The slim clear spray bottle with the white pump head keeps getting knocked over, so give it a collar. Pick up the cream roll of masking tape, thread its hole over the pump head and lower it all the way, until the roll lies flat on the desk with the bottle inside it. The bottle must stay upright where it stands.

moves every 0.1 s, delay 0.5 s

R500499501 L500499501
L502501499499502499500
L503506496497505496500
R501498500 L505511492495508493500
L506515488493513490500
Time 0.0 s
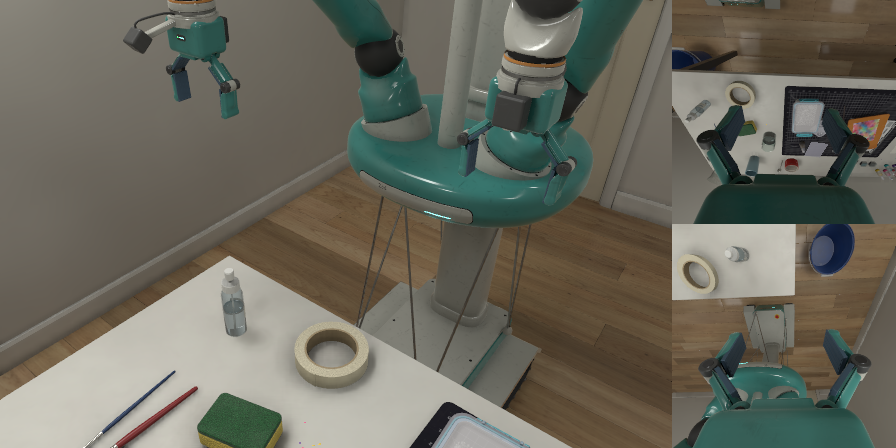C534 R452578445500600500422500563096e484529509 L554582392500600500578500437096e601516446

L506518484491518487500
L505519480490523484500
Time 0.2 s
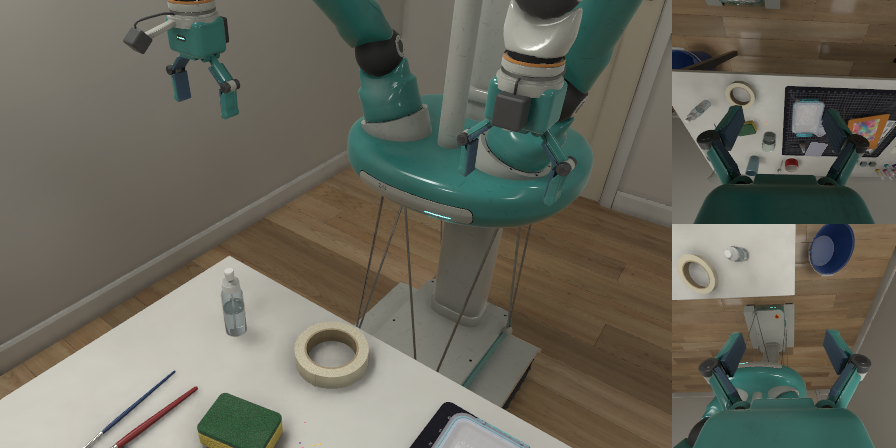C534 R452579445500600500422500563096e484529509 L554582392500600499577499437096e601516446

L503518478489526483500
L499516478488529483460
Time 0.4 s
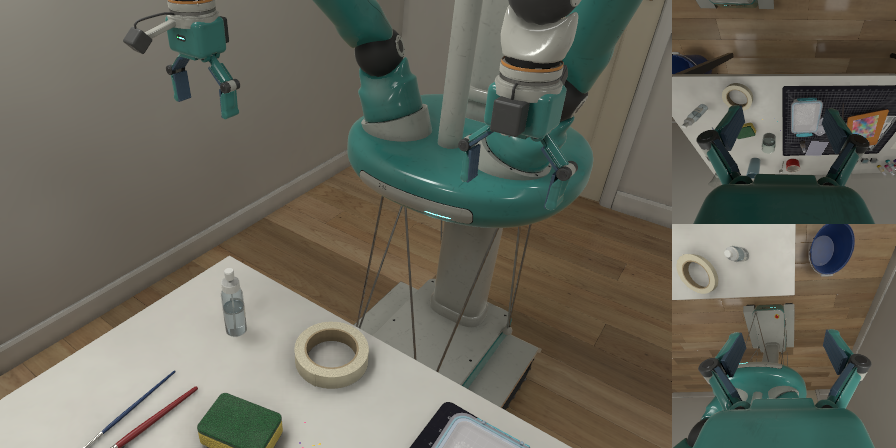C534 R452578445500600500422500563096e484529509 L555585390505600496573493432096e600516445

L494513479489531483460
L490511481490531483460
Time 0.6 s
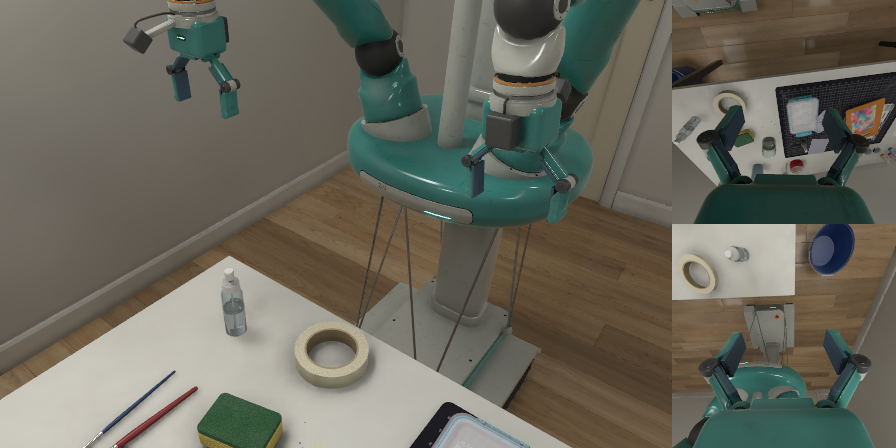C534 R453578445500600500422500563096e485529508 L556589387514598488563482424096e598517444

L485510483491531483460
L481510485491532483461
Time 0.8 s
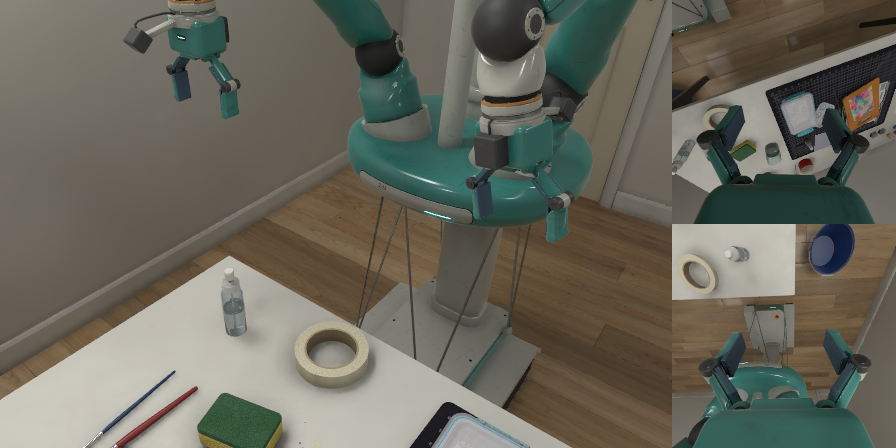C534 R452579445500600500422500563096e485529508 L557593382523595477543469415096e594519442

L477510489492532484500
L474511492494532484500
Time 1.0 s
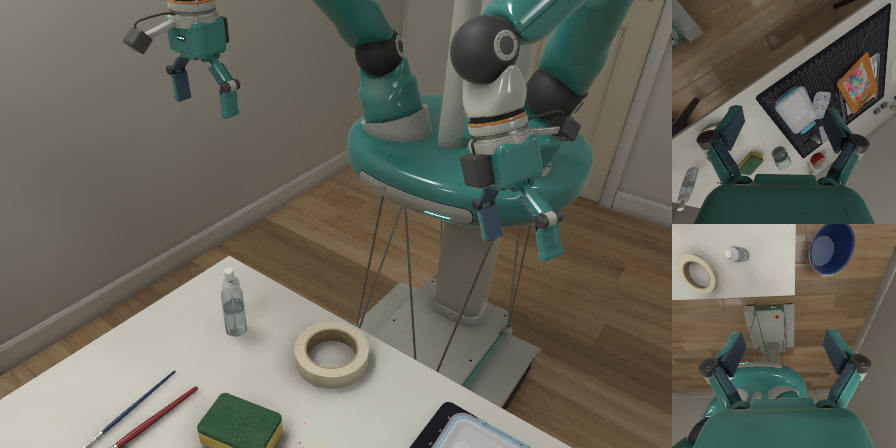C534 R453578445500600500422500563096e485529508 L556597377528589463518458411095e592520441

L471513496494532484500
L469515500495532484500
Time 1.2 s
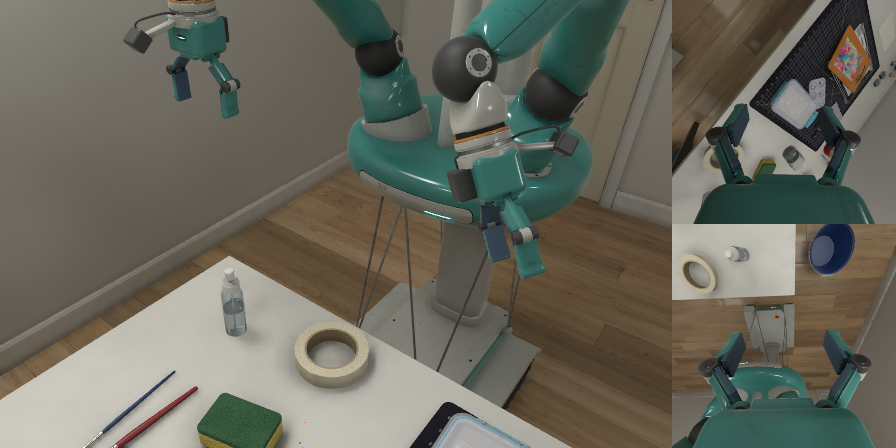C534 R453578445500600500422500563096e485529508 L553599373529582451491451413074e588521440

L467519505496533484500
L466522509497533484500
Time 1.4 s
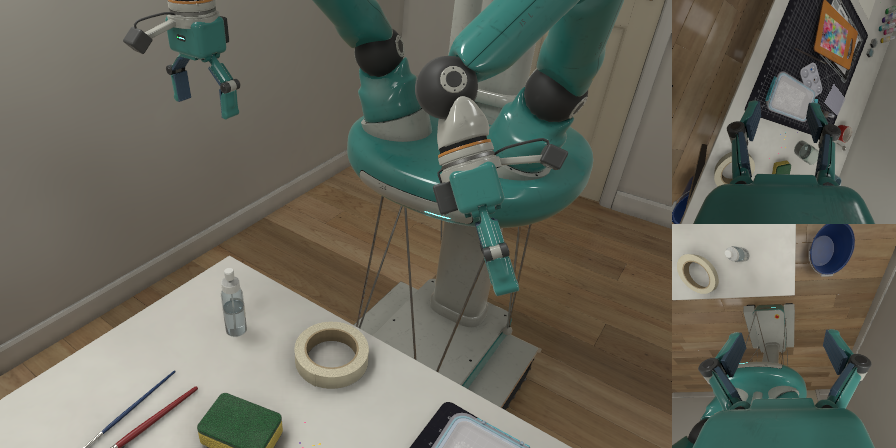C534 R452578445500600500422500563096e485529508 L548602370526575440464449422047e585523439

L467526514498533484500
L467529519498533484500
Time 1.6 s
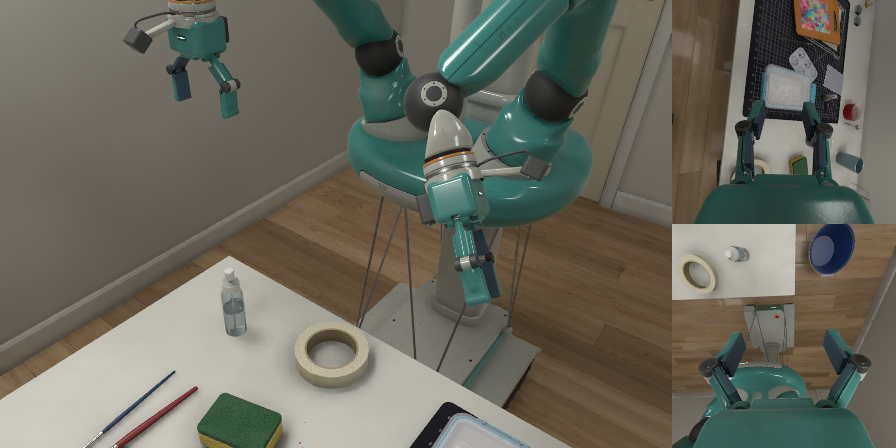C534 R453578445500600500422500563096e485529508 L541605369519570431440452435048e582524438

L470533523499532484500
L473535526500530485500
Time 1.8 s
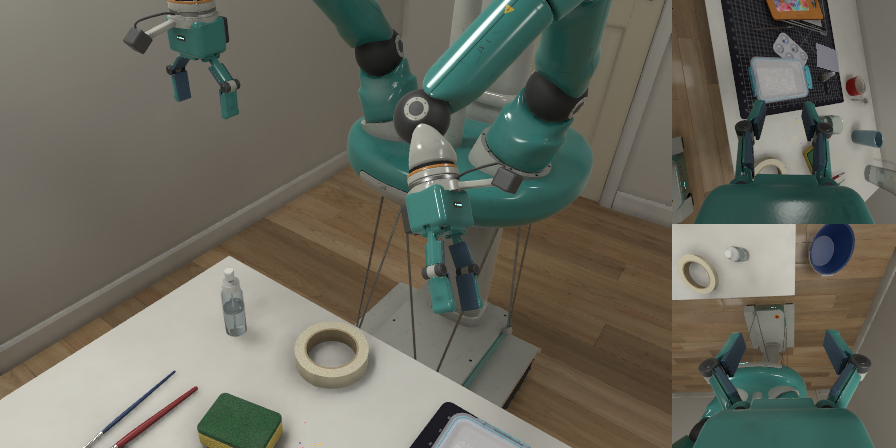C534 R452578445500600500422500563096e485529508 L534609369510566425421460454048e579526438

L479532526501526487500
L485527523501521490500
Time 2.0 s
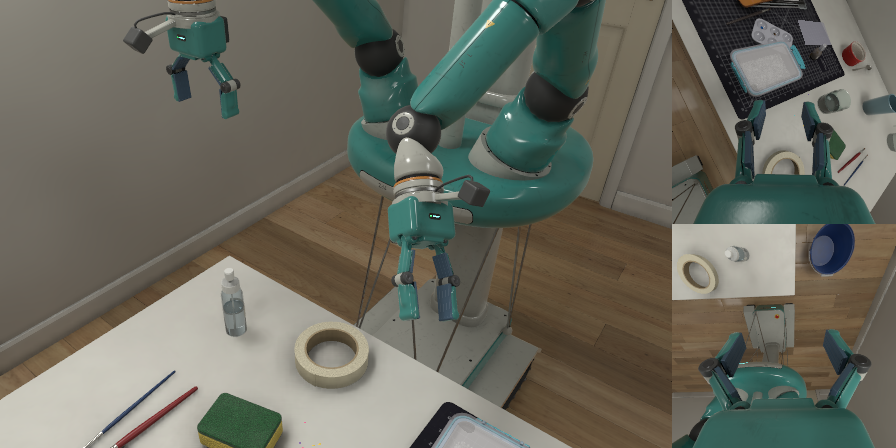C534 R453578445500600500422500563096e485529508 L526615372499564423408470476048e576529437

L490520518501516493500
L494514513501510496500
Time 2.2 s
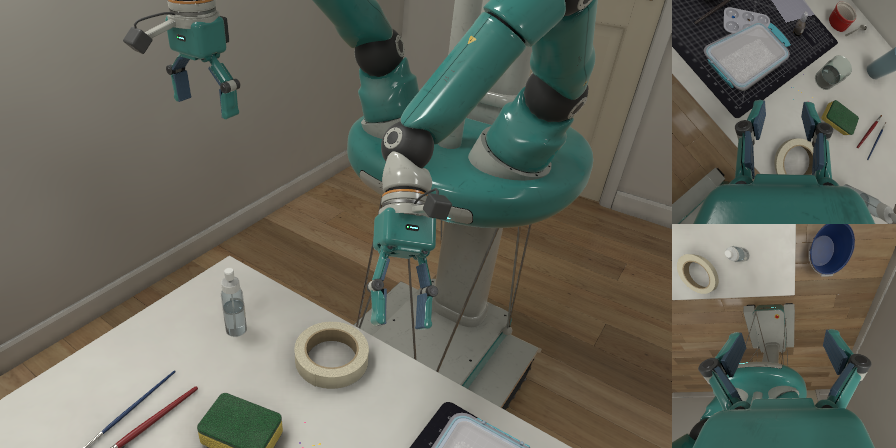C534 R453578445500600500422500563096e485529508 L519623377488564424402482500048e572531436

L497507508501505498500
L499502503501502499500
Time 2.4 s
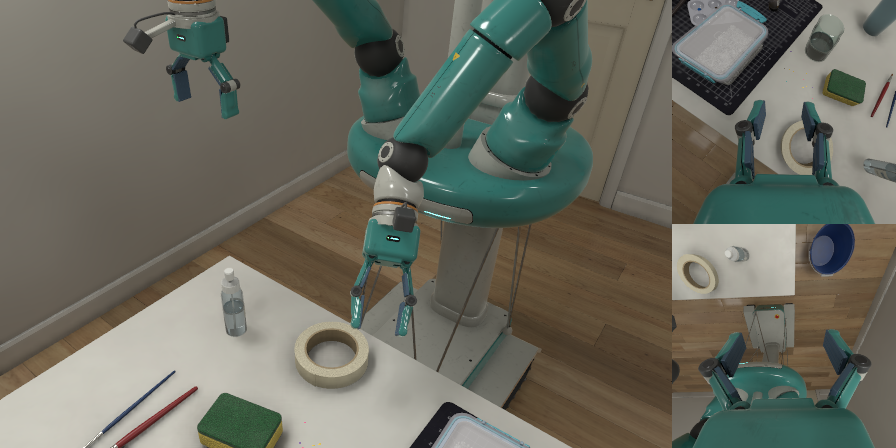C534 R452579445500600500422500563096e485529508 L514631383480566428402493520048e568534435

hold
L501498500
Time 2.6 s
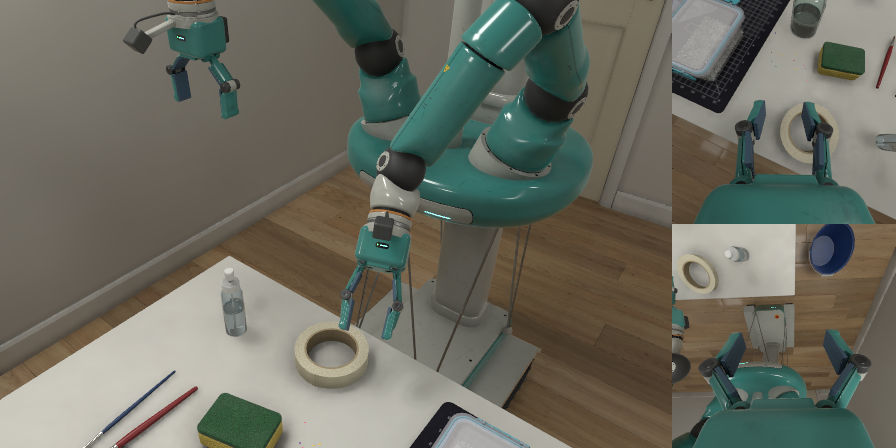C534 R452578445500600500422500563096e485529508 L512636387475568431405498532048e567537434

hold
L501501500
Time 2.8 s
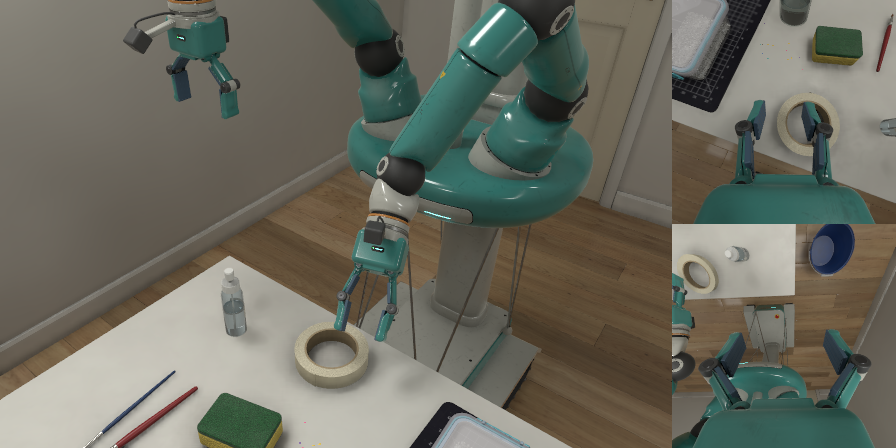C534 R452578445500600500422500563096e485529508 L511638389474569433407500536048e566537434

L501505500
L501511500
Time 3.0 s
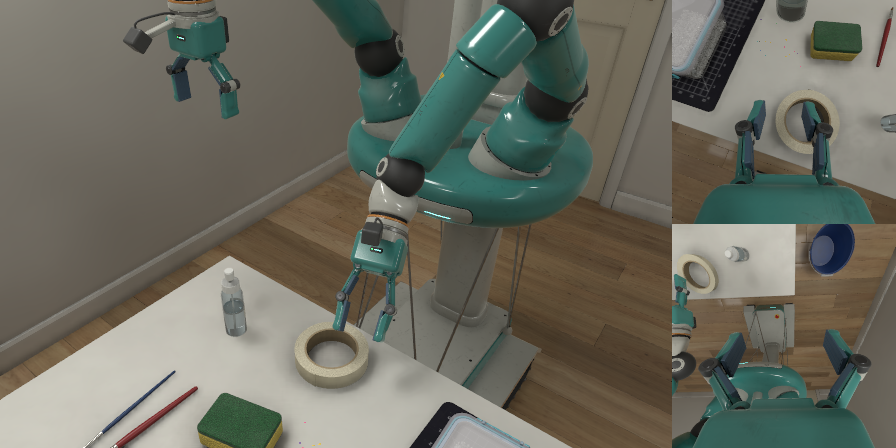C534 R453578445500600500422500563096e485529508 L511638389473570433407500537048e566537434

L501516499
L501519500
L501519500
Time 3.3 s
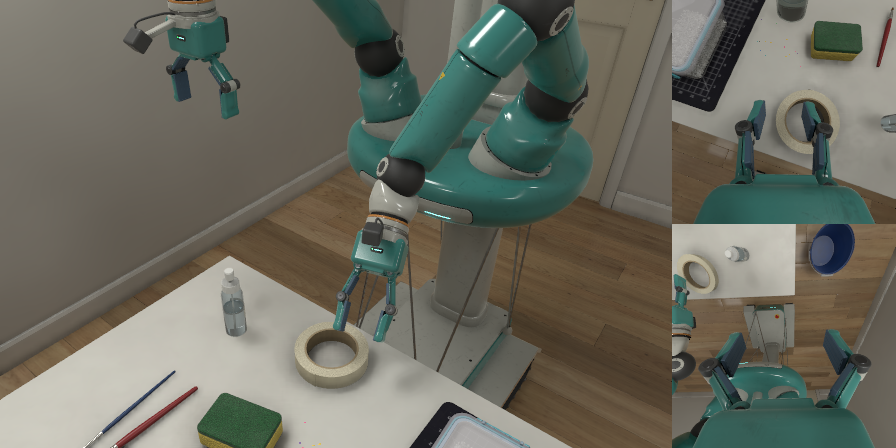C534 R453578445500600500422500563096e485529508 L511638389473570433407500537048e566538433

L500516500
L500512501500500500460
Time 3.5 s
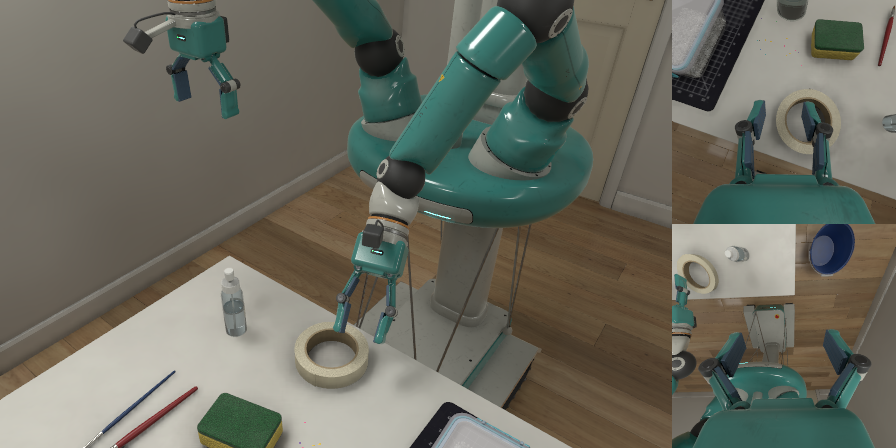C534 R453578445500600500422500563096e485529508 L511640389473570433407500537048e565539433

L501508501500500500460
L501504501500500500460
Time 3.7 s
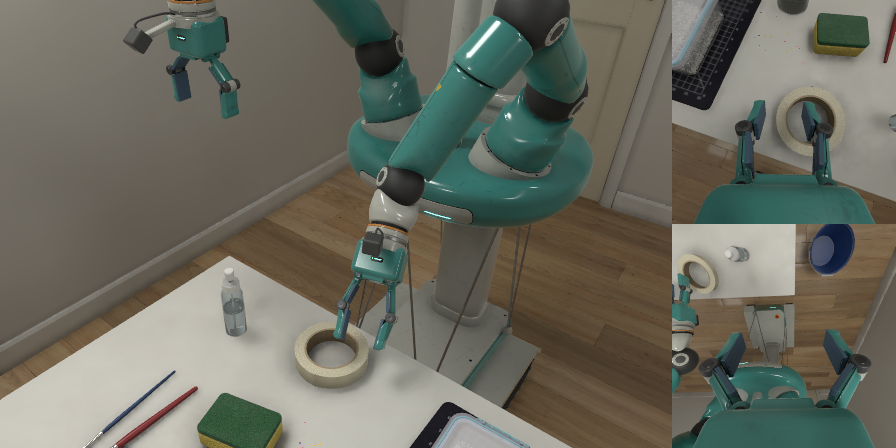C534 R452578445500600500422500563096e485529508 L511644388474570433407500537048e563543431

L500501500500500500460
L500499501500500500465
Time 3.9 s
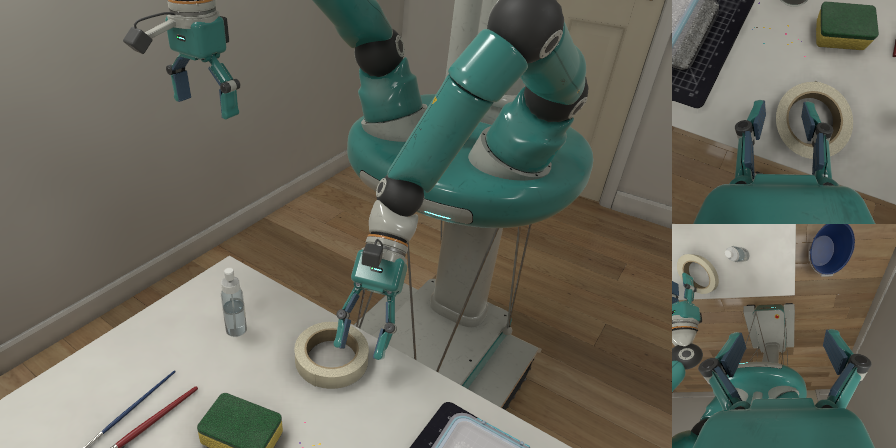C534 R452578445500600500422500563096e485529508 L511649388474570433407500537048e562546430

hold
hold
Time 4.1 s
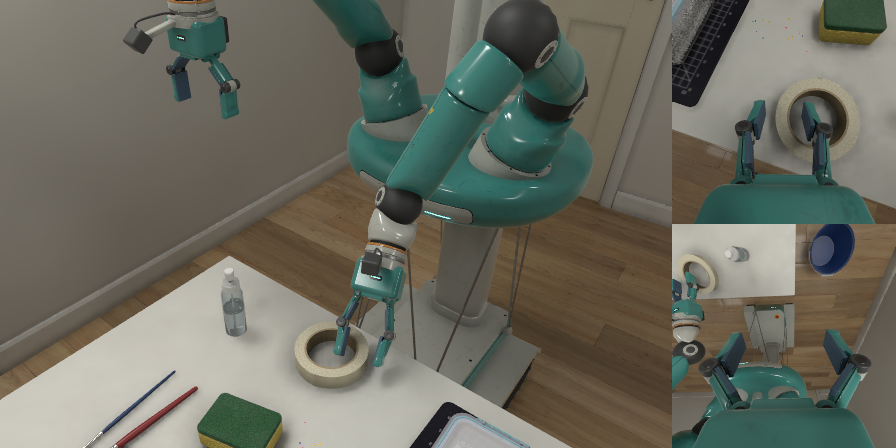C534 R452578445500600500422500563096e485529508 L511651389474570433407500537047e561548429

hold
hold
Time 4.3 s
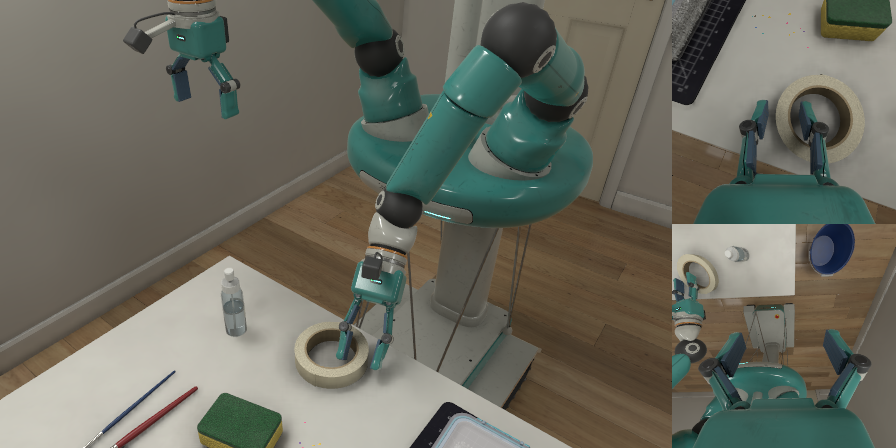C534 R453578445500600500422500563096e485529508 L511652388474570433407500537028e561548429

hold
hold
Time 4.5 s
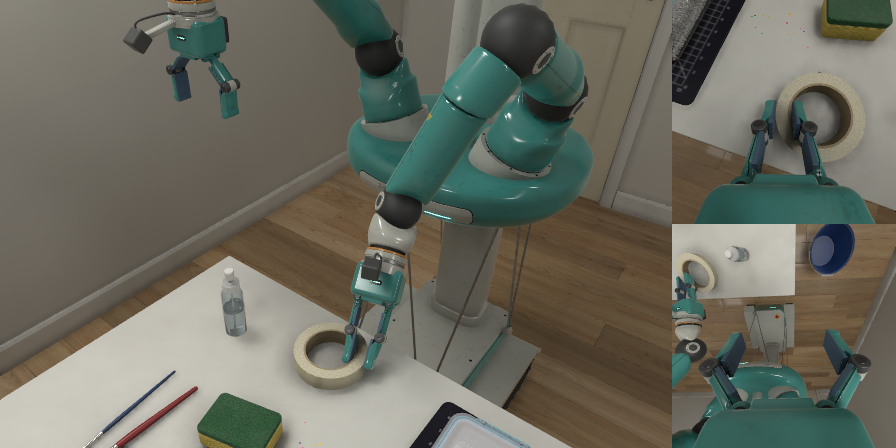C534 R452578445500600500422500563096e485529508 L511652388474570433407500537020e561548429

L501497500
L501497501
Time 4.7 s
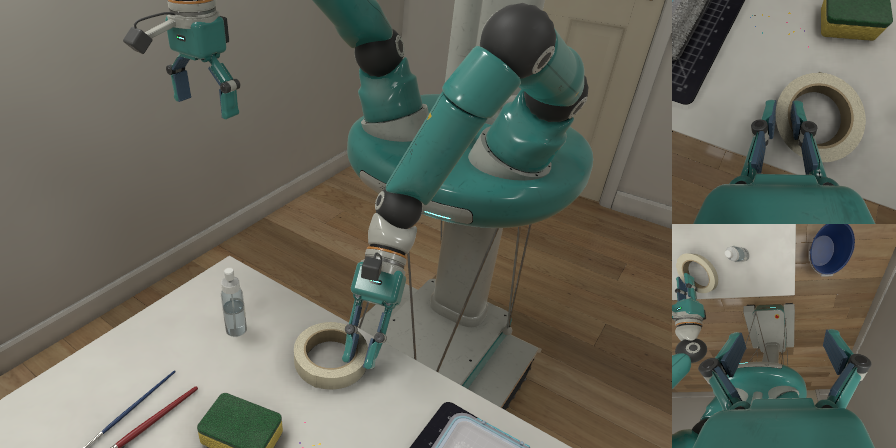C534 R453579445500600500422500563096e485529508 L511652389474570433407500537019e561548429

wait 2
L500497500
L500492500
L500485500
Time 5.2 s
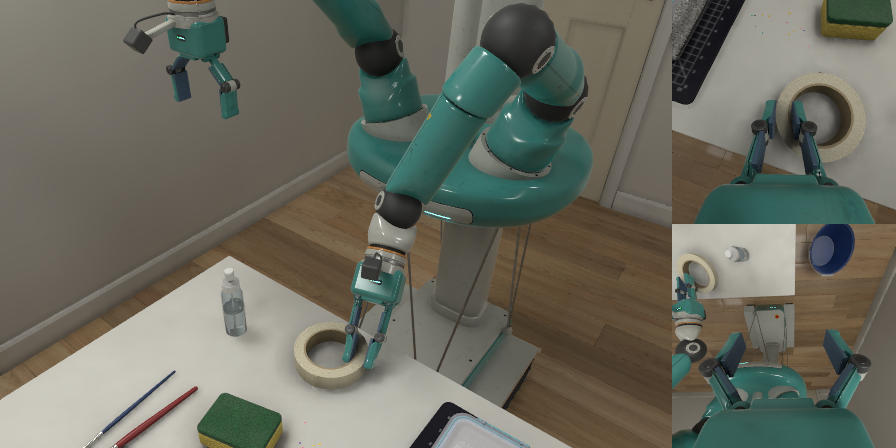C534 R452579445500600500422500563096e485529508 L511652388474570433407500537019e561548429

L500476501500501501500
L499467502500502501500
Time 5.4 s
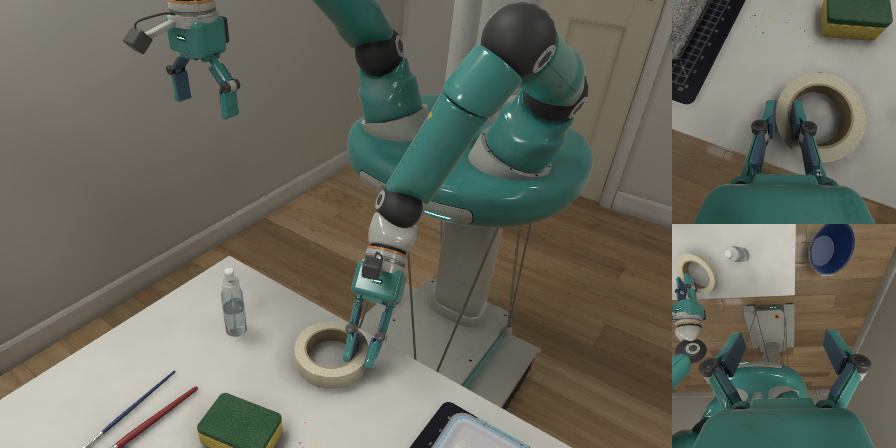C534 R453578445500600500422500563096e485529508 L511652389474570433407500537019e561548429

L495458502499504500500
L490453504500506500500
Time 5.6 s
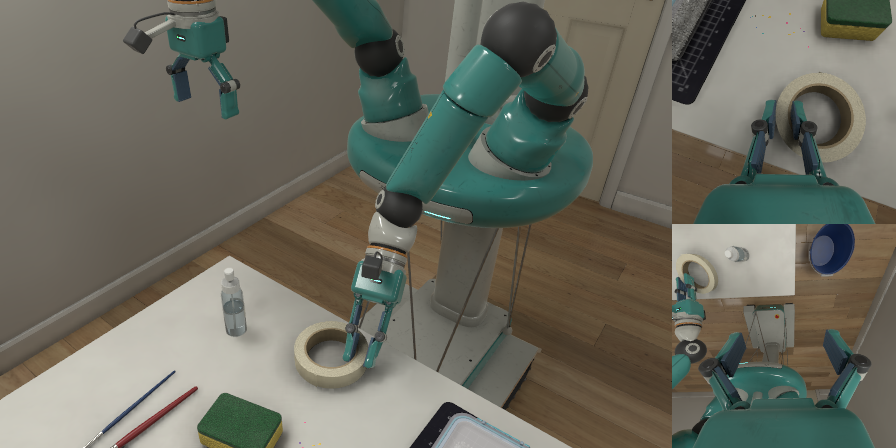C534 R452579444500600500422500563096e485529508 L511651388474570433407500537019e561547429

L482453506500508500500
L473455508500510500500
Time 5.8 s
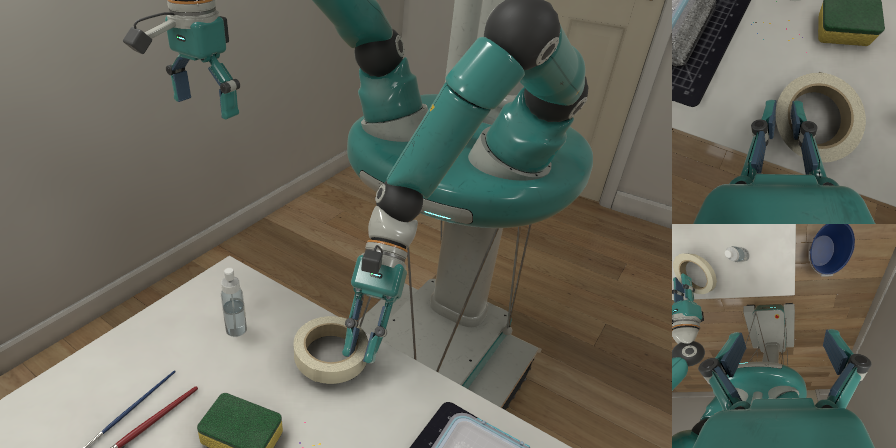C534 R452579445500600500422500563096e485529508 L511646389473570433407500537019e563543431

L463463511500511500500
L457472513500512501500
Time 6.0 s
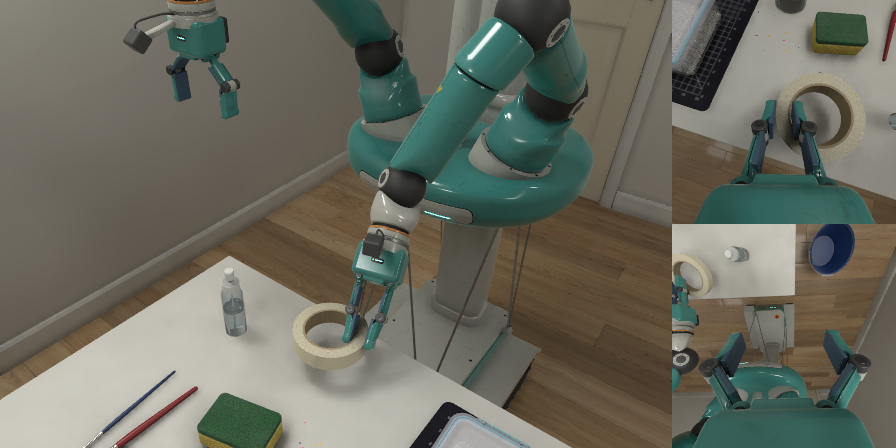C534 R453579444500600500422500563096e484529508 L510638389471569434408500540019e566537433

L454482514499511501500
L455490513499509501500
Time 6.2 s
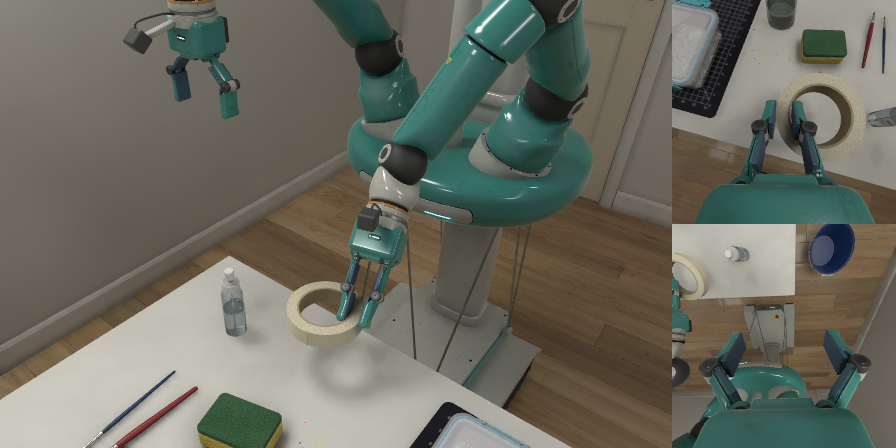C534 R453578445500600500422500563096e485529508 L507628390467569436411500545019e570531437

L461495512500506500500
L469498510500503500500
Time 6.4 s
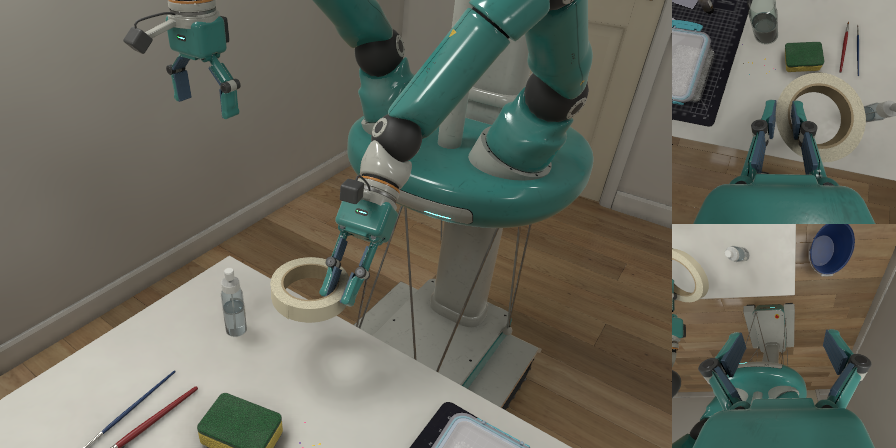C534 R453578445500600500422500563096e485529508 L499619392462570439415500553019e570528441

L479499507
L487499504500501501500
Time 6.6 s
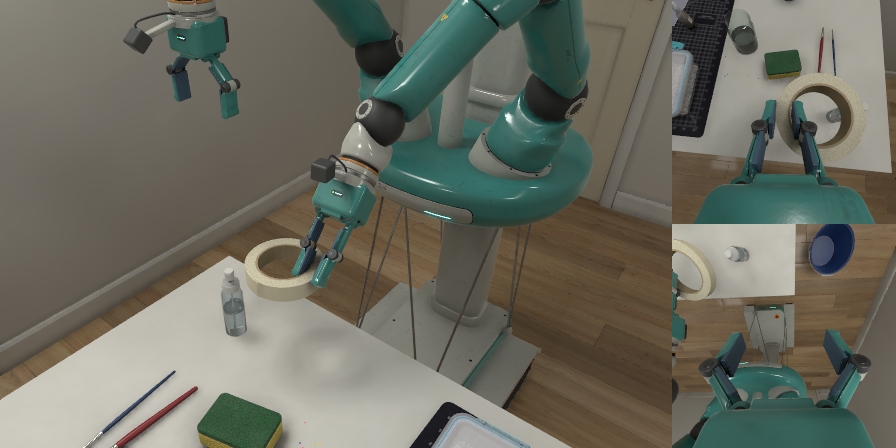C534 R453578445500600500422500563096e485529508 L489615395457569442420500560019e566528443

L494498503
hold
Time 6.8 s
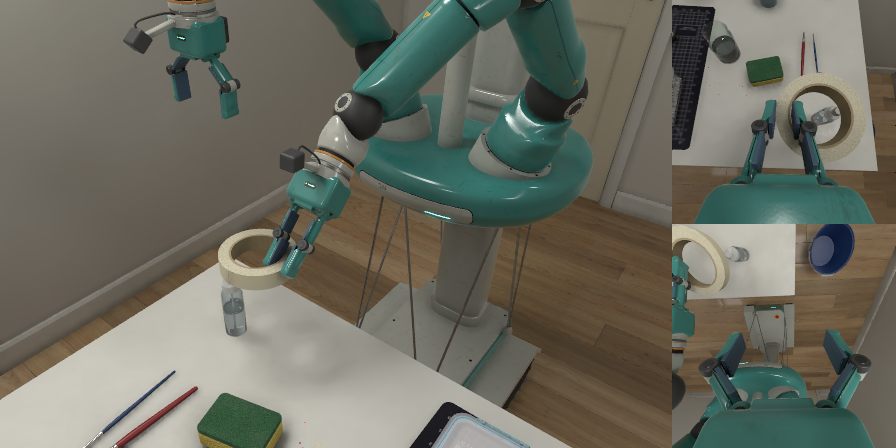C534 R452579445500600500422500563096e485529508 L480615398455569444423500563019e561530444

hold
hold
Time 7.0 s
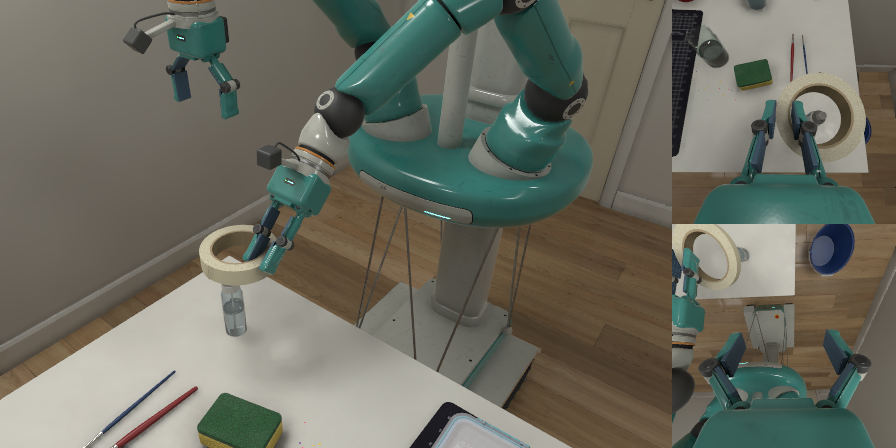C534 R452579445500600500422500563096e485529508 L474615399454569444423500564019e558532446

L500503499
L500509499
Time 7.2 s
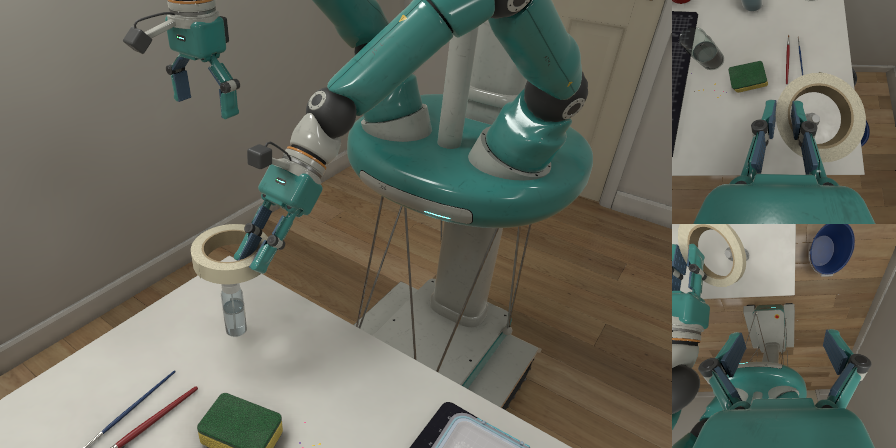C534 R452579445500600500422500563096e485529508 L473615400453569445424500564019e557533446

L500515500
L501520500500499500500
L501525500
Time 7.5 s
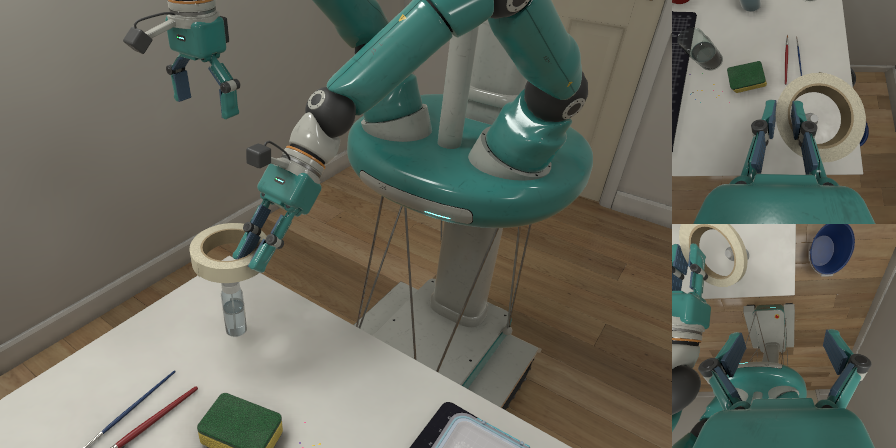C534 R452578445500600500422500563096e485529508 L473615400453569445424500565019e557533446

L501528500
L501530500
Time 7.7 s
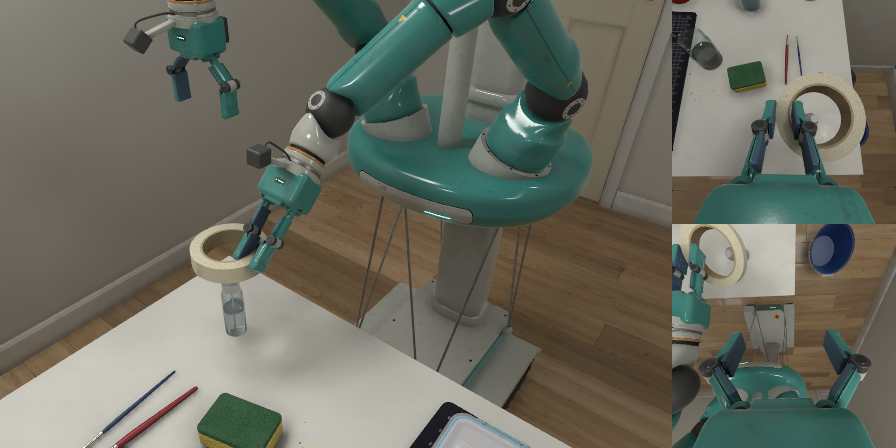C534 R453578445500600500422500563096e485529508 L473616400453569445424500564019e556534445

L500530501
L500529501
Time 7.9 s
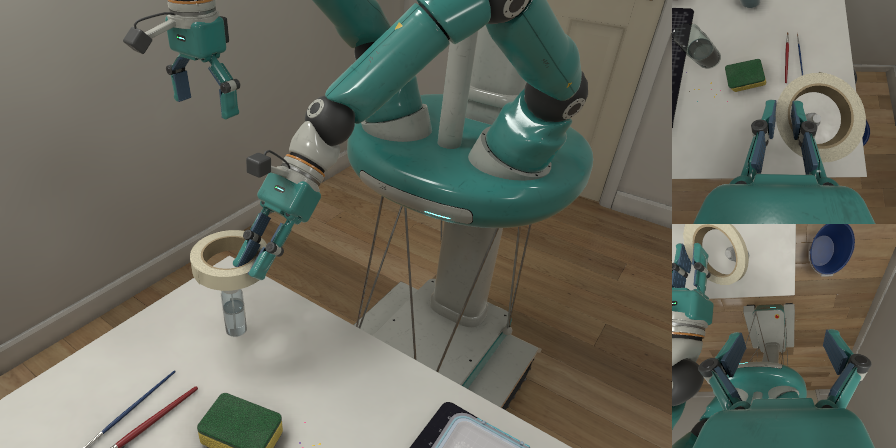C534 R452579445500600500422500563096e485529508 L472620400453569445423500564019e554536444

L501528500
L501525500
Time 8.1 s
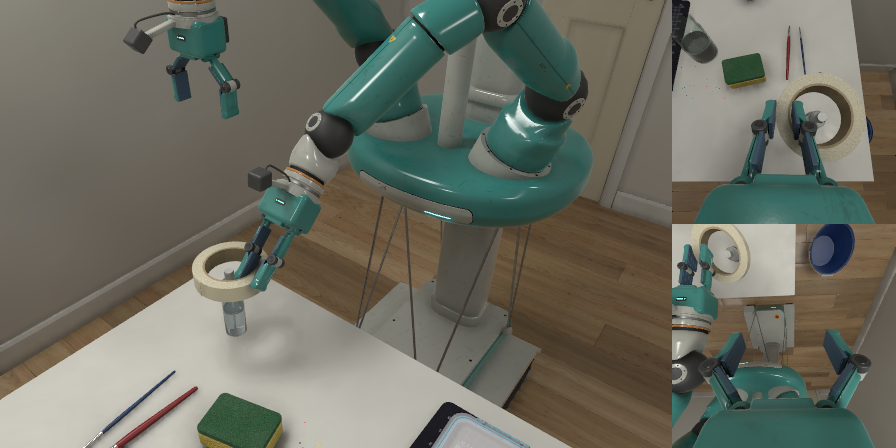C534 R453578445500600500422500563096e485529508 L473627400454569444423500564019e552540443

L500521501
L500516501
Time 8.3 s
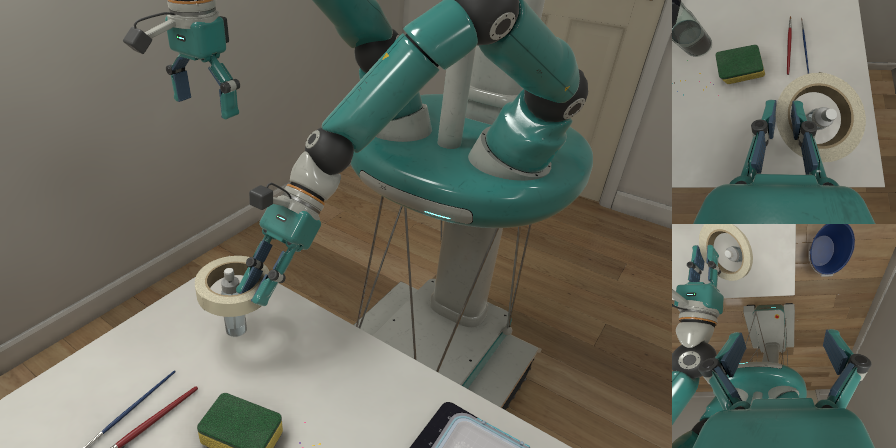C534 R452578445500600500422500563096e485529508 L473634399454569445423500564019e550544442

L501511501
L501507501
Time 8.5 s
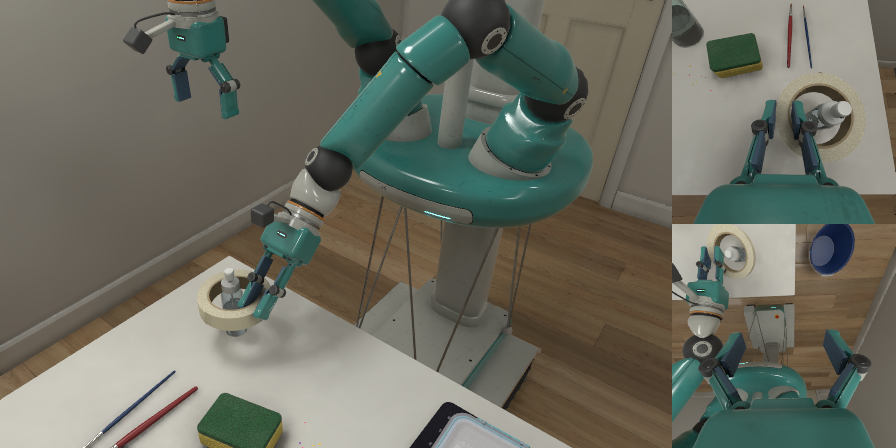C534 R452578445500600500422500563096e485529508 L473641399454569444423500564019e548549440

L500505501
hold
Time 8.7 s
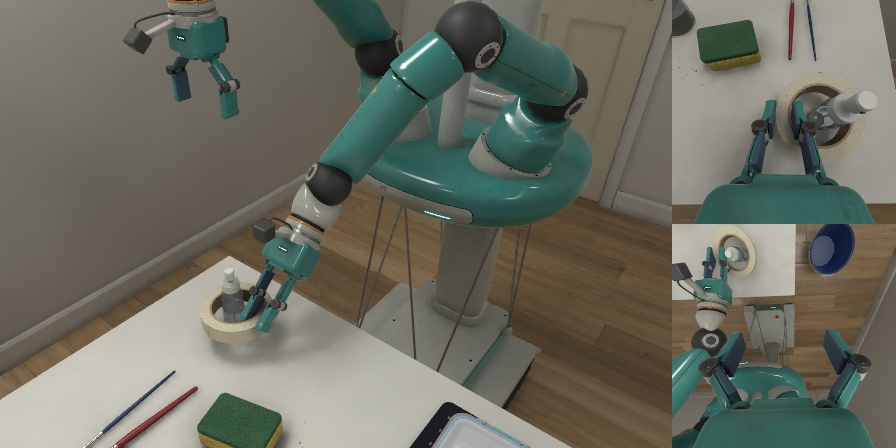C534 R452579444500600500422500563096e485529509 L473646399454569444423500564019e546552439

hold
hold
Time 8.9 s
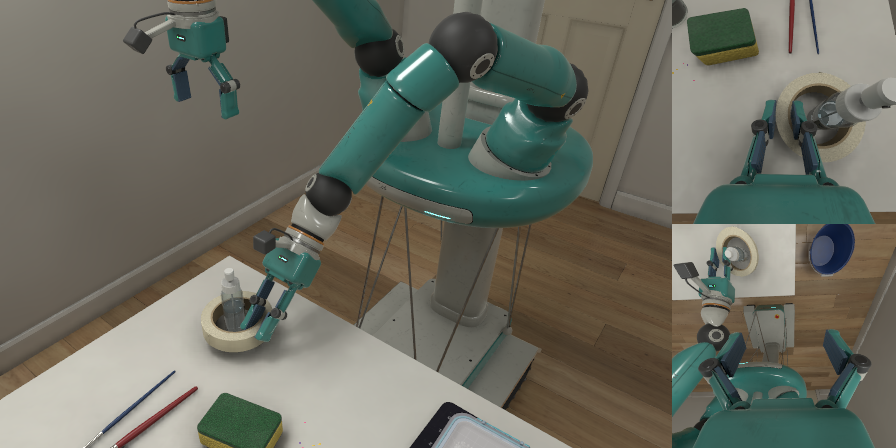C534 R452579445500600500422500563096e485529508 L472650399454569444423500564019e545555439

L501498500500500500512
hold
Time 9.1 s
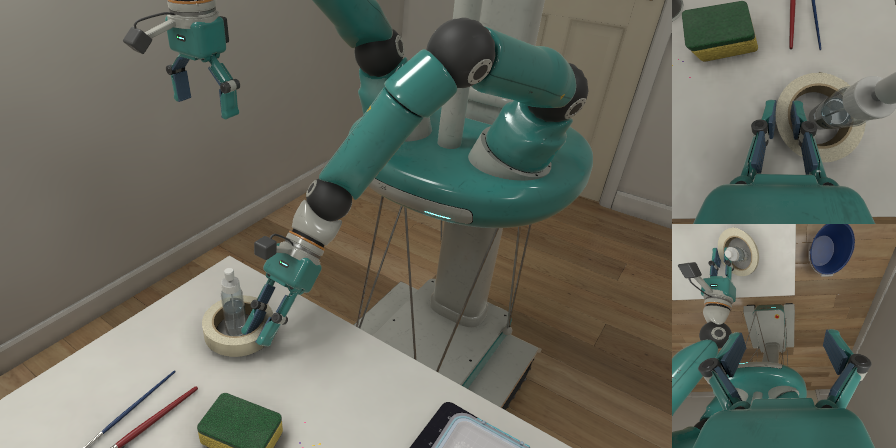C534 R453578445500600500422500563096e485529508 L473652400454569444423500564019e545556439

hold
hold
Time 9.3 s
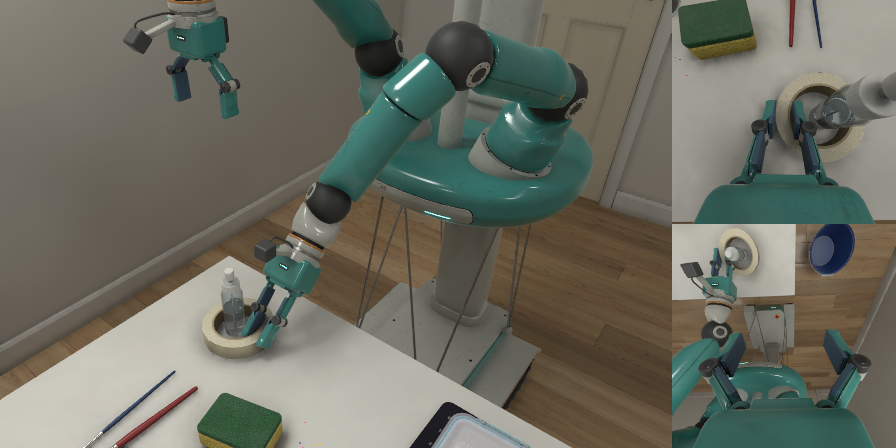C534 R452579445500600500422500563096e485529508 L472652400454569444423500564019e545556439

L500499501
hold
L500496501
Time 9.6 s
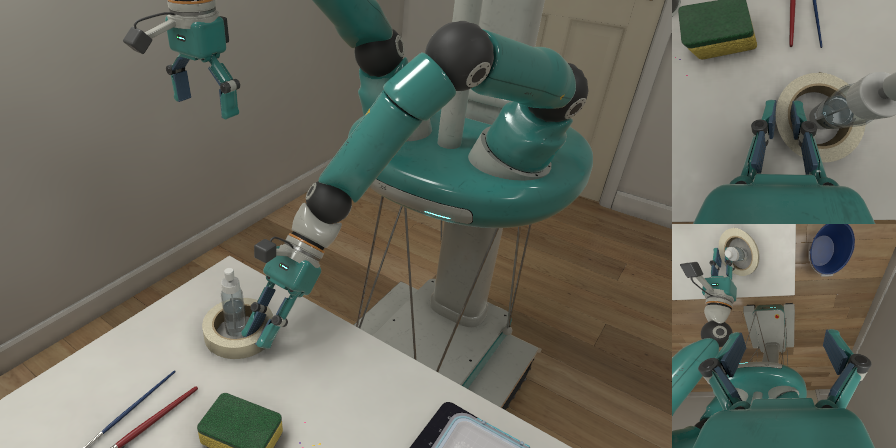C534 R452579445500600500422500563096e485529508 L473652399454569444423500564021e545556439

L501491500
L502483501
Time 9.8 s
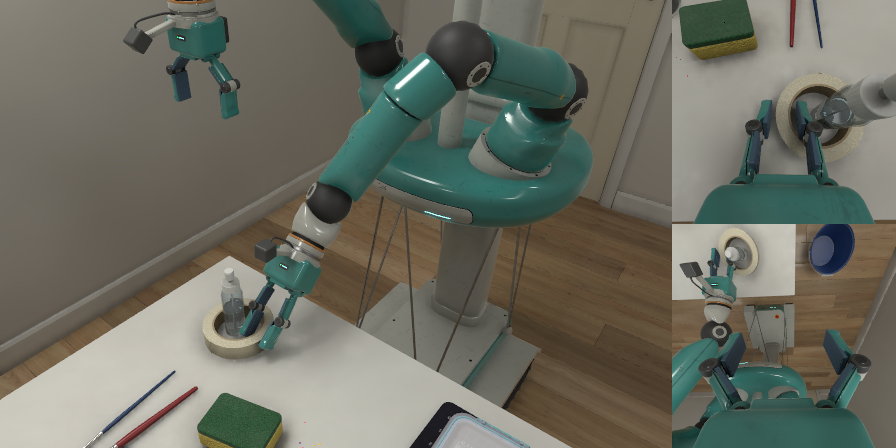C534 R453578445500600500422500563096e485529508 L473652399454569444423500564032e545556439

L503477501
L508472504
L517469508
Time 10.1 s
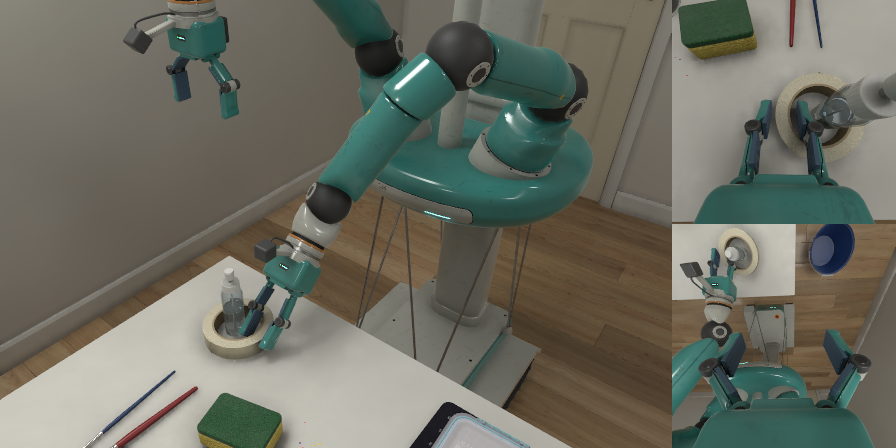C534 R452579445500600500422500563096e485529508 L473652400454569444423500564032e545556439

L525468512
L530468515
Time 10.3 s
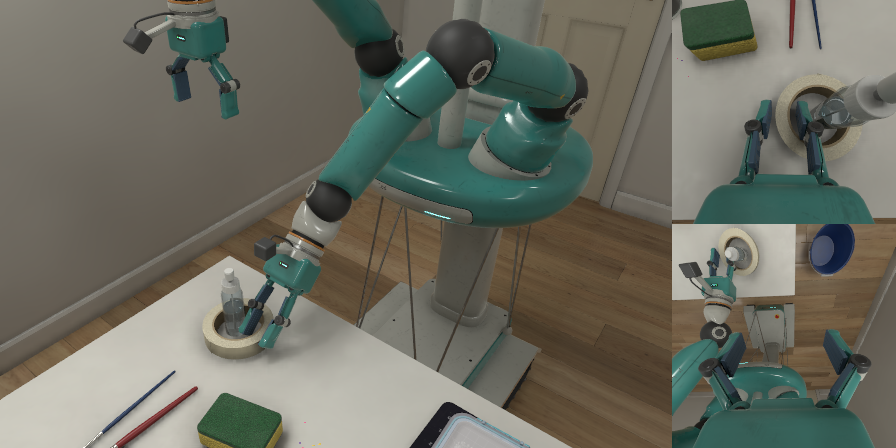C534 R452579445500600500422500563096e485529508 L473650399454569444423500564032e546553439

L531470516500500500540
L529472515500500500540
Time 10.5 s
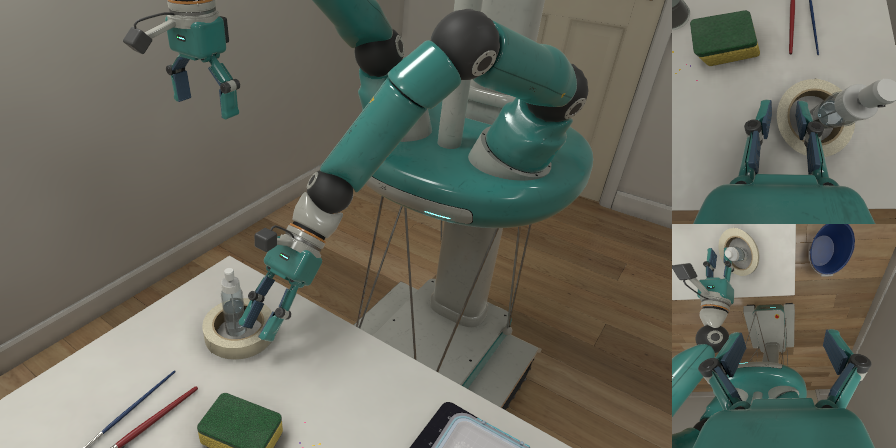C534 R452579445500600500422500563096e485529508 L474645400454569444423500564032e548548440

L526476512500500499540
L522480510500500499540
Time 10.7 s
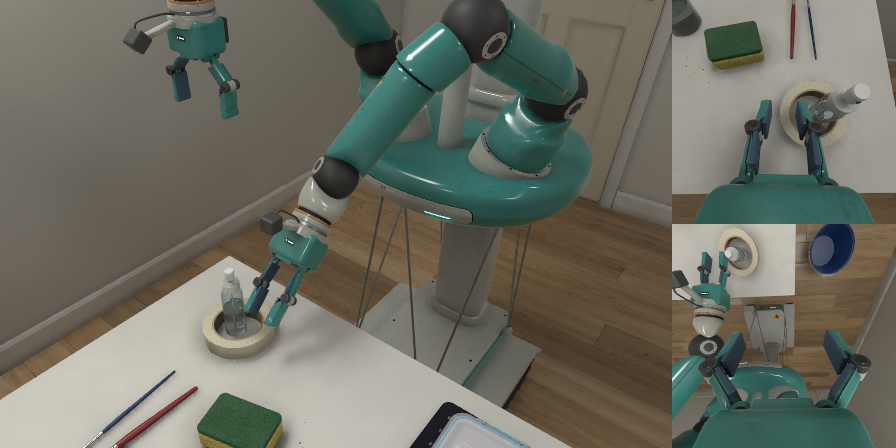C534 R452579445500600500422500563096e484529508 L478638402454569444423500564032e553541441

L516485508500500500540
L510489506500500500537
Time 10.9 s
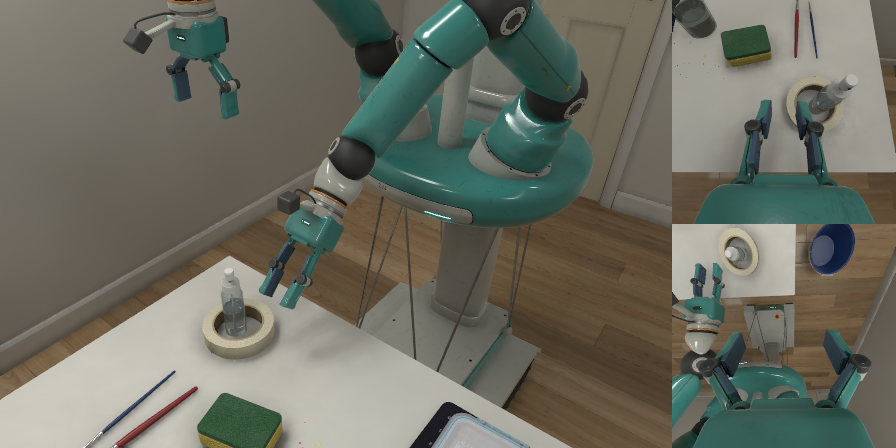C534 R453579445500600500422500563096e484529508 L485631405454569444423500564032e559534443

L506493504
hold
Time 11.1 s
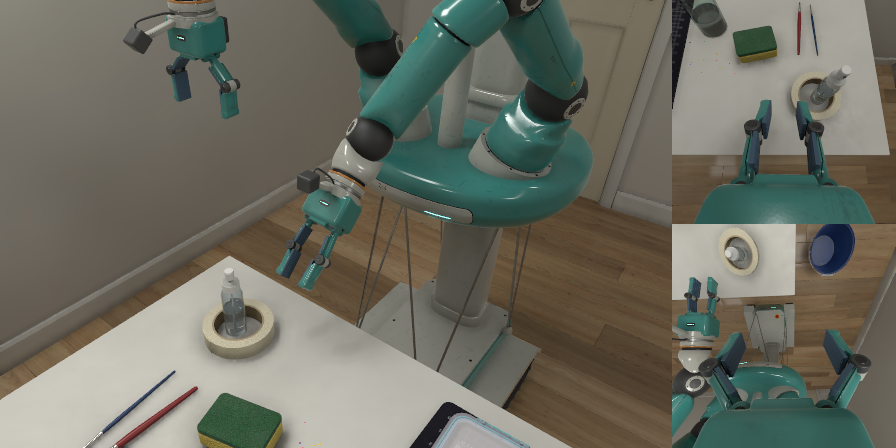C534 R453578445500600500422500563096e484529508 L491625408453569444423500564040e564528445

hold
hold
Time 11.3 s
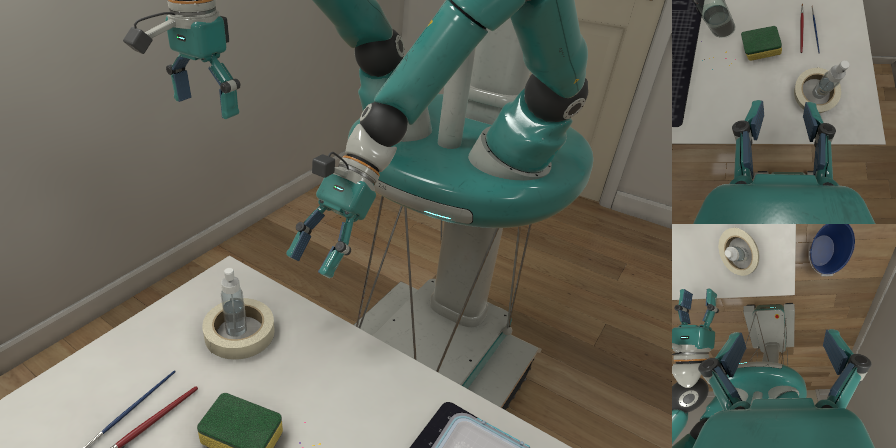C534 R453578445500600500422500563096e484529508 L495622410454569444423500564065e568525446

hold
hold
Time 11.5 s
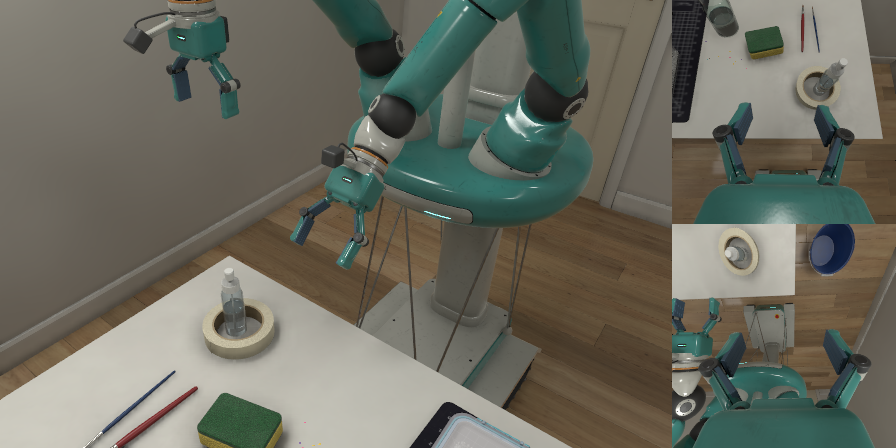C534 R453578445500600500422500563096e484529508 L497620411454569444423500564093e569523447

hold
hold
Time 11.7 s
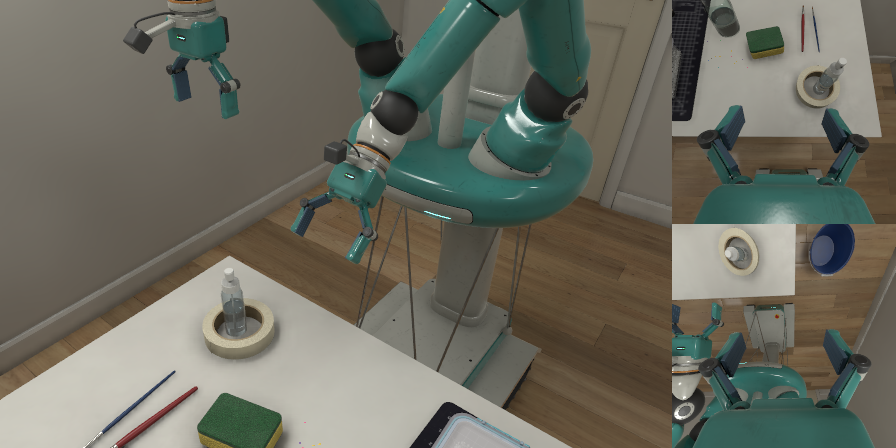C534 R453578445500600500422500563096e485529508 L497620411454569445423500564096e569523447

hold
hold
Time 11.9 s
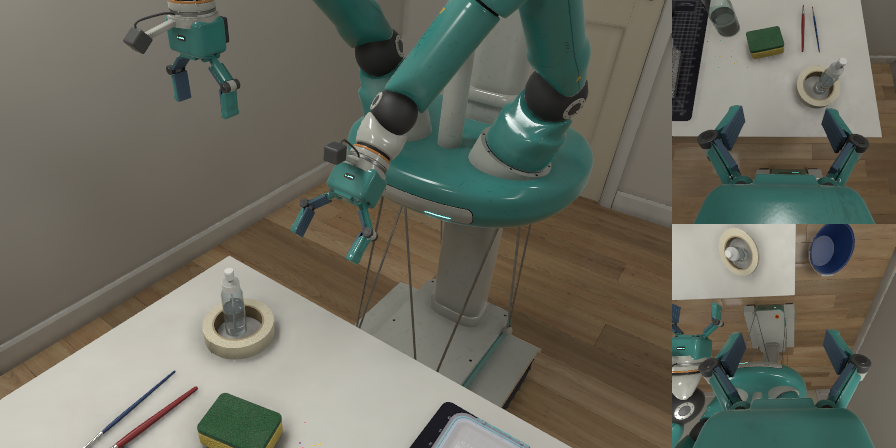C534 R453578445500600500422500563096e485529508 L497620411454569445423500564096e569523447

hold
hold
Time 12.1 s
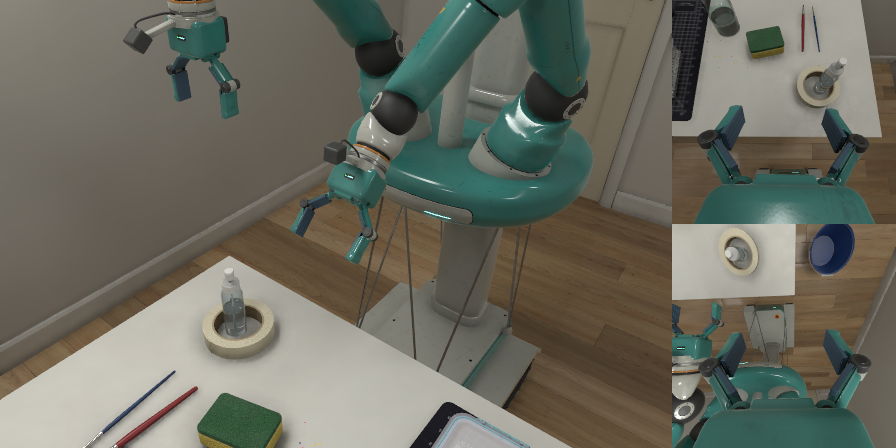C534 R453578445500600500422500563096e485529508 L497620411454569445423500564096e569523447

hold
hold
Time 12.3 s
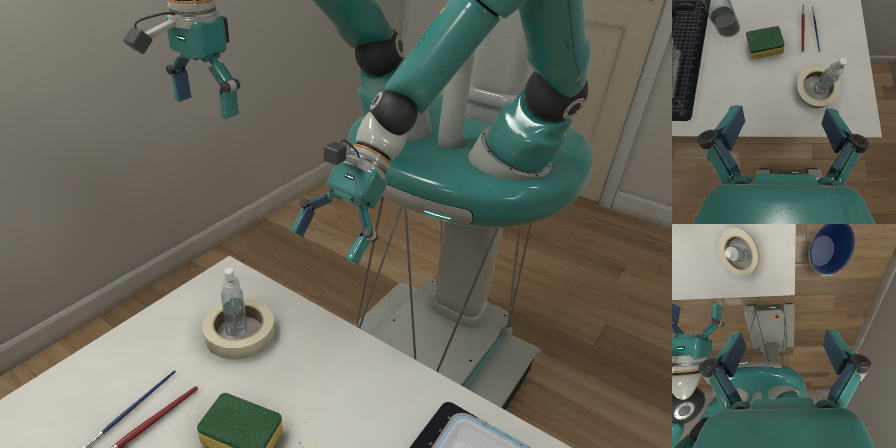C534 R453578445500600500422500563096e485529508 L497620411454569445423500564096e569523447

done
